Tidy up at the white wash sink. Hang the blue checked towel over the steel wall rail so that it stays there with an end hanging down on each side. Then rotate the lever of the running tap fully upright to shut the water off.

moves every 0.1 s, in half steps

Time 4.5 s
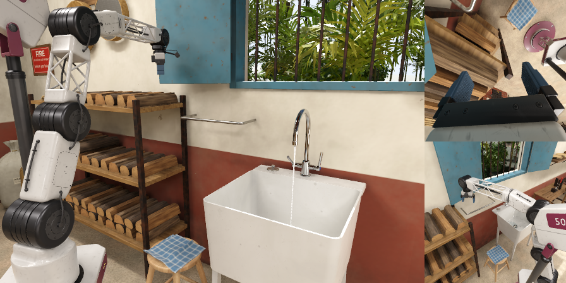C513 R428498670500600500518500402094e379456521

R500500500500500500476
R506510492500502500500
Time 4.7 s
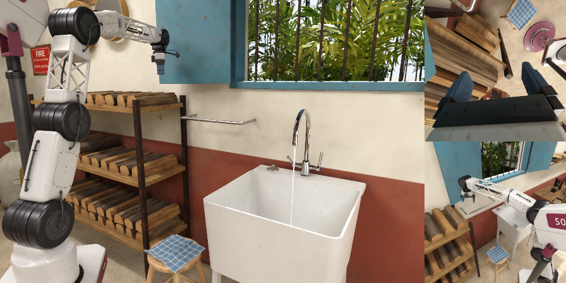C513 R428498670500600500517500402094e379456521

R514528483500504500500
R525550471500508500500
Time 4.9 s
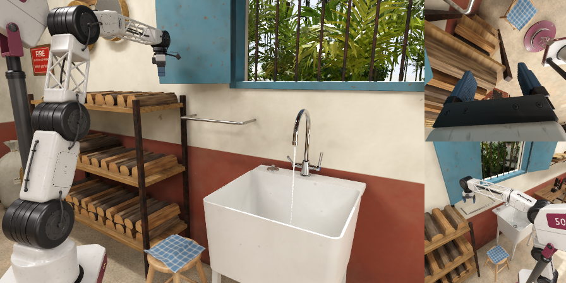C513 R430502667500600500516500401072e380456520

R534568460500510500500
R538582453500512500500
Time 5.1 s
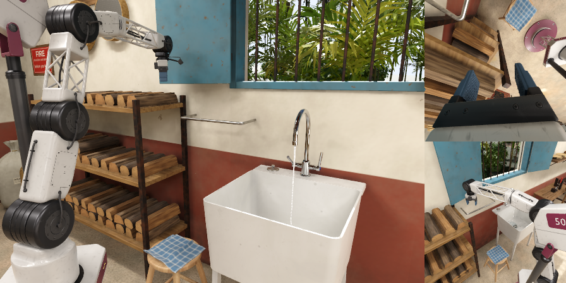C513 R434509663500600500512500401070e380455517

R539588448500514500500
R539594450500514500500
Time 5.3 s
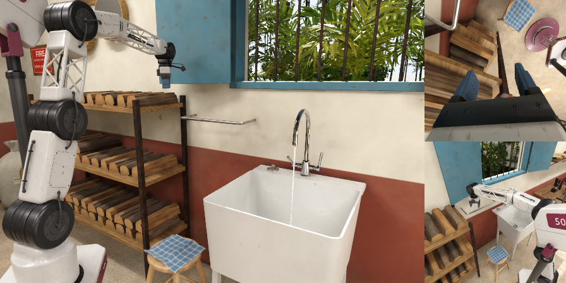C513 R438519658500600500506500400070e380454514

R537594451500514500500
R536596453500514500500
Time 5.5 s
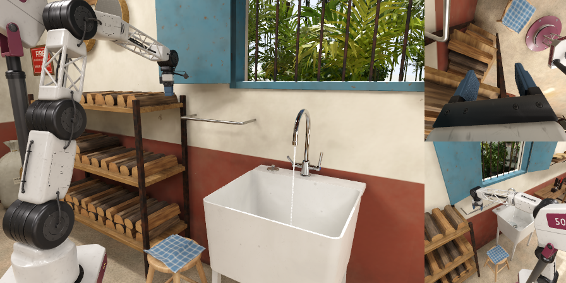C513 R442529653500600500501500400070e381453511

R532596455500514500500
R532598455500514500500
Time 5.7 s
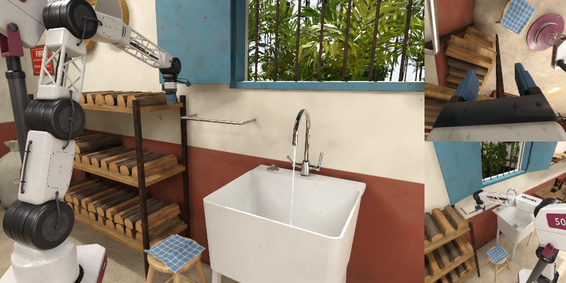C513 R446540648500600500496500400070e382452510

R528600456500514500500
R527600458499514498500
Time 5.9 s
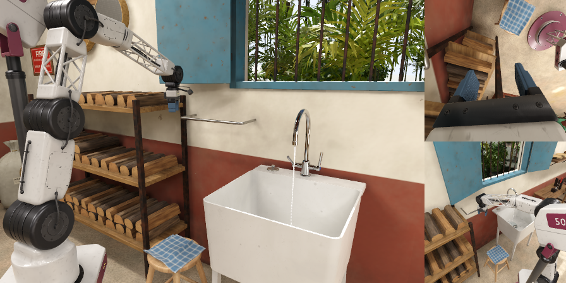C513 R449550643500600500491500400070e383452509

R526600461499514498500
R522602462500514500500
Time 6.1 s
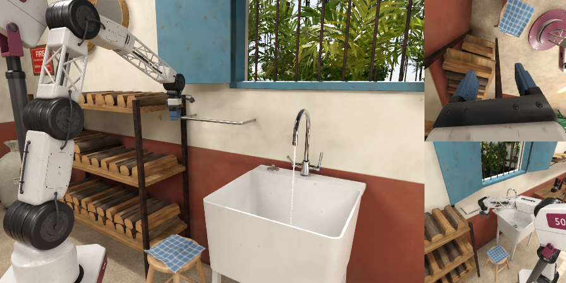C513 R451561639500600500486500401070e384453510

R519604461500514500500
R518604463500514500500
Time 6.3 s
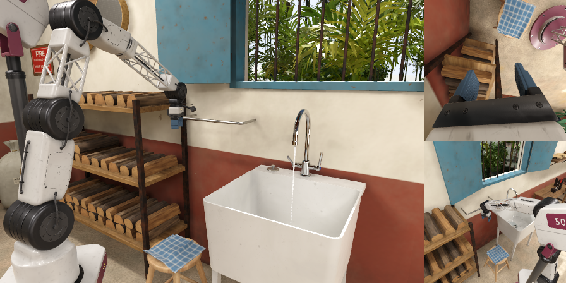C513 R453572635500600500481500402070e386453511

R517604466500514500500
R515606466500514500500
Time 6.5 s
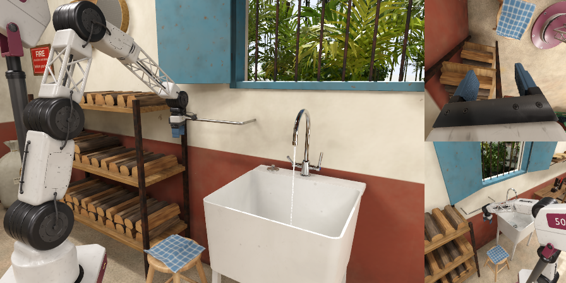C513 R455583632500600500476500403070e388455513

R511608469500514500500
R510608470500514500500
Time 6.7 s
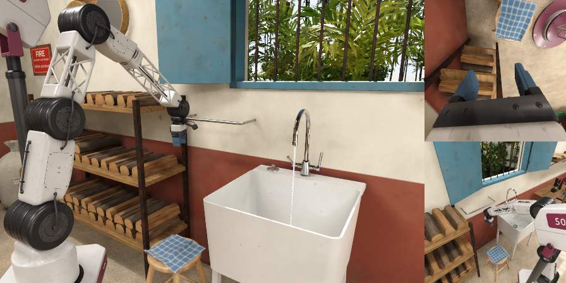C513 R456595628500600500471500404070e391456515

R508608470500514500500
R506608473500514500500
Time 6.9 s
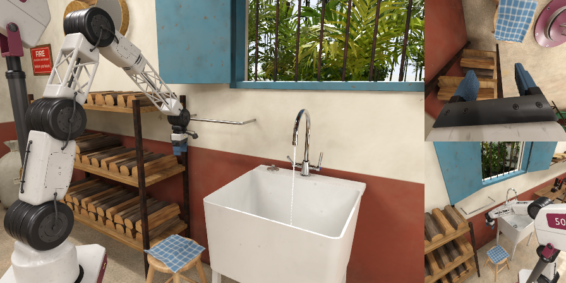C513 R457606625500600500466500406070e394458519

R506608473500514500500
R506608473500514500500
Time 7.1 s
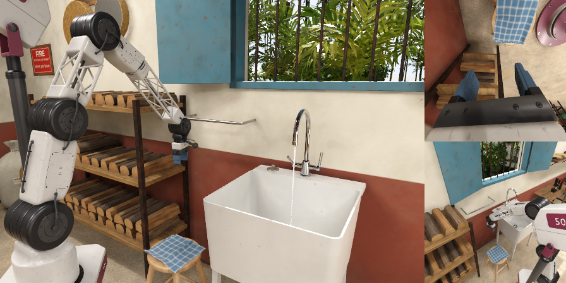C513 R458618622500600500461500408070e397461523

R504610474499514498500
R504610474499512498500
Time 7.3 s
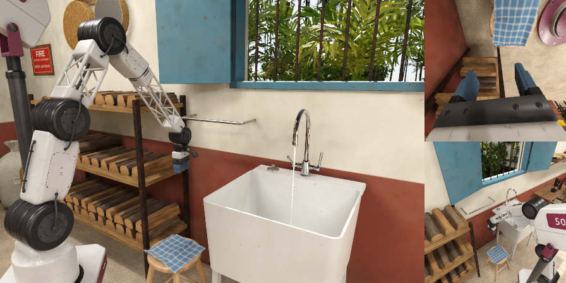C513 R458629620500600500456500410070e401464528

R504608474500512500500e543532552
R504608474500514500500
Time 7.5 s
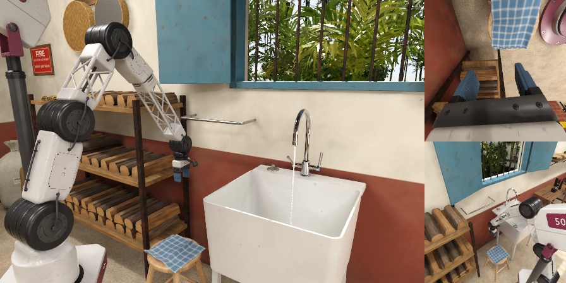C513 R459640617500600500452500412070e405468533

R504612474500514500500
R505612475500514500500
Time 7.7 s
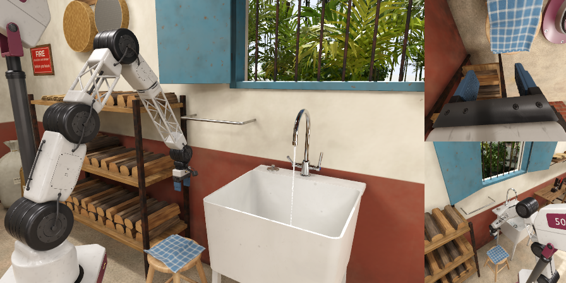C513 R459652614500600500448500415070e410472538

R504610478500514500500
R502610480500512500500
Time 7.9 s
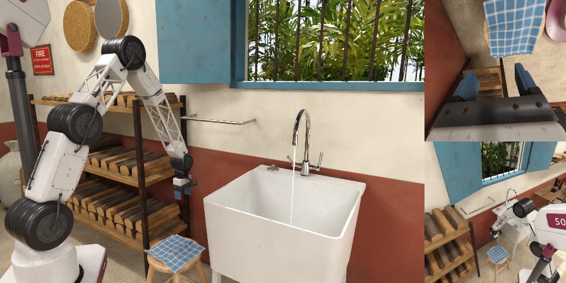C513 R460664612500600500443499418070e415478544

R503612482500510500500
R502612487502508499500
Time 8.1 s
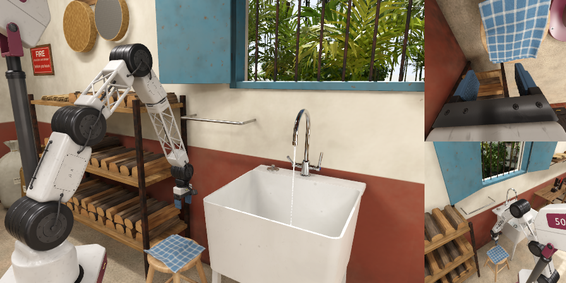C513 R460676610500600500441499420070e420485550

R503610491
R502606493
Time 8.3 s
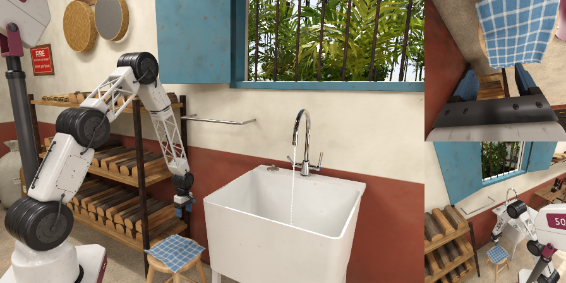C513 R460688609500600500440500420070e424492557

R501598496
R501580496
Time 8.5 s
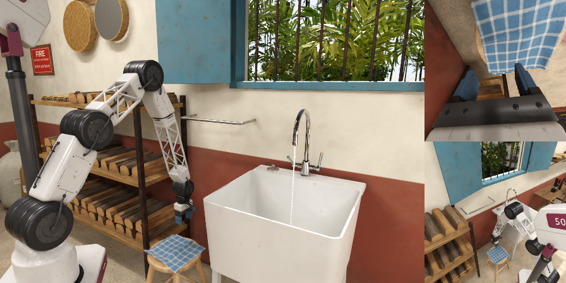C513 R460698609500600500440500420070e428500562

R502554499
R500530500
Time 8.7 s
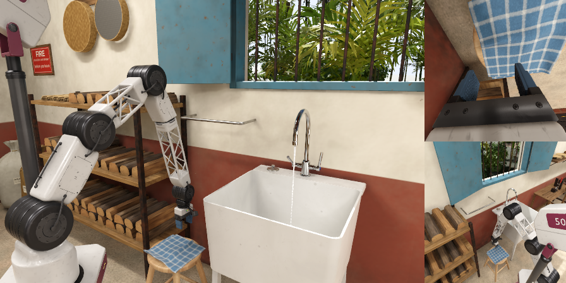C513 R460703609500600500440500420070e431504565

R500514500
R500506500
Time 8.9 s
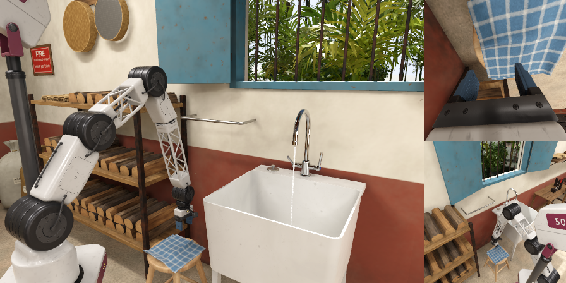C513 R460704609500600500440500420070e431506566

hold
hold
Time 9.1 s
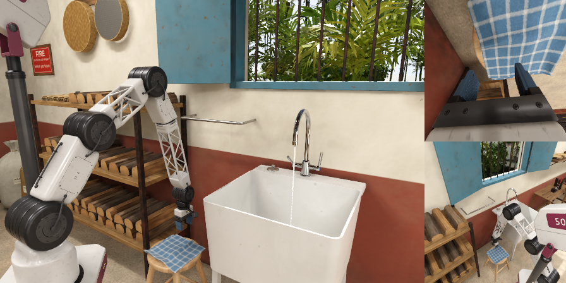C513 R460704609500600500440500420070e432506566

R500500500
hold
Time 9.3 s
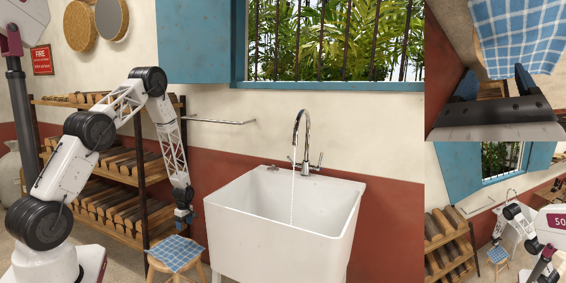C513 R460704609500600500440500420070e432506566

hold
R499522498
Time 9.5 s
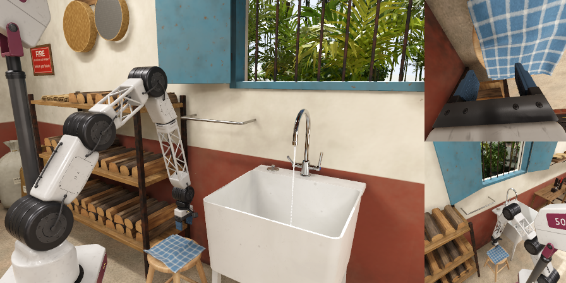C513 R460704609500600500440500420070e432506566

R498548499
R497574497
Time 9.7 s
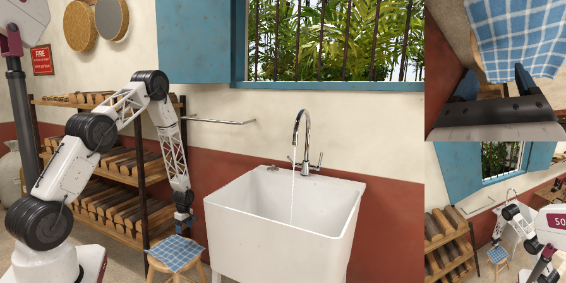C513 R460710609500600500440500420070e433510569

R497584497
R496582493
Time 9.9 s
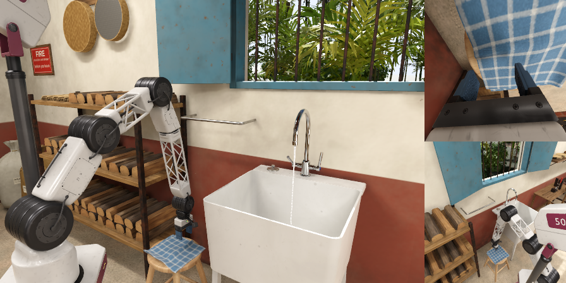C513 R460720608500600500440500420070e436517573

R497568497500502500500
R499554498
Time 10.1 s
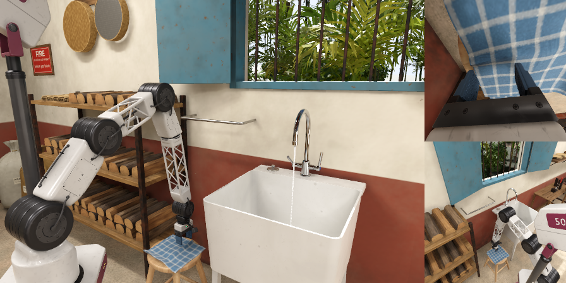C513 R459726608500600500439500421070e438523576

R500542500
R500526500
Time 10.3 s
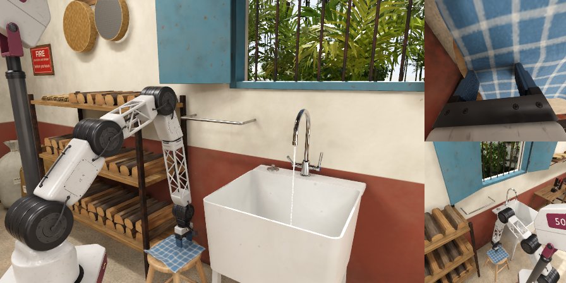C513 R460730608500600500439500421070e440527578

R499516498
R500508500
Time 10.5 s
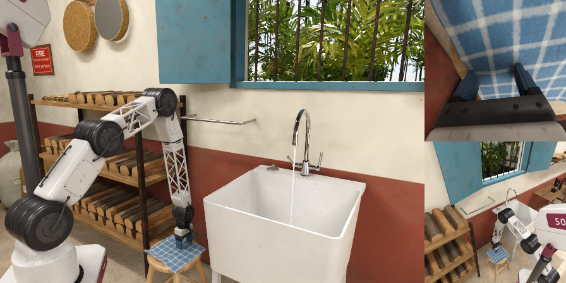C513 R460731608500600500439500421069e440529579

hold
hold
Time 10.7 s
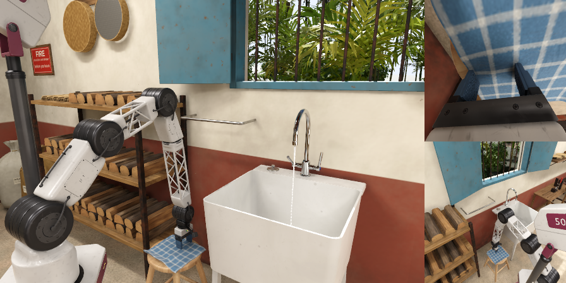C513 R460731608500600500439500421069e440529579

hold
hold
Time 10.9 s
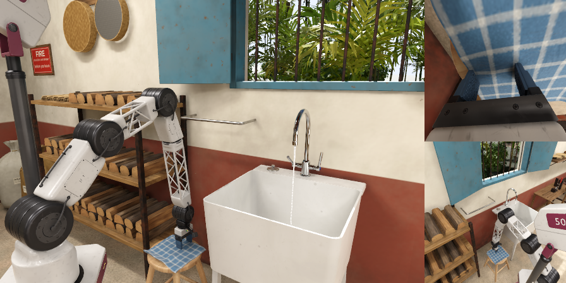C513 R460731608500600500439500421069e440529579

R500502500500500500490
R500502500500500500490
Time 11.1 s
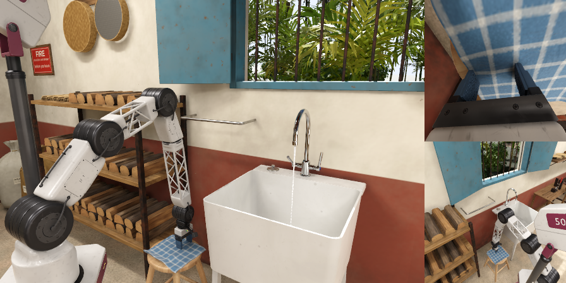C513 R460731608500600501439501421070e440529579

R500502500498500501490
hold
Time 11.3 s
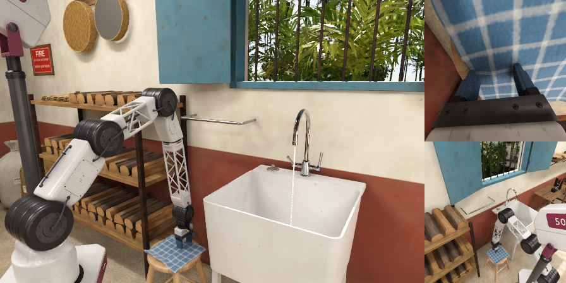C513 R460731608500600500439500421060e440529579

R500502500500500500490
R499502498500500500490
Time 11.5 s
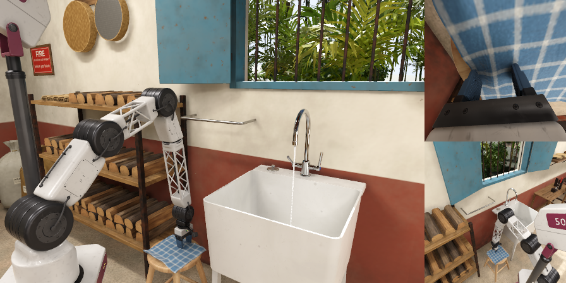C513 R460731608500600500439501420052e440529579

R499502498500500500490
R500502500498500501490
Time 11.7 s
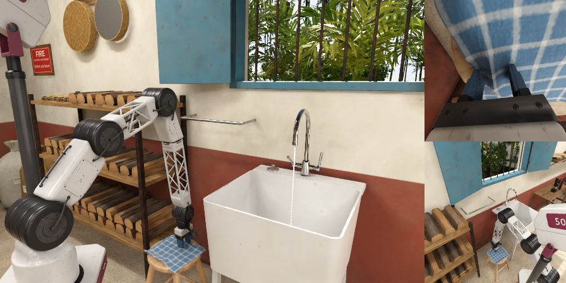C513 R460731608500600500439501420042e440529579

R500502500498500501490
R498502499500500500490
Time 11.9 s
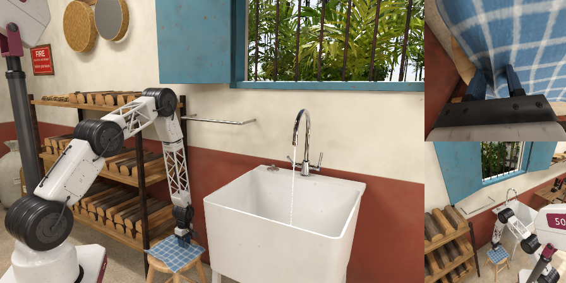C513 R460731608500600500439500420032e440529579

R498502499500500500490
R499502498500500500490
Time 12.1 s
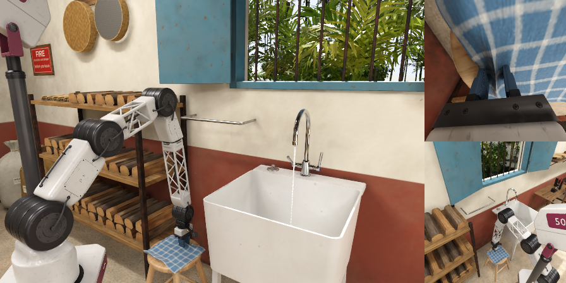C513 R460731608501600500439501420022e440529579

R500502500498500501490
R500502500499500502490
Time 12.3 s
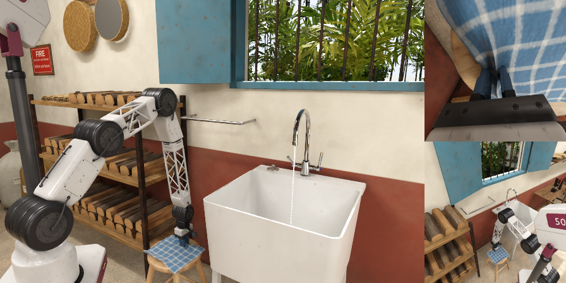C513 R460731608500600500439500420013e440529579

R500502500501500502490
R499502498500500500494
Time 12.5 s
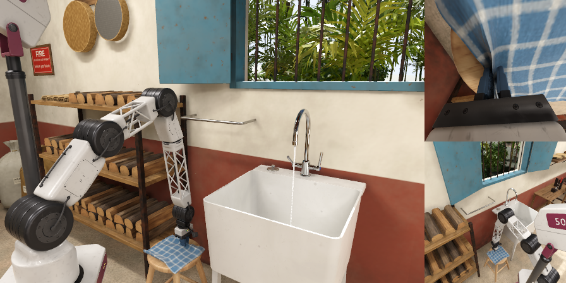C513 R460731608500600500439500420003e440529579

R499502498500500500495
hold
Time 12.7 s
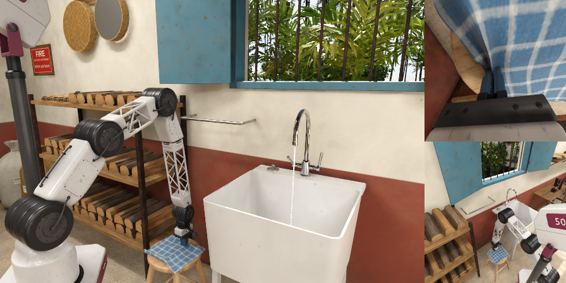C513 R460731608500600500439500420002e440529579

hold
hold
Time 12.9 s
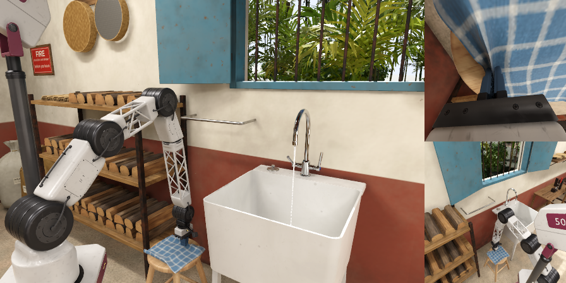C513 R460731608500600500439500420002e440529579

hold
hold
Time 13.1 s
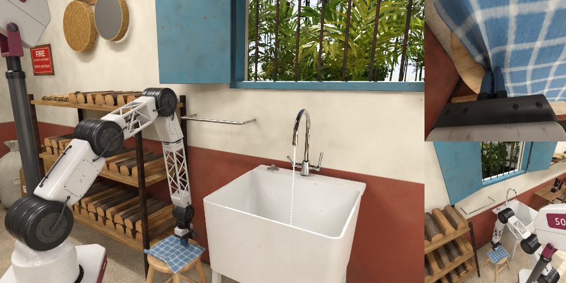C513 R460731608500600500439500420002e440529579

hold
hold
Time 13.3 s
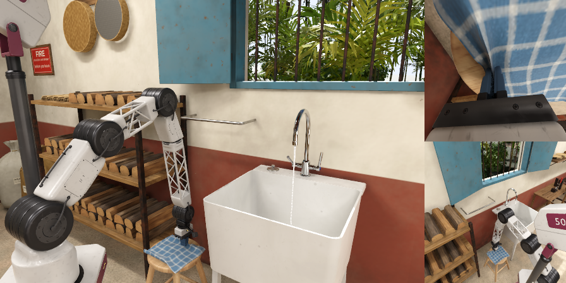C513 R460731608500600500439500420002e440529579

hold
hold
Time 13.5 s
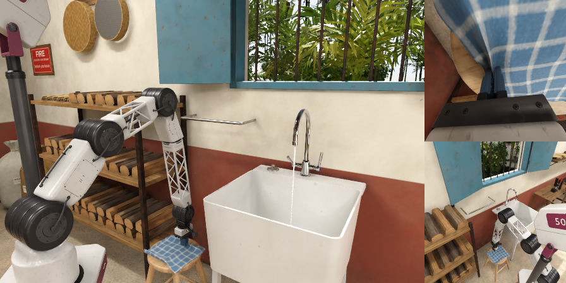C513 R460731608500600500439500420002e440529579

hold
hold
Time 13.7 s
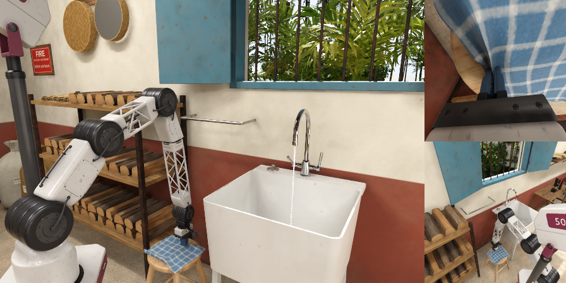C513 R460731608500600500439500420002e440529579

hold
hold
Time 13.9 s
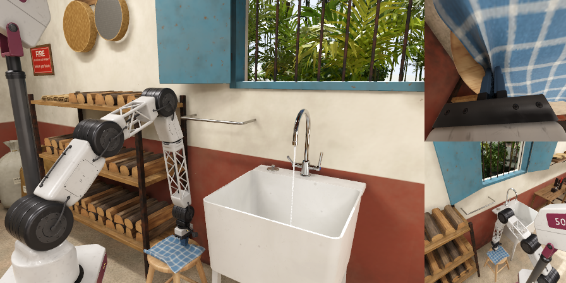C513 R460731608500600500439500420002e440529579

hold
hold
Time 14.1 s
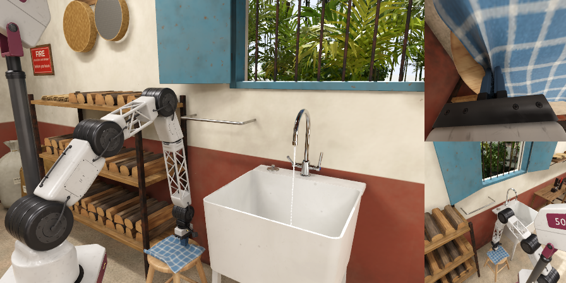C513 R460731608500600500439500420002e440529579

hold
hold
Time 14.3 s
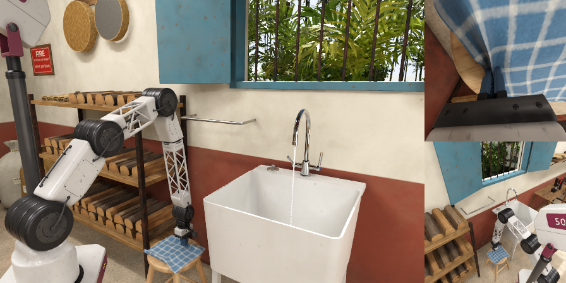C513 R460731608500600500439500420002e440529579

hold
hold
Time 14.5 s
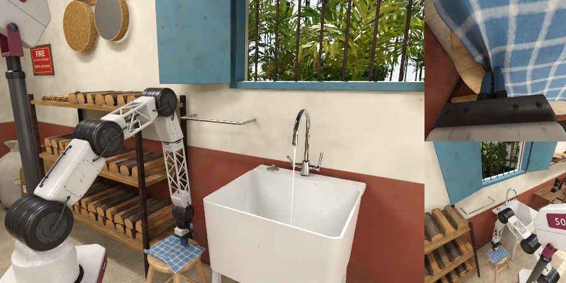C513 R460731608500600500439500420002e440529579

hold
hold
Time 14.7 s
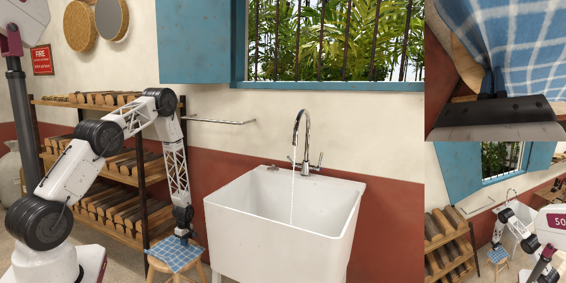C513 R460731608500600500439500420002e440529579

hold
hold
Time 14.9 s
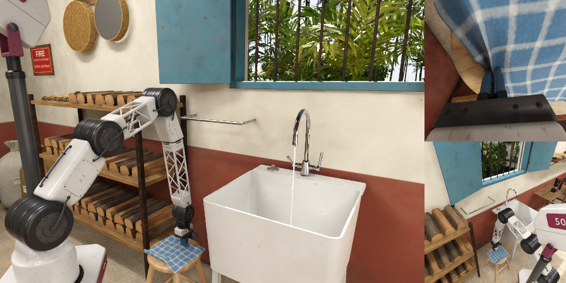C513 R460731608500600500439500420002e440529579

hold
hold
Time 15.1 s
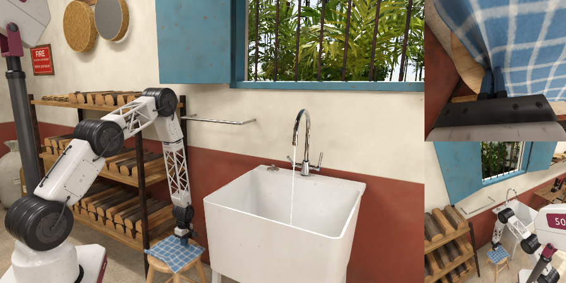C513 R460731608500600500439500420002e440529579

hold
hold
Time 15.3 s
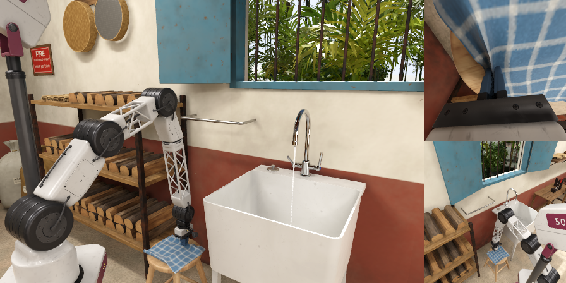C513 R460731608500600500439500420002e440529579

hold
hold
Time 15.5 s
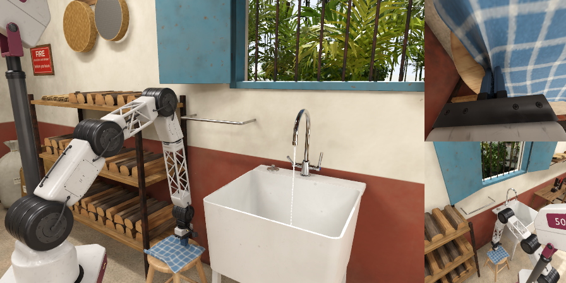C513 R460731608500600500439500420002e440529579

hold
hold
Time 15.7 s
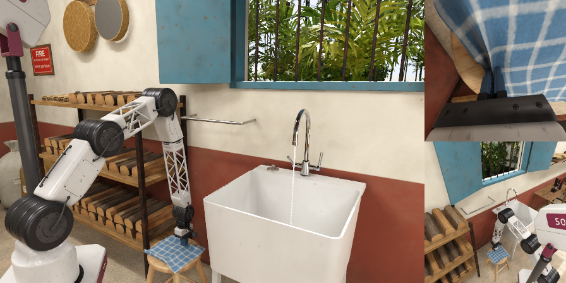C513 R460731608500600500439500420002e440529579

hold
hold
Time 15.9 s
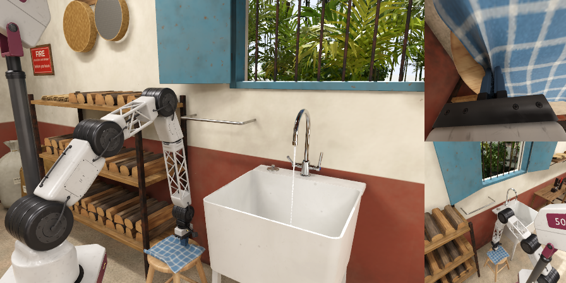C513 R460731608500600500439500420002e440529579

hold
hold
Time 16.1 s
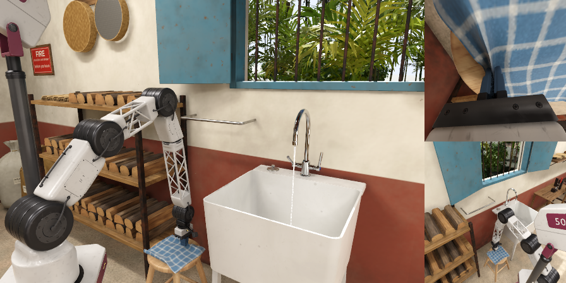C513 R460731608500600500439500420002e440529579

R500480500499500498500
R500454500501500498500
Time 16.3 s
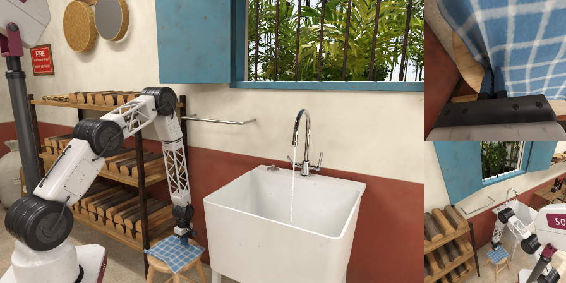C513 R460729608501600500440501420002e439528578

R501424502505500496500e480430470
R500404500507500496500
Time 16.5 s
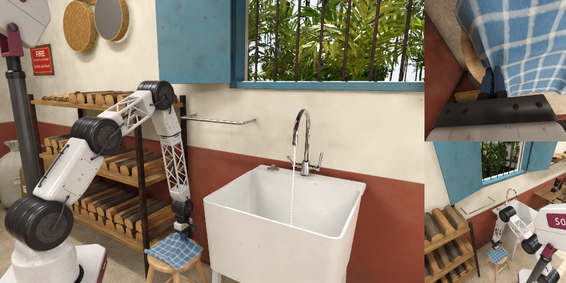C513 R460720608502600503440503420002e437521575

R501392502507500496500
R502388501505500496500
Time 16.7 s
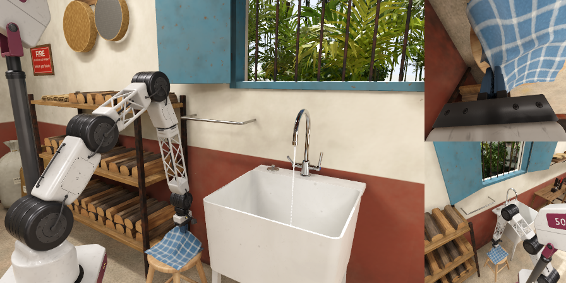C513 R460708608504600505440507420002e434511570

R502386501505500496500
R501386502506500494500
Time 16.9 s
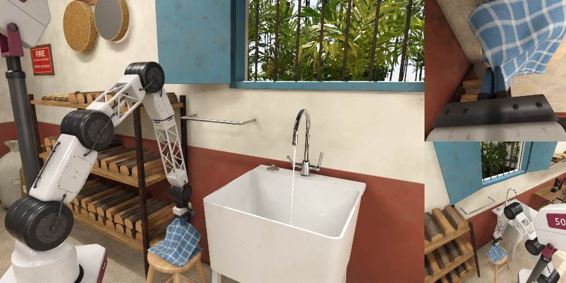C513 R460696608505600508440509421002e429501563

R501386502506500494500
R501386502507498496500
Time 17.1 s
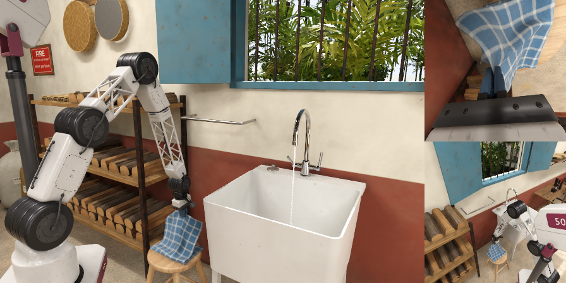C513 R460684608508599510440513421002e424492556

R501386502507498496500
R502386501507500496500
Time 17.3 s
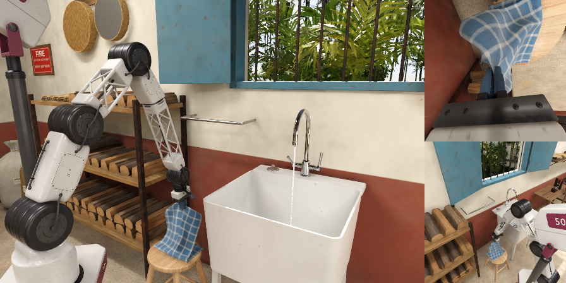C513 R460672609509599513441516421002e419484548

R502386501507500496500
R503386503506500494500
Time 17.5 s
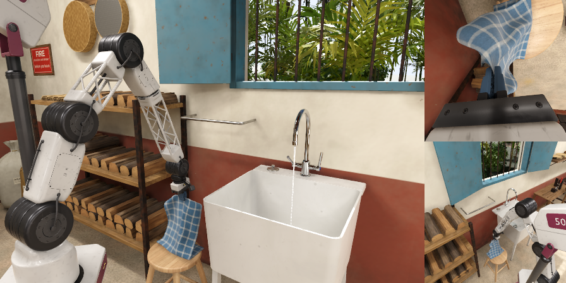C513 R460660609511598516441519421002e413476540

R504386505506500494500
R506386505505500496500
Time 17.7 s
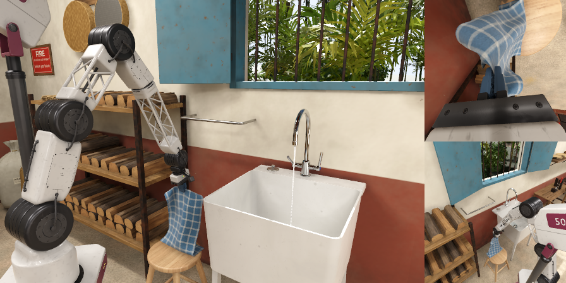C513 R461648609513597518442522422002e408469532

R506386506505500496500
R509388508507500496500
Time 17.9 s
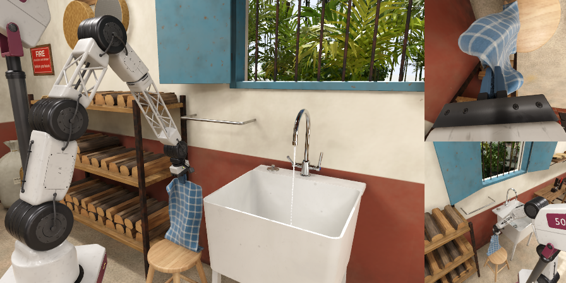C513 R461636610514597520442525422002e402464524

R510388512506498494500
R512386511506498494500
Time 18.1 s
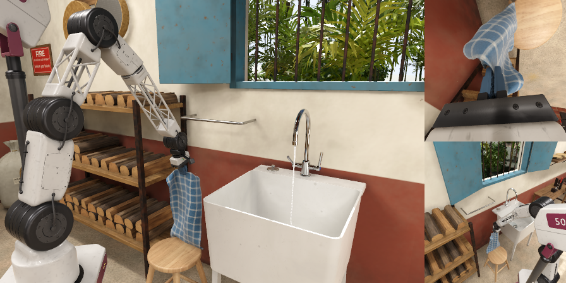C513 R462624611516596523443528423002e397459516

R512386511507500496500
R514386512507500496500
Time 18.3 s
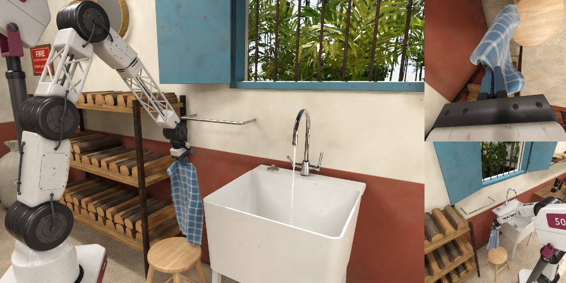C513 R464612612518595525443531424002e393455509

R515388514506500494500
R515388516506500494500
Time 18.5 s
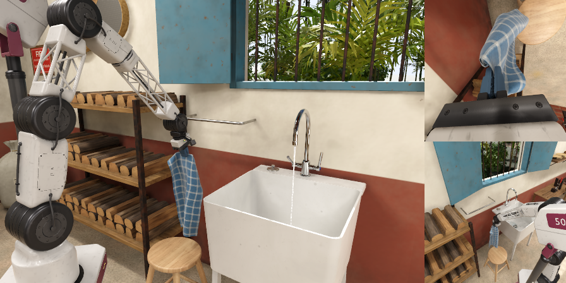C513 R465600614520594527444534424002e388453503

R518388518507500496500
R520388519509500495500
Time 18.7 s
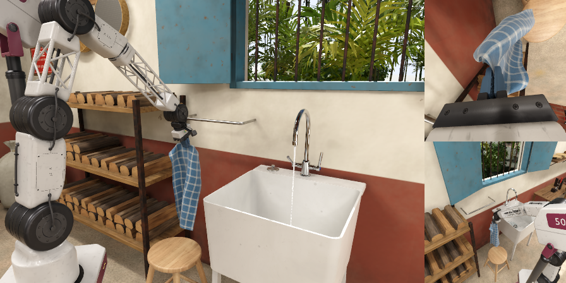C513 R467588615521593530445537425002e385451498

R520390519508498493500
R521388521506498494500
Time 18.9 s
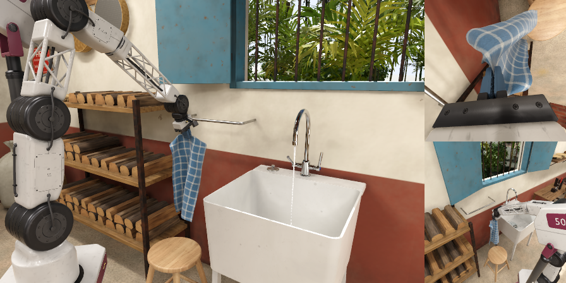C513 R469576617523591533446540426002e382449493

R524390522507500496500
R526390523507500496500
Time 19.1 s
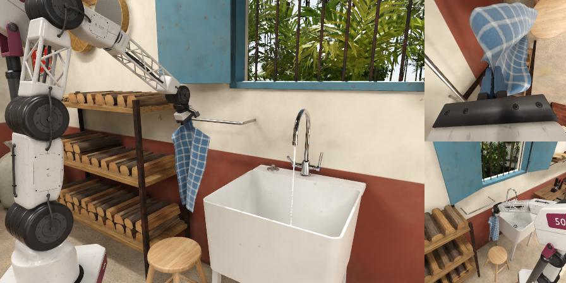C513 R472565620525590535447543427002e380448490

R526390523506500494500
R527392525506500494500
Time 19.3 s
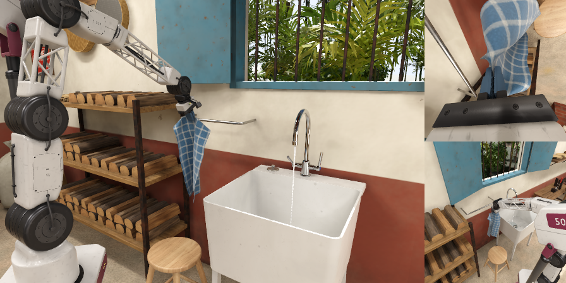C513 R475553622527589537448546428002e378447487

R529392527509500495500
R532392528509500495500
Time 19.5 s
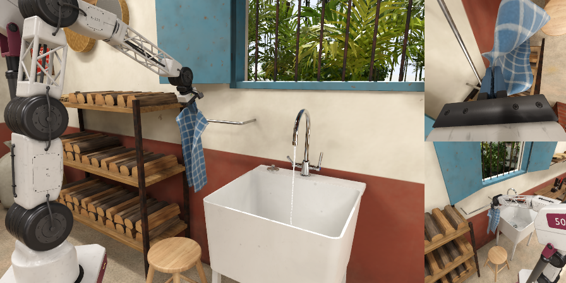C513 R478542625528587540449549429002e377447486

R532394528506500494500
R532396530506498494500
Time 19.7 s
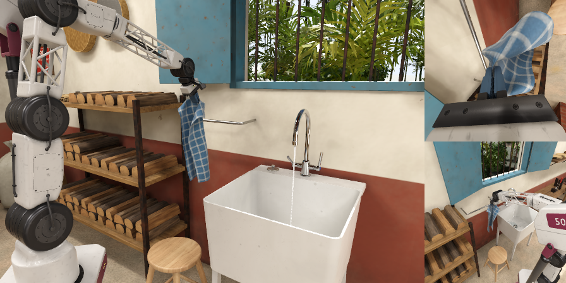C513 R481531628530586542450551430002e377447485

R534394529506498494500
R534392529507500496500
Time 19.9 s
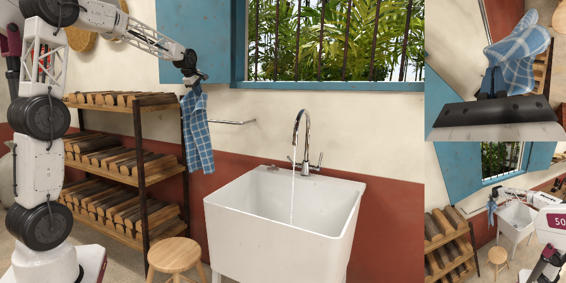C513 R485519631531584544451554431002e378447486

R535394531507500496500
R535396533508500493500
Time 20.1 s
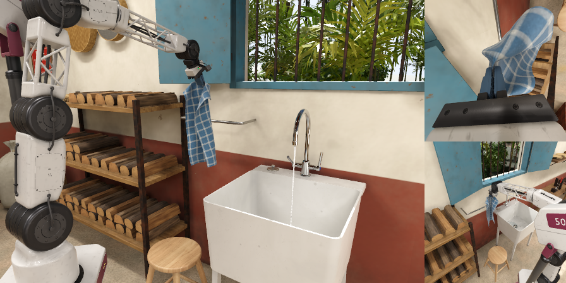C513 R489508635532583546452556433002e379447487

R533394532508500493500
R533394532508500493500
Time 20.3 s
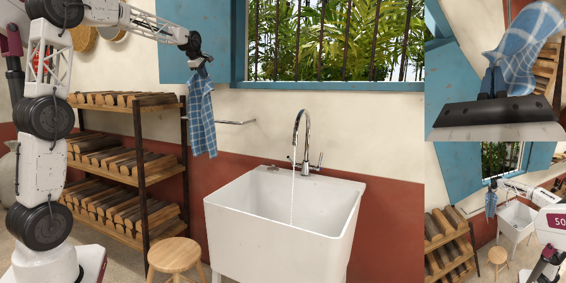C513 R492497638534581548453559434002e380447489

R535396531507500496500
R535394531507500496500
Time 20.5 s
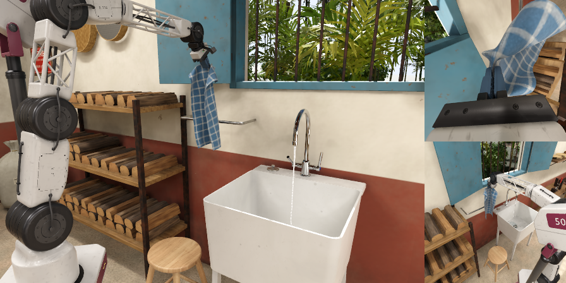C513 R496485641535579550454562436002e382448491

R535394531508498493500
R535396531508498493500
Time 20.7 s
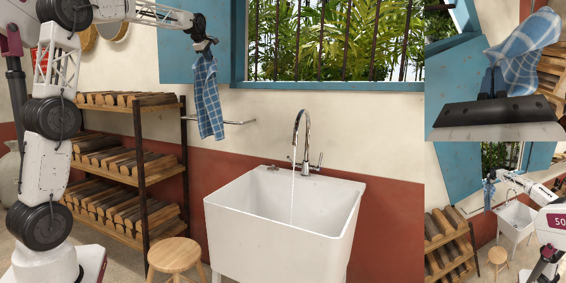C513 R499474645537577553456564437002e385449494

R535394531506500494500
R535396531507500496500
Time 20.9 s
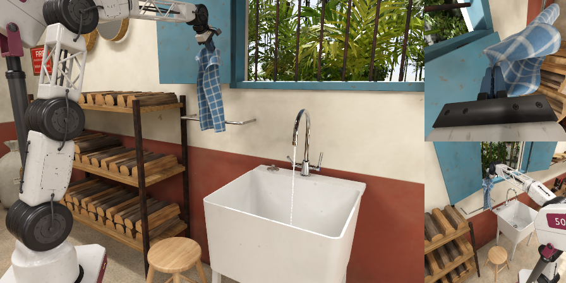C513 R503463648538575554457566439002e388450498

R532404530507500496500
R529412527506500494500
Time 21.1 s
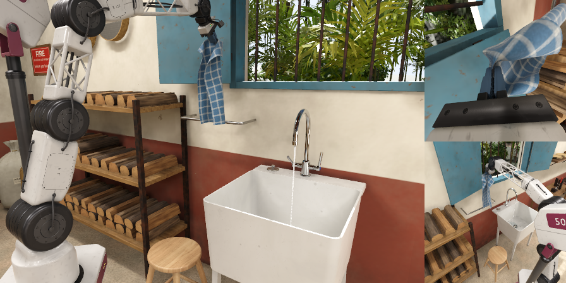C513 R506453651539573556458568440002e392452502

R521430521506500494500
R515454514
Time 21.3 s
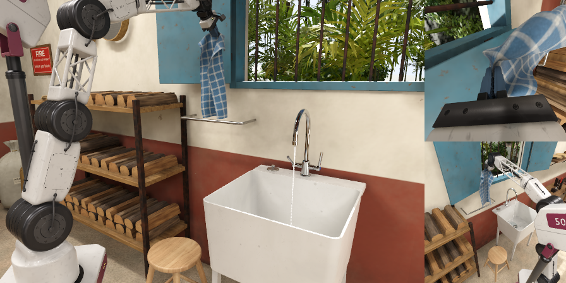C513 R508446653540571558460570441002e394453506

R508478506
hold
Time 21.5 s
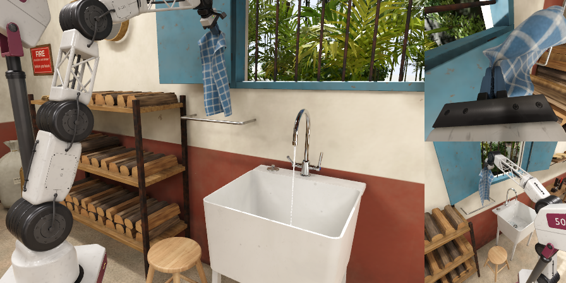C513 R509445654540571558460570442002e396454507

hold
R500500500
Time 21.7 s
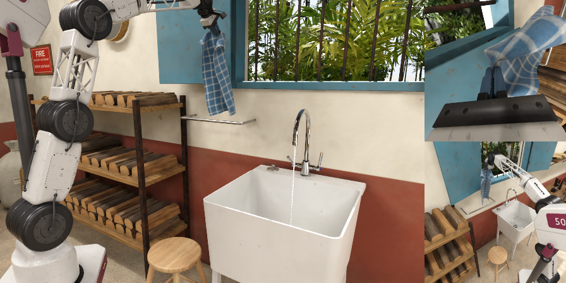C513 R509445654540571558460570442002e396454507

hold
hold
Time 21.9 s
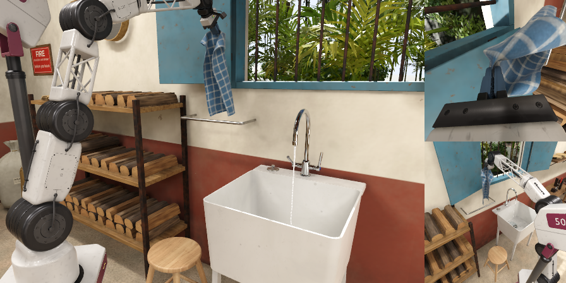C513 R509445654540571558460571442002e396454507

hold
hold
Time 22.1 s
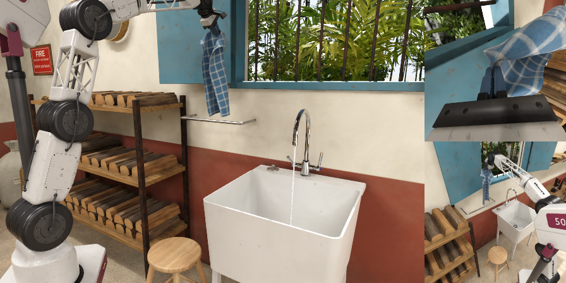C513 R509445654540571558460571442002e396454507

hold
hold
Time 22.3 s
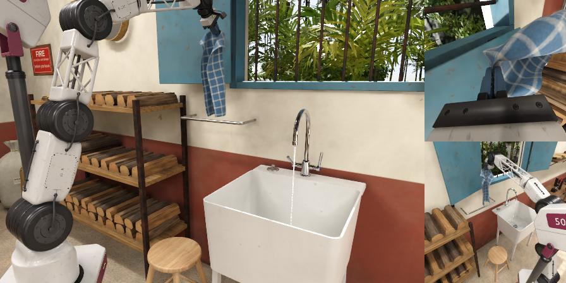C513 R509445654540571558460571442002e396454507

hold
hold
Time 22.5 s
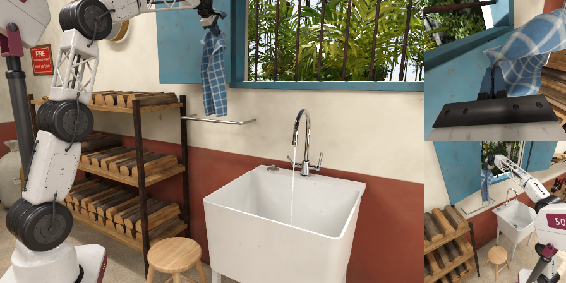C513 R509445654540571558460571442002e396454507

hold
hold
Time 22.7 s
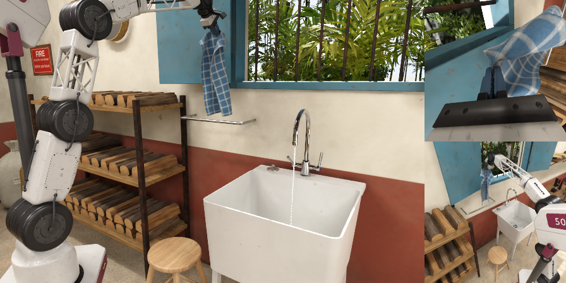C513 R509445654540571558460571442002e396454507

hold
hold
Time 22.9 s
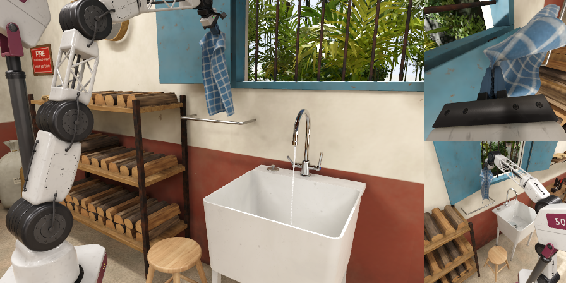C513 R509445654540571558460571442002e396454507

hold
hold
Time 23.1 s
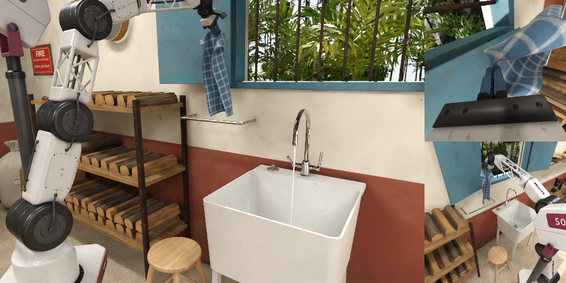C513 R509445654540571558460571442002e396454507

hold
hold
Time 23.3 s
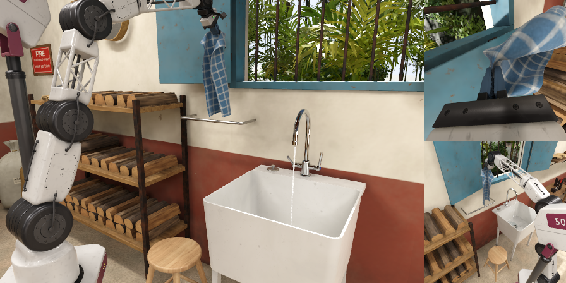C513 R509445654540571558460571442002e396454507

hold
hold
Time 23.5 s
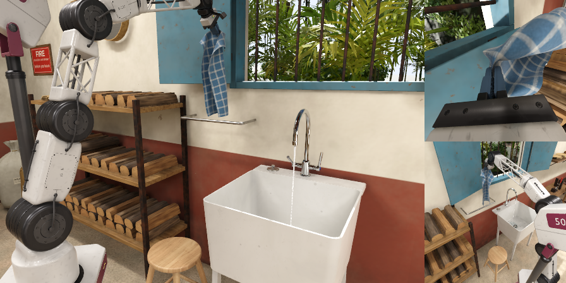C513 R509445654540571558460571442002e396454507

hold
hold
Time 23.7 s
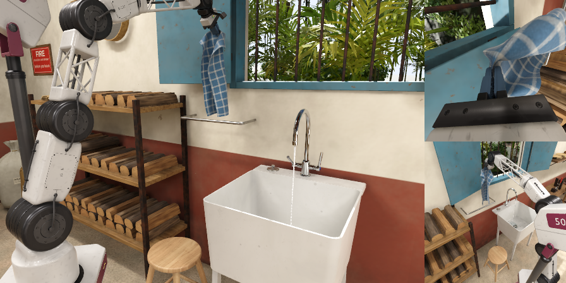C513 R509445654540571558460571442002e396454507

hold
hold
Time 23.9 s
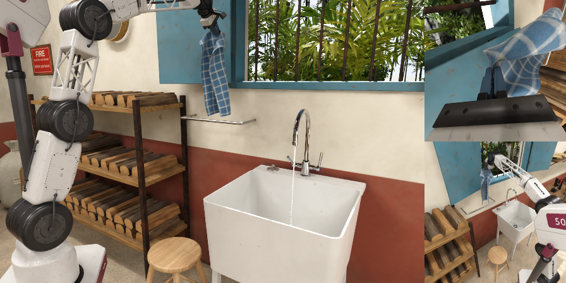C513 R509445654540571558460571442002e396454507

hold
hold
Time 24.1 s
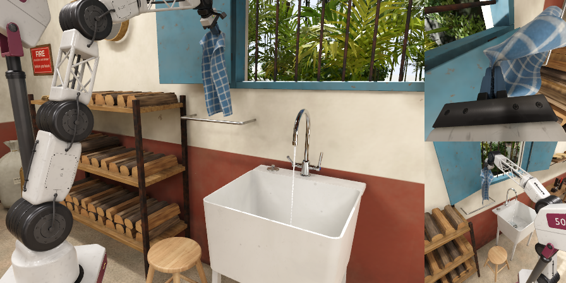C513 R509445654540571558460571442002e396454507

hold
hold
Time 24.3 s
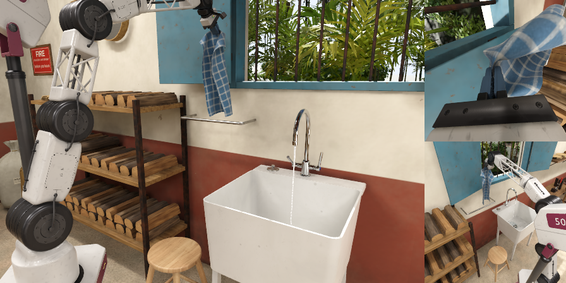C513 R509445654540571558460571442002e396454507

hold
hold
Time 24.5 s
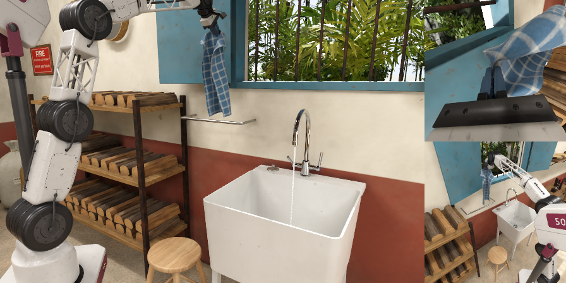C513 R509445654540571558460571442002e396454507

hold
hold
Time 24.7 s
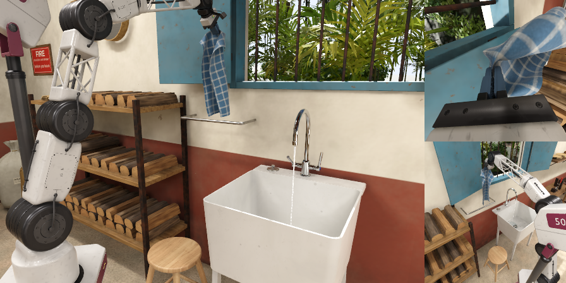C513 R509445654540571558460571442002e396454507

hold
hold
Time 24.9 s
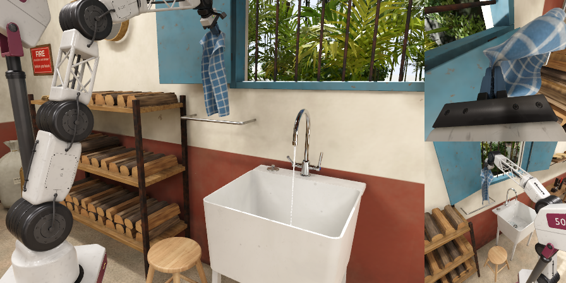C513 R509445654540571558460571442002e396454507

hold
hold
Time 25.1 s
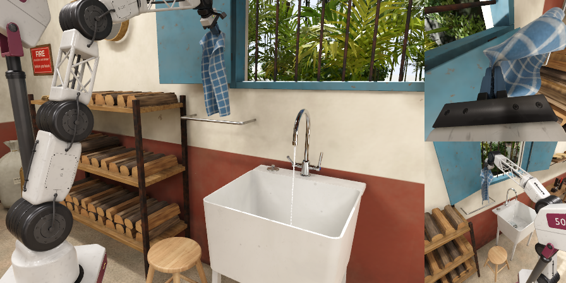C513 R509445654540571558460571442002e396454507

hold
hold
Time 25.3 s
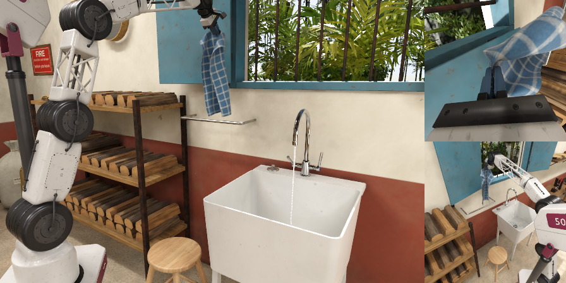C513 R509445654540571558460571442002e396454507

hold
hold
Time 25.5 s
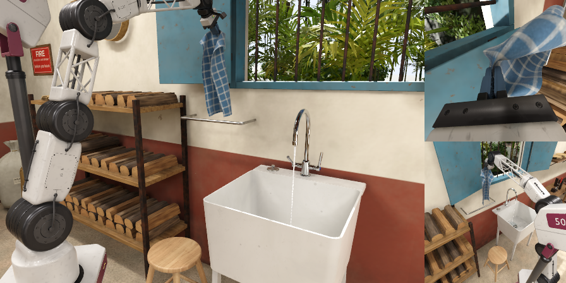C513 R509445654540571558460571442002e396454507

hold
hold
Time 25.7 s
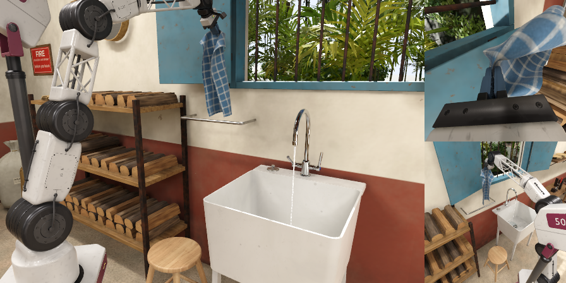C513 R509445654540571558460571442002e396454507

hold
hold
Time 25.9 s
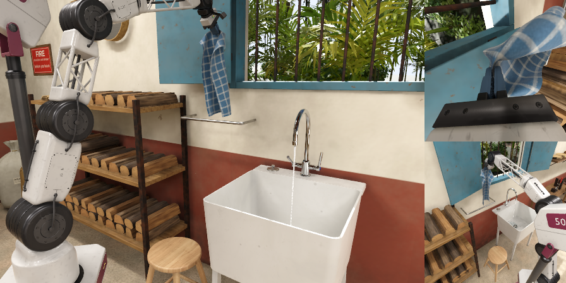C513 R509445654540571558460571442002e396454507

hold
hold
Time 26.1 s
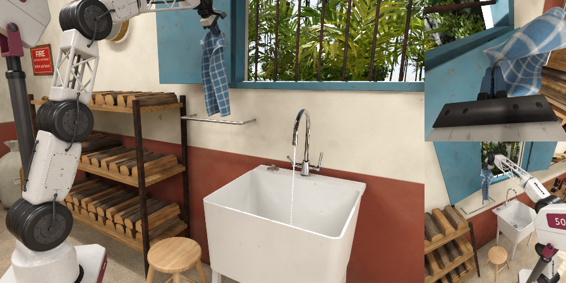C513 R509445654540571558460571442002e396454507

hold
hold
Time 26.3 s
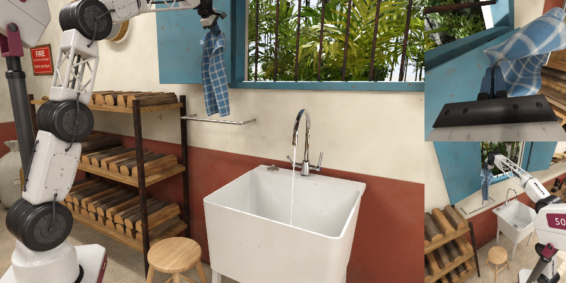C513 R509445654540571558460571442002e396454507

hold
hold
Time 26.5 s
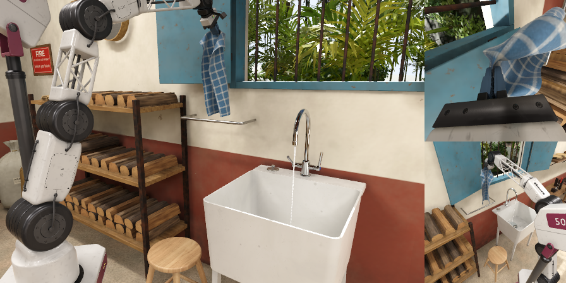C513 R509445654540571558460571442002e396454507

hold
hold
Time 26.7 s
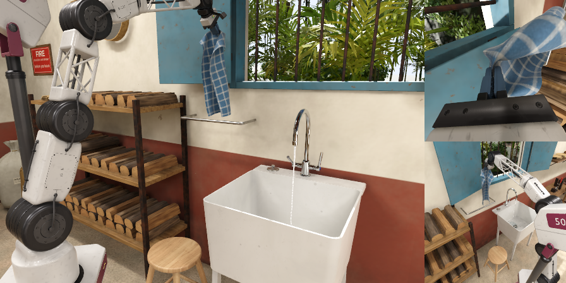C513 R509445654540571558460571442002e396454507

hold
hold
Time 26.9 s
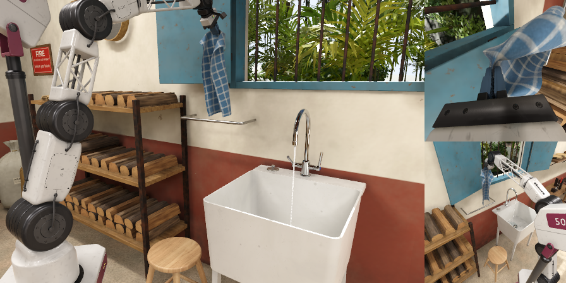C513 R509445654540571558460571442002e396454507

hold
hold
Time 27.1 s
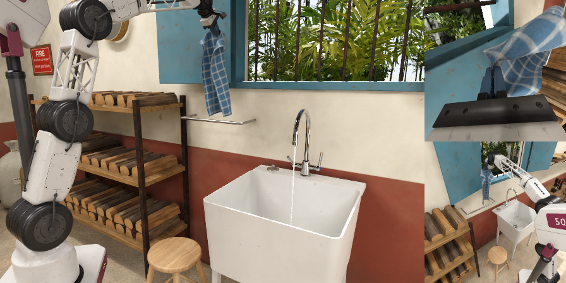C513 R509445654540571558460571442002e396454507

hold
R512500517
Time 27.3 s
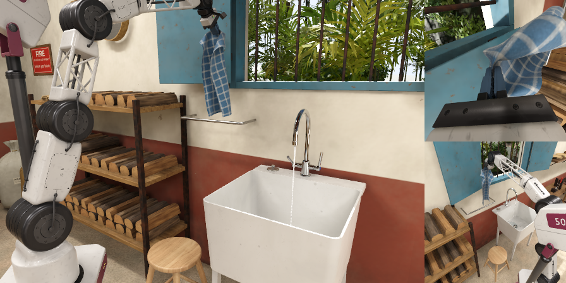C513 R509445654540571558460571442002e396454507

R526500536
R534508550
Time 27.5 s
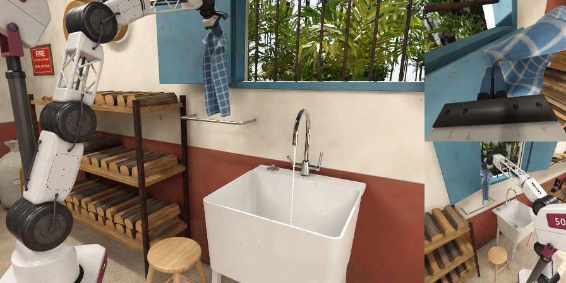C513 R512445658540571558460570442002e399456511

R534514550
R529542539
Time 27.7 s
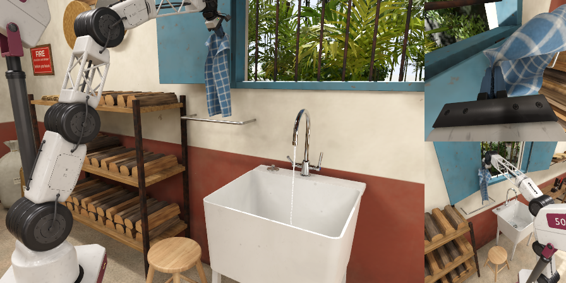C513 R516447664540571558460570442002e403459517

R518570526
R508588512
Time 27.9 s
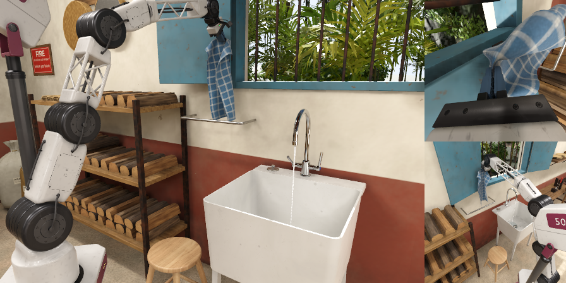C513 R517456666540571558460570442002e404460518

R503598503
R499598498502500499500
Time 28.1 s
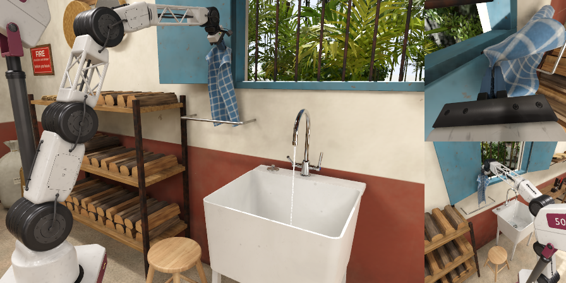C513 R517466666540571558460571442002e403459516

R500602500
R499602498
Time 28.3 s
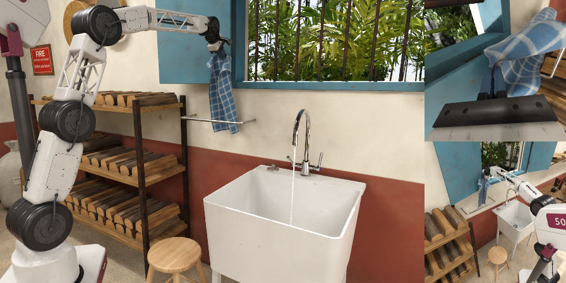C513 R517477666541570558460571442002e401458515

R497600497
R493600492
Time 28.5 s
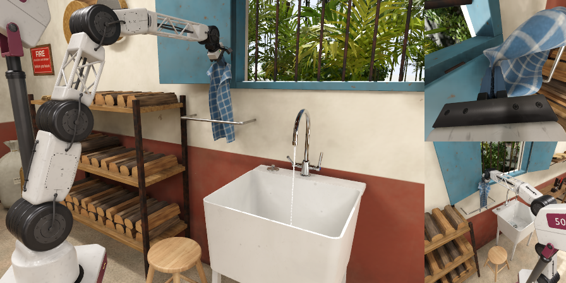C513 R517487666541570558460571442002e401457514

R490598486
R483600478
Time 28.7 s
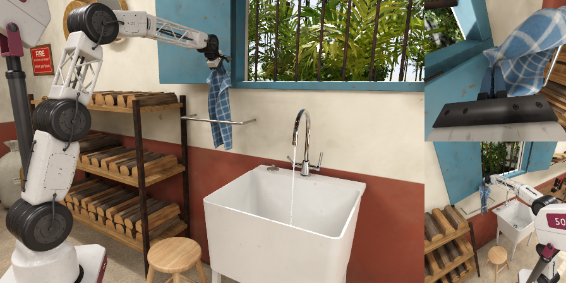C513 R516498664541570558460571442002e399457512

R477600472
R469596461
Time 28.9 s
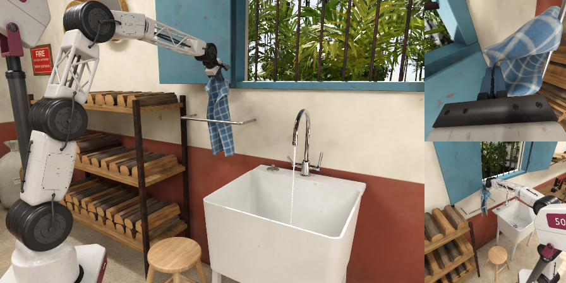C513 R513509661541570558460571442002e397456510

R465596454
R459590450
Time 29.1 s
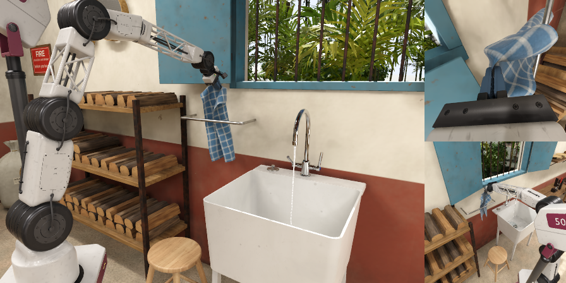C513 R509518655541570558460571442002e395454506

R457592448
R456588446
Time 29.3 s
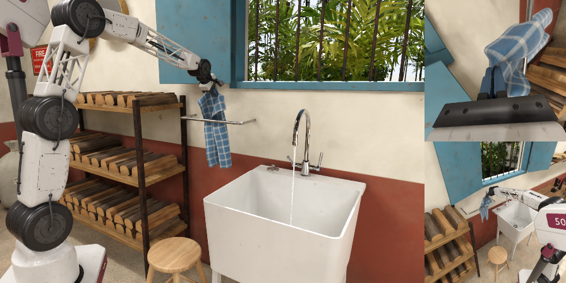C513 R504528650541570558460571442002e392453502

R459594448
R463596455
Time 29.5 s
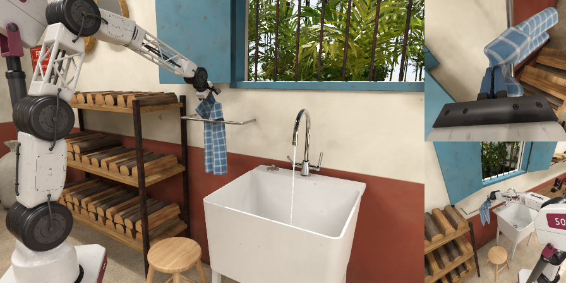C513 R500538644541570558460571442002e389452499

R467600462e494492494
R474600470
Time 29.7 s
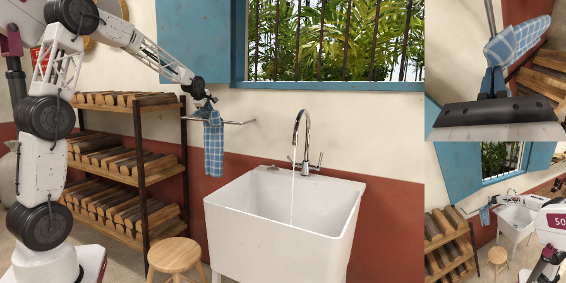C513 R497548641541570558460571442002e388451498

R479602479
R486596488
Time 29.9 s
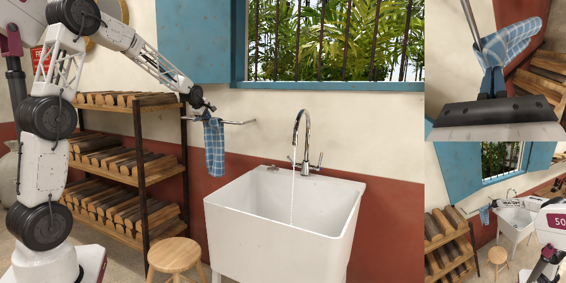C513 R495559639541570558460571442002e389451499

R491594497
R497592503
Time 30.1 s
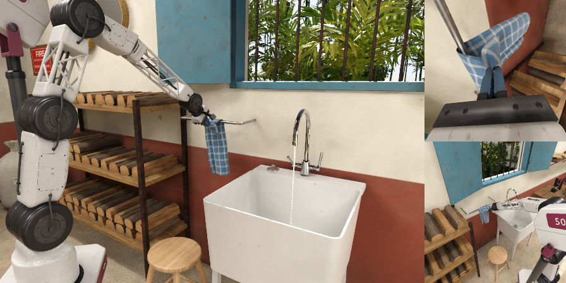C513 R494569639540570558460571442002e391453502

R501592510
R505590517
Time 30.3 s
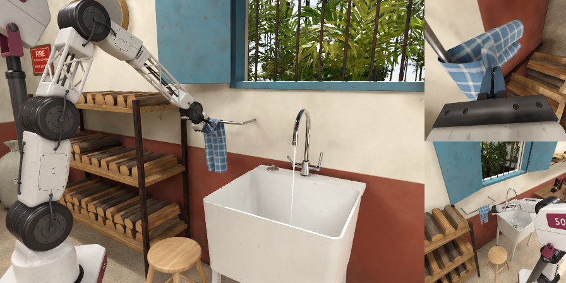C513 R495578640540571558460571442002e394455507

R509588522
R511586524
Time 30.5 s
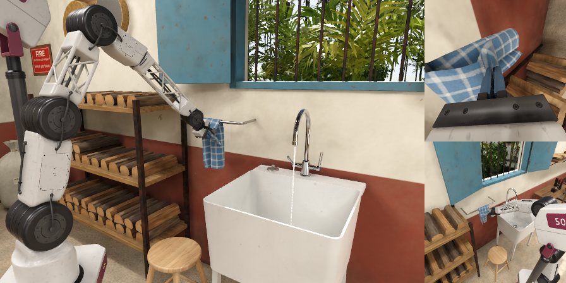C513 R496588642540571558460571442002e398458512

R509582522
R507564517
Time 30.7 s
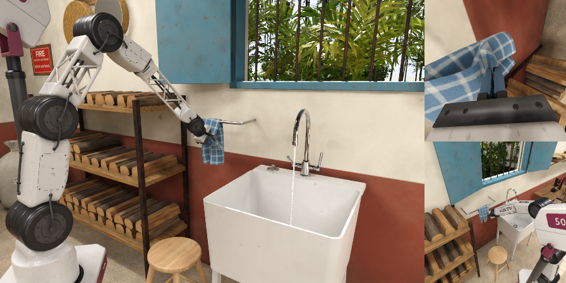C513 R497596645540571558460571442002e402463517

R504546511
R502522508
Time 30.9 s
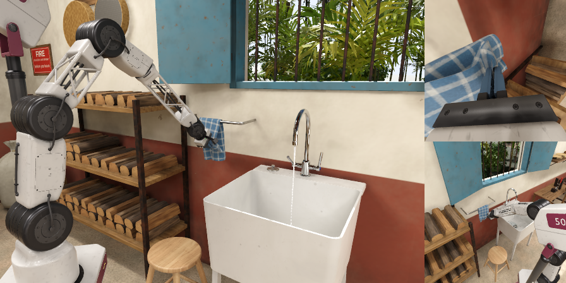C513 R497600646540571558460571442002e403467518

hold
hold
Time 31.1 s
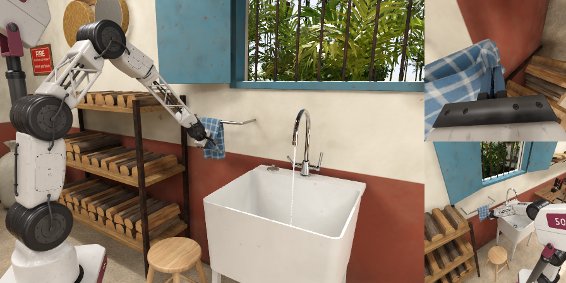C513 R497600646540571558460571442002e403468519

hold
hold
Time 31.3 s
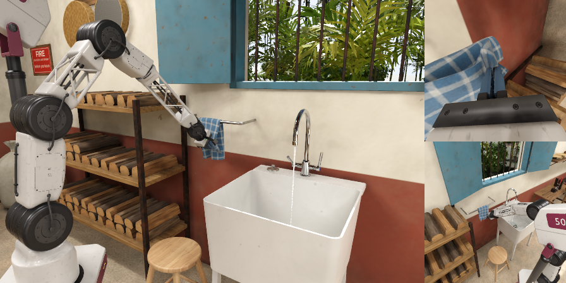C513 R497600646540571558460571442002e403468519

hold
hold
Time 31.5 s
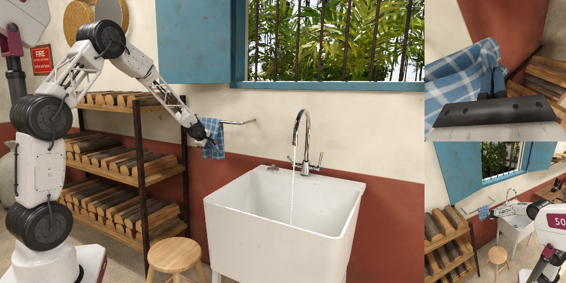C513 R497600646540571558460571442002e403468519

hold
hold
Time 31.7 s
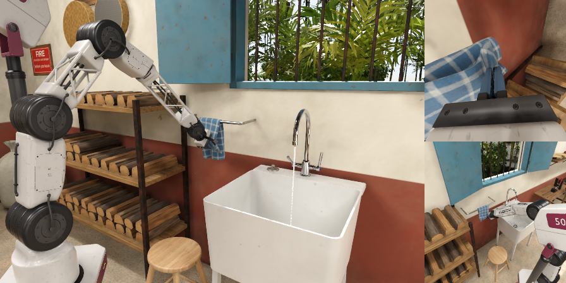C513 R497600646540571558460571442002e403468519

hold
hold
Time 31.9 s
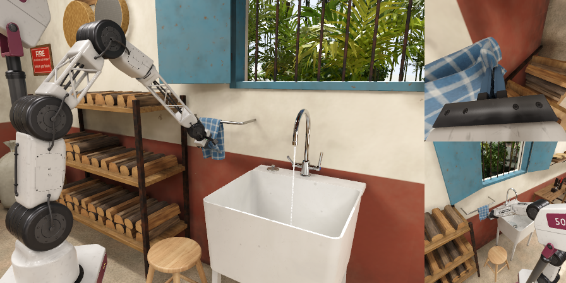C513 R497600646540571558460571442002e403468519

hold
hold
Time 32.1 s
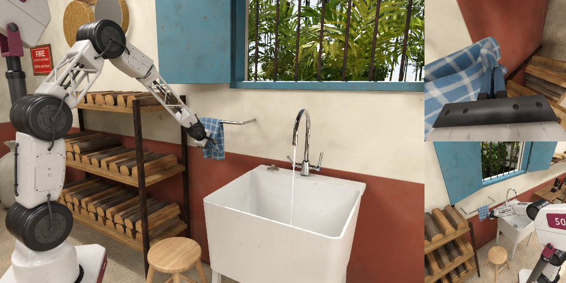C513 R497600646540571558460571442002e403468519

hold
hold
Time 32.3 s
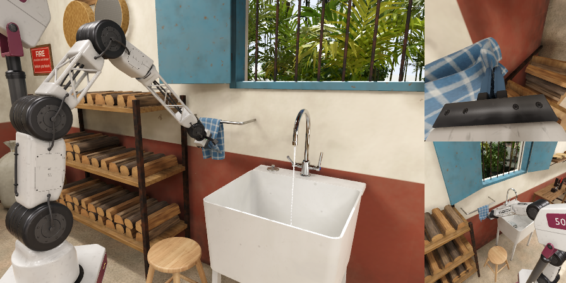C513 R497600646540571558460571442002e403468519

hold
hold
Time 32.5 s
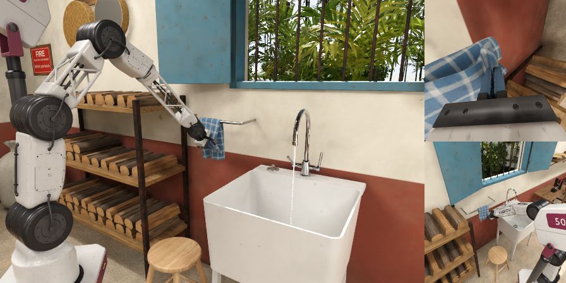C513 R497600646540571558460571442002e403468519

hold
hold
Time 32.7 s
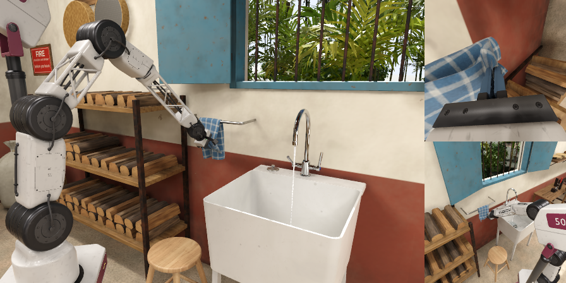C513 R497600646540571558460571442002e403468519

hold
hold
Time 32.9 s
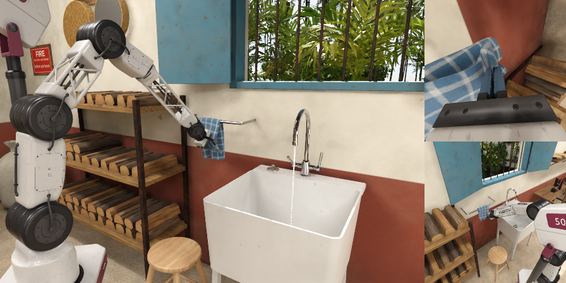C513 R497600646540571558460571442002e403468519

hold
R500500500500500500540
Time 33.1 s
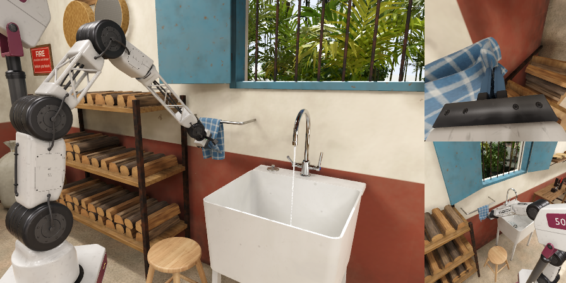C513 R497600646540571558460571442002e403468519

R500500500500500500540
R500500500500500500540
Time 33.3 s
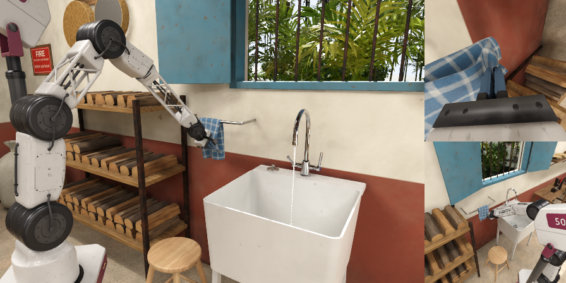C513 R497600646540571558460571442011e403468519

R500500500500500500540
R500500500500500500527
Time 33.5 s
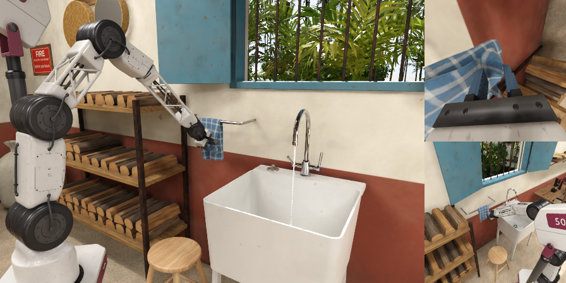C513 R497600646540571558460571442039e403468519

hold
hold
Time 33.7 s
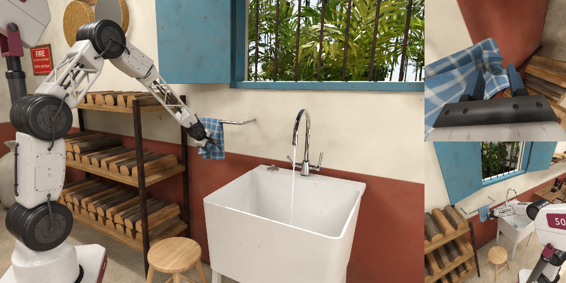C513 R497600646540571558460571442045e403468519

hold
R495500491
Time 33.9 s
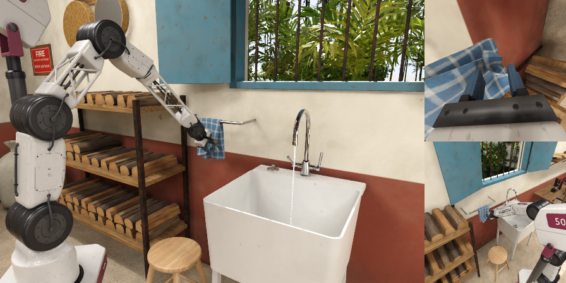C513 R497600646540571558460571442045e403468519

R488500474
R478500456
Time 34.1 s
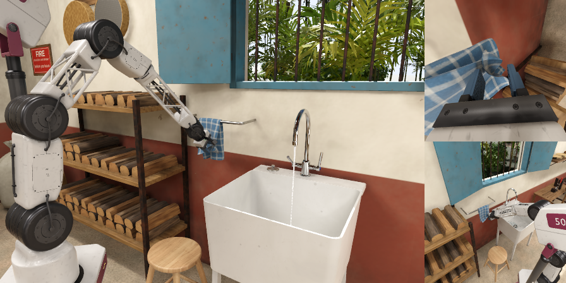C513 R495600642540571558460571442045e401468516

R472500442e468494451
R467500433
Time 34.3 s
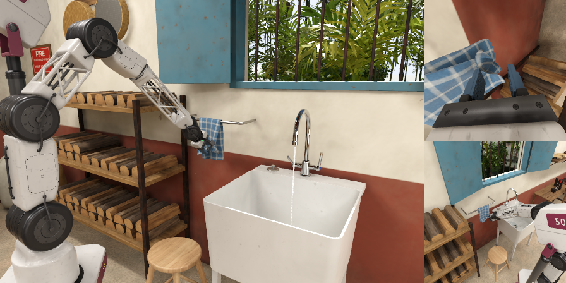C513 R492600636540570558460571442045e398468511

R466500429
R470500436
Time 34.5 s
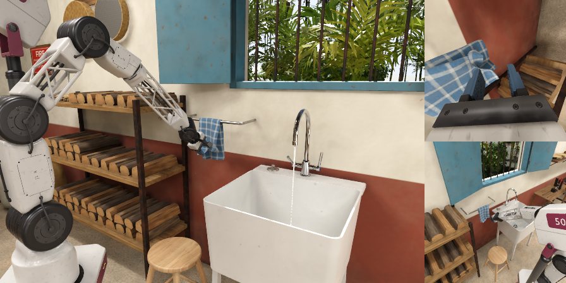C513 R489600629541570558460571442045e393468504

R477500453
R485502471
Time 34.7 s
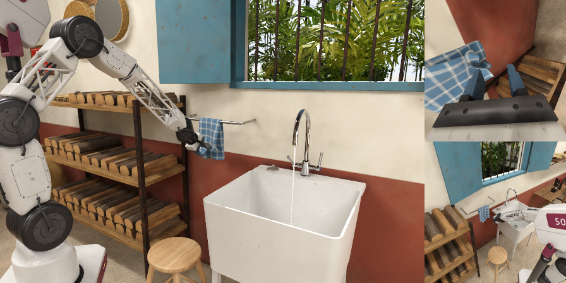C513 R487600624541570558460571442045e390469499

hold
R499502496
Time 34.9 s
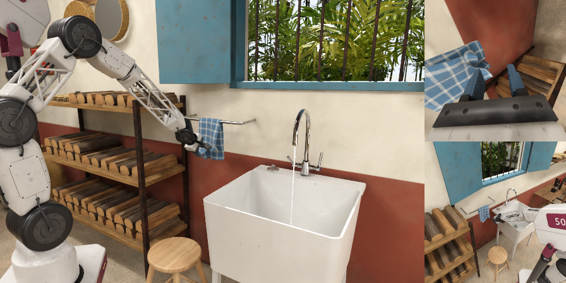C513 R486600623540570558460571442045e389469498

hold
hold
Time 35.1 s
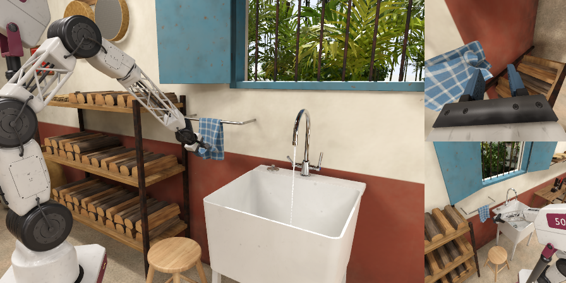C513 R486600623540571558460571442045e389469498

hold
hold
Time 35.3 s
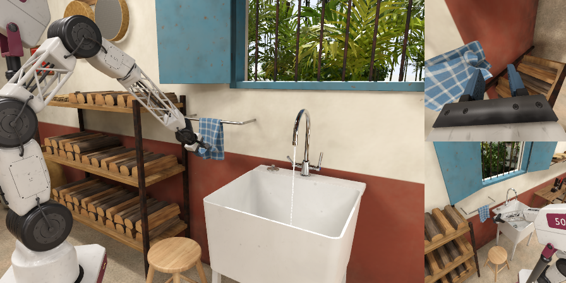C513 R486600623540571558460571442045e389469498

hold
hold
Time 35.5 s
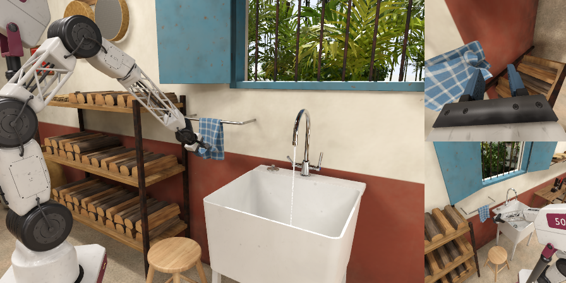C513 R486600623540571558460571442045e389469498

hold
R502500499500500500460
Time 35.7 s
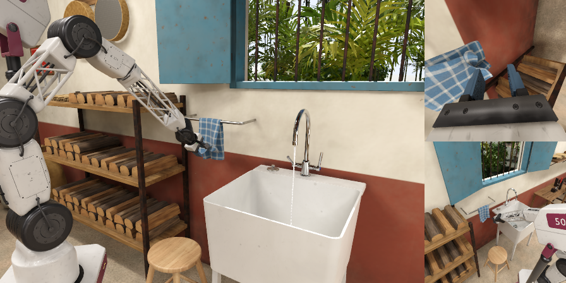C513 R486600623540571558460571442045e389469498

R520500492502502499460
R544500480503504497460
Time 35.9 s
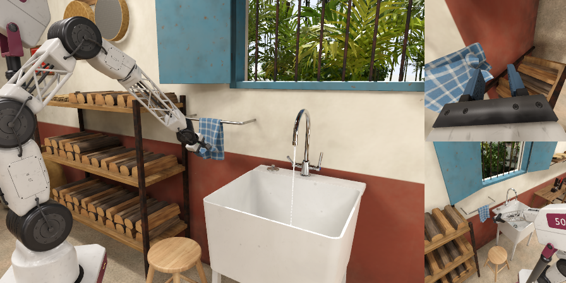C513 R489600622541570558459571443042e389470497

R572498468505506494500
R590498460506506492465
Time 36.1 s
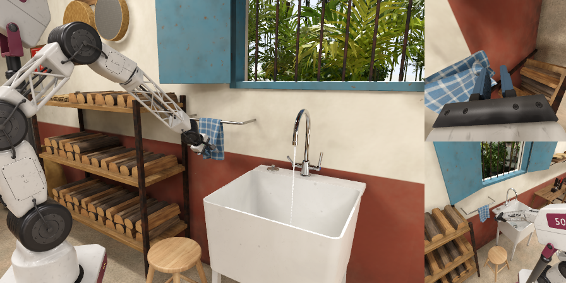C513 R497600619544568559460573445013e390474495

R602498456508508491500
R607498453510508491500
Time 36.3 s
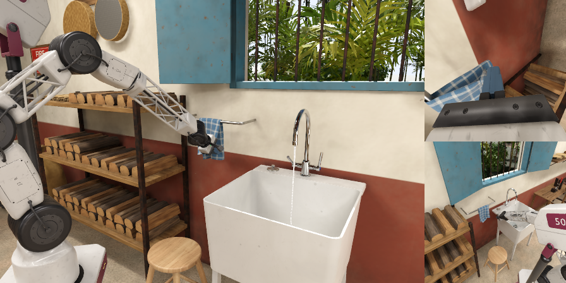C513 R508600614547565559461576448000e390482492

R609498452510508491500
R609498452510508491500
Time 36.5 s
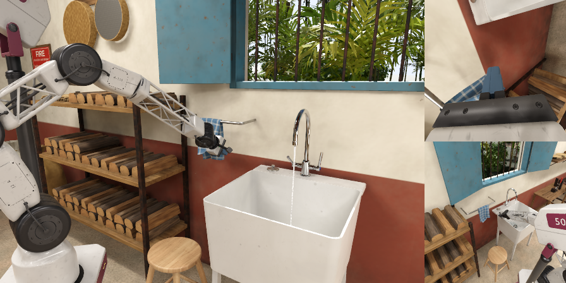C513 R520600609551561560462579452000e391491490

R609500452510510491500
R609500452508510491500
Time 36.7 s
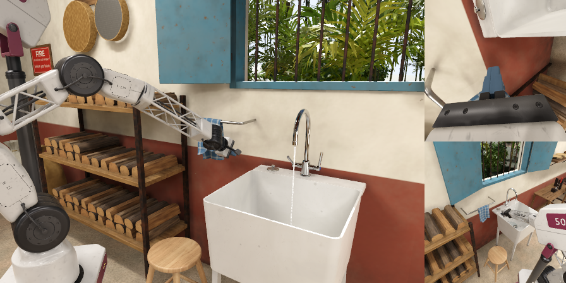C513 R531600604555558561462582456000e393499488

R609500454508510491500
R610504458510508491500e538564501
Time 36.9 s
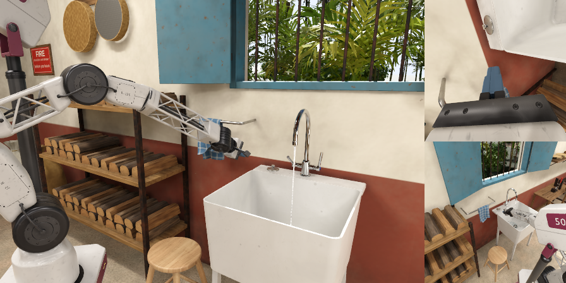C513 R543600600558555560463584460000e396506488

R608508465510508491500e549556508
R608510471510508493500e554548513
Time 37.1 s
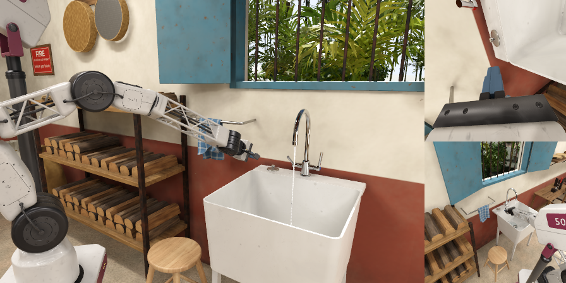C513 R554601596561551561465586463000e401511488

R606514476508510493500e559548515
R604516478508510491500e562548517
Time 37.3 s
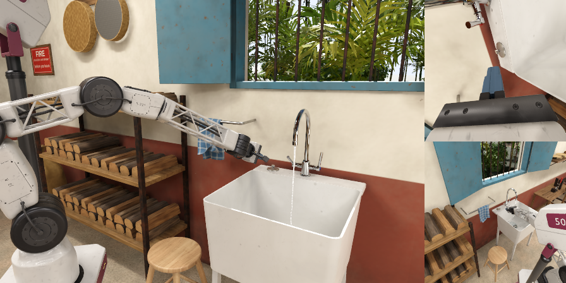C513 R565602594564548560466588467000e407516490

R600518484508508491500e562546519
R593520488508506491500e562542519
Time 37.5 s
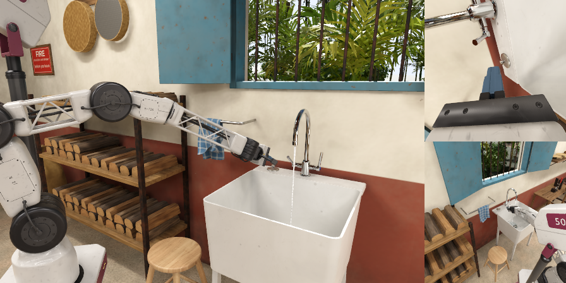C513 R575604592567544560467590471000e414520492

R572516495506506494500e548532514
R549512495e533522511
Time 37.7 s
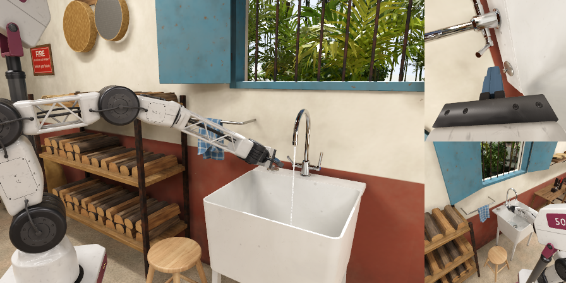C513 R582606592569542559468591473000e420523494

R527504498501502498500e519510507
R511502501e509502503
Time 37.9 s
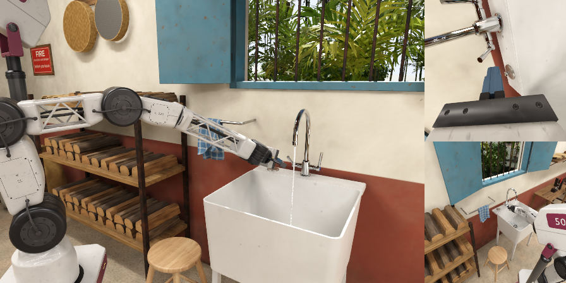C513 R584606592570541559469591473000e422524494

Re502500501
hold
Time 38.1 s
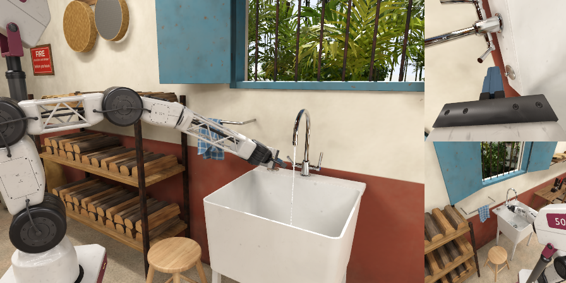C513 R585606592570541559469591473000e423524495

hold
R516508510
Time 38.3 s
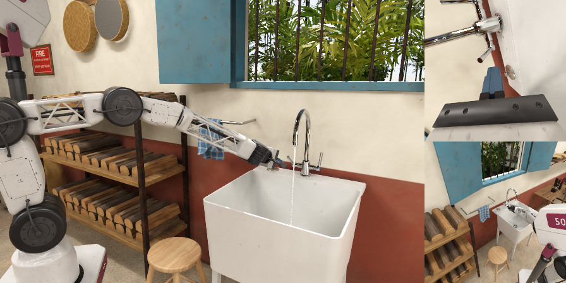C513 R585606592570541559469591473000e423524495

R532518522
R542526529
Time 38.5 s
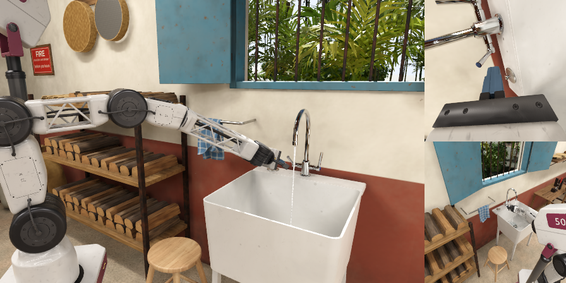C513 R589609595569541559469591473000e426526497

R545526532
R547528531
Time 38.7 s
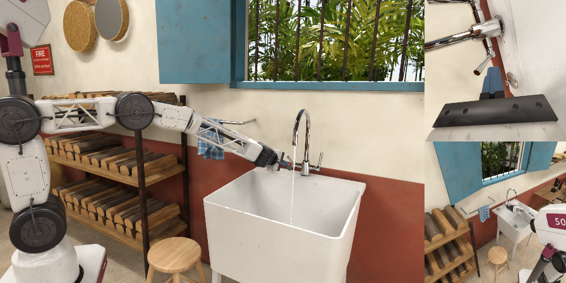C513 R594611598569541559469591473000e431529500

R545526530
R535506525
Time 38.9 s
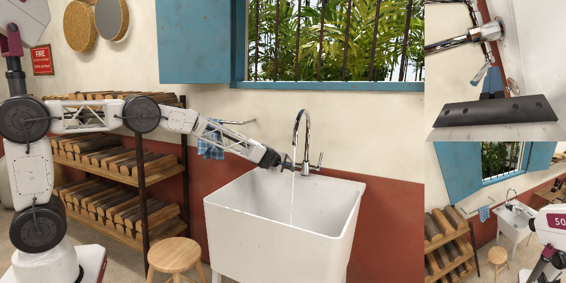C513 R598614601569541559469591473000e436532502

R523488520
R515474516
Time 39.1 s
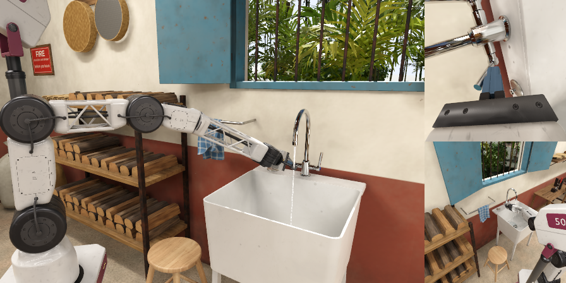C513 R600612603570541559469591473000e438532504

R514474517
R514474519
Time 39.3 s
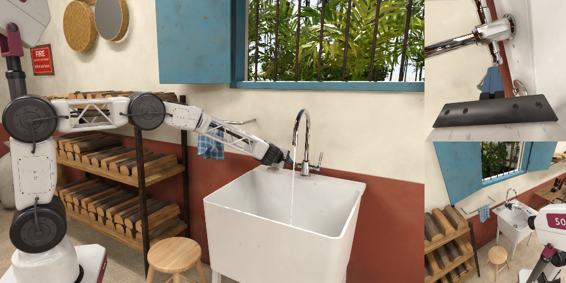C513 R601610605570541559469591473000e440530505

R518472524
R518478526
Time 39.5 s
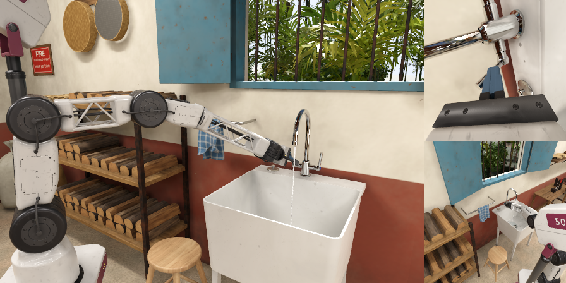C513 R603607607570541559469591473000e441528507

R518482526
R518488524
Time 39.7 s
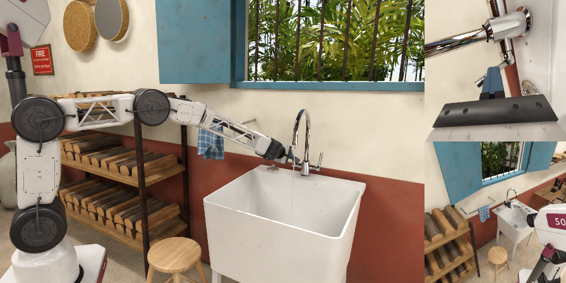C513 R605606610570541559469591473000e443527508

R515492523
R515494523
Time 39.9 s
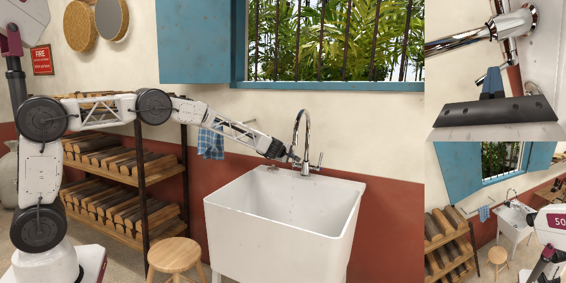C513 R606605612570541559469591473000e445527510

R515496521
R509496514
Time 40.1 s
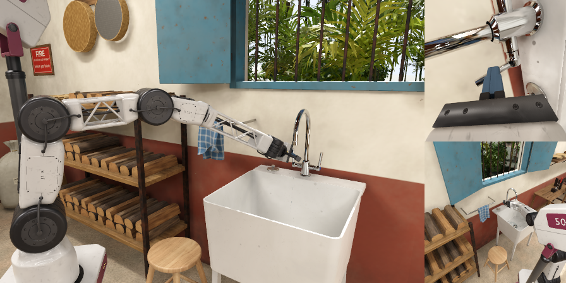C513 R607605612570541559469591473000e446527511

hold
hold
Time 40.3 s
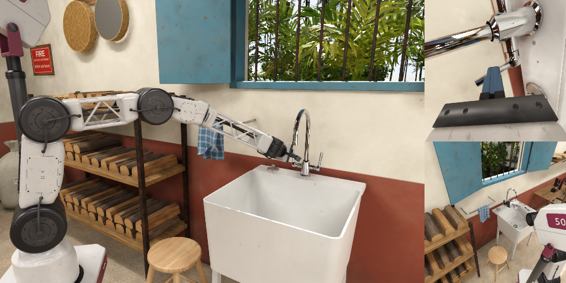C513 R607605612570541559469591473000e446526511

hold
hold
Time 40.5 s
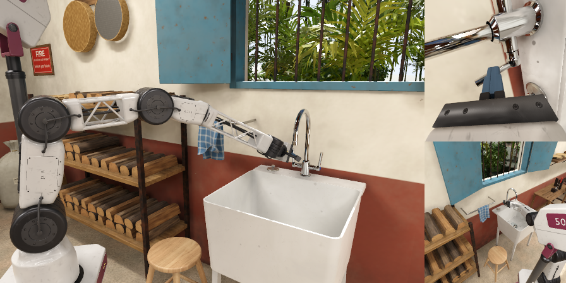C513 R607605612570541559468591473000e446526511

R492488500502500499540
R475478487502500499540
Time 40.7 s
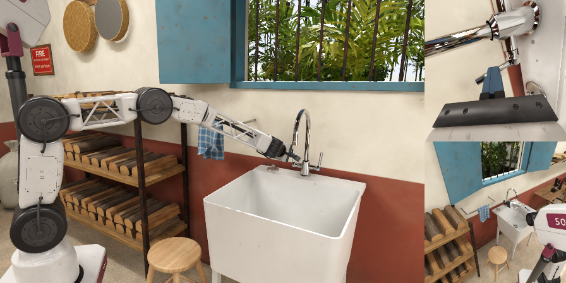C513 R605604612570541559468591473000e445526510

R456464472501500498540
R440462460500500500540
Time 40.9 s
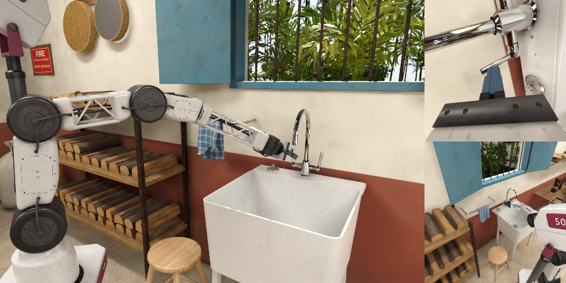C513 R600600608570541559469591474001e441524508

R429452461500500500540e434444462
R427444468500500500540
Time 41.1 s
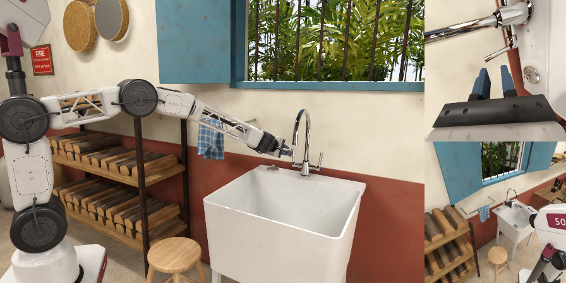C513 R593594604570540559469591474030e433518504

R429446472500500500540
R432450475500498500540
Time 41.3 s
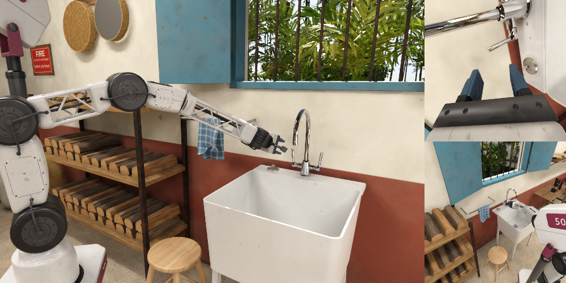C513 R585589601570540559469592474059e426513500

R446460481500498500540
R465472488500500500527
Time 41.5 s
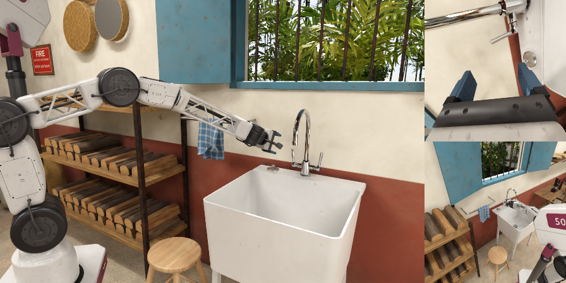C513 R580585600570540559470592474088e420509497

R483488493
hold
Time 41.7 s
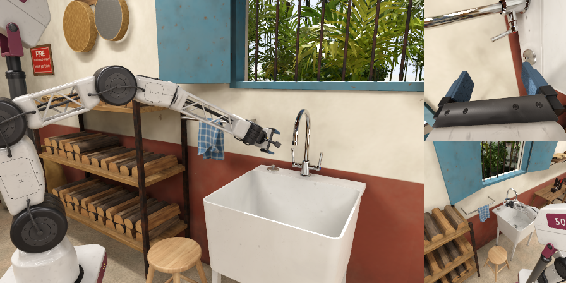C513 R579584599570540559470592474093e418507496

hold
hold
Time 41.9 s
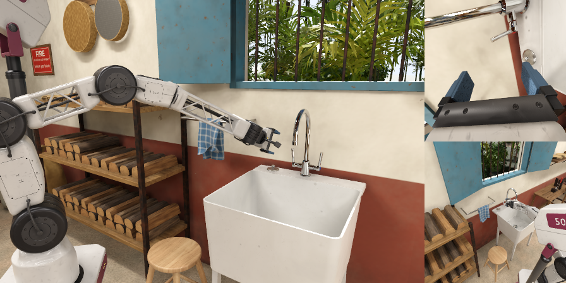C513 R579584599570540559469592474093e418507496

hold
R500500500
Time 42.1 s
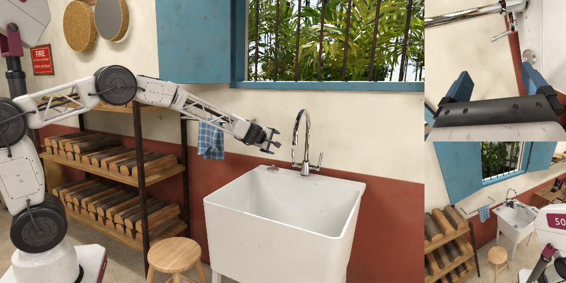C513 R579584599570540559469592474093e418507496

hold
hold
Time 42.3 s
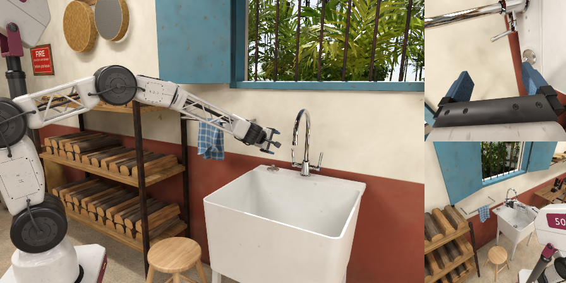C513 R579584599570540559469592474093e418507496

hold
hold
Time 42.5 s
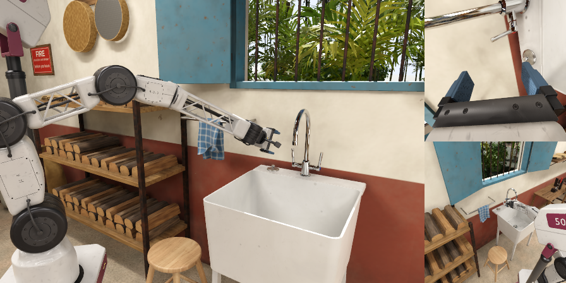C513 R579584599570540559469592474093e418507496

hold
hold
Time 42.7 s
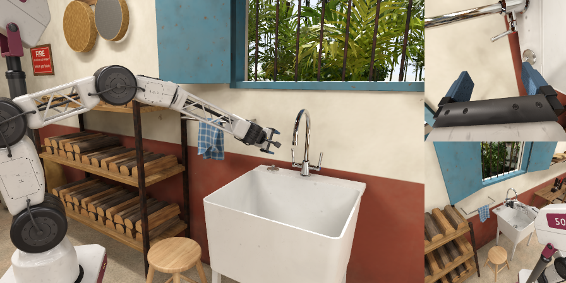C513 R579584599570540559469592474093e418507496

hold
hold
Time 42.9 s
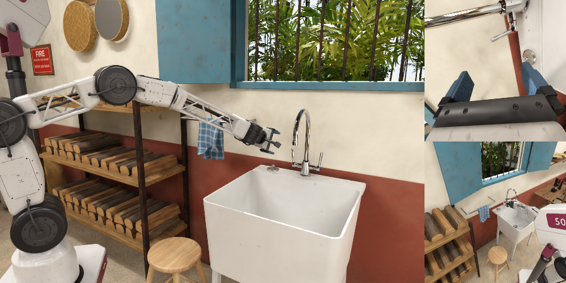C513 R579584599570540559469592474093e418507496

hold
hold
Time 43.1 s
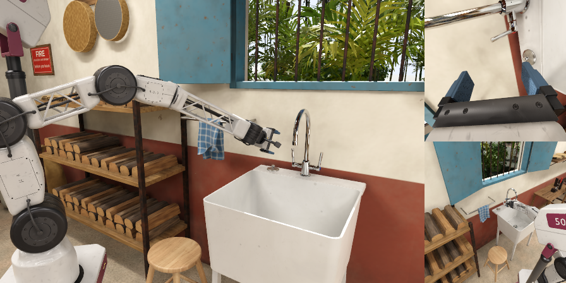C513 R579584599570540559469592474093e418507496

done
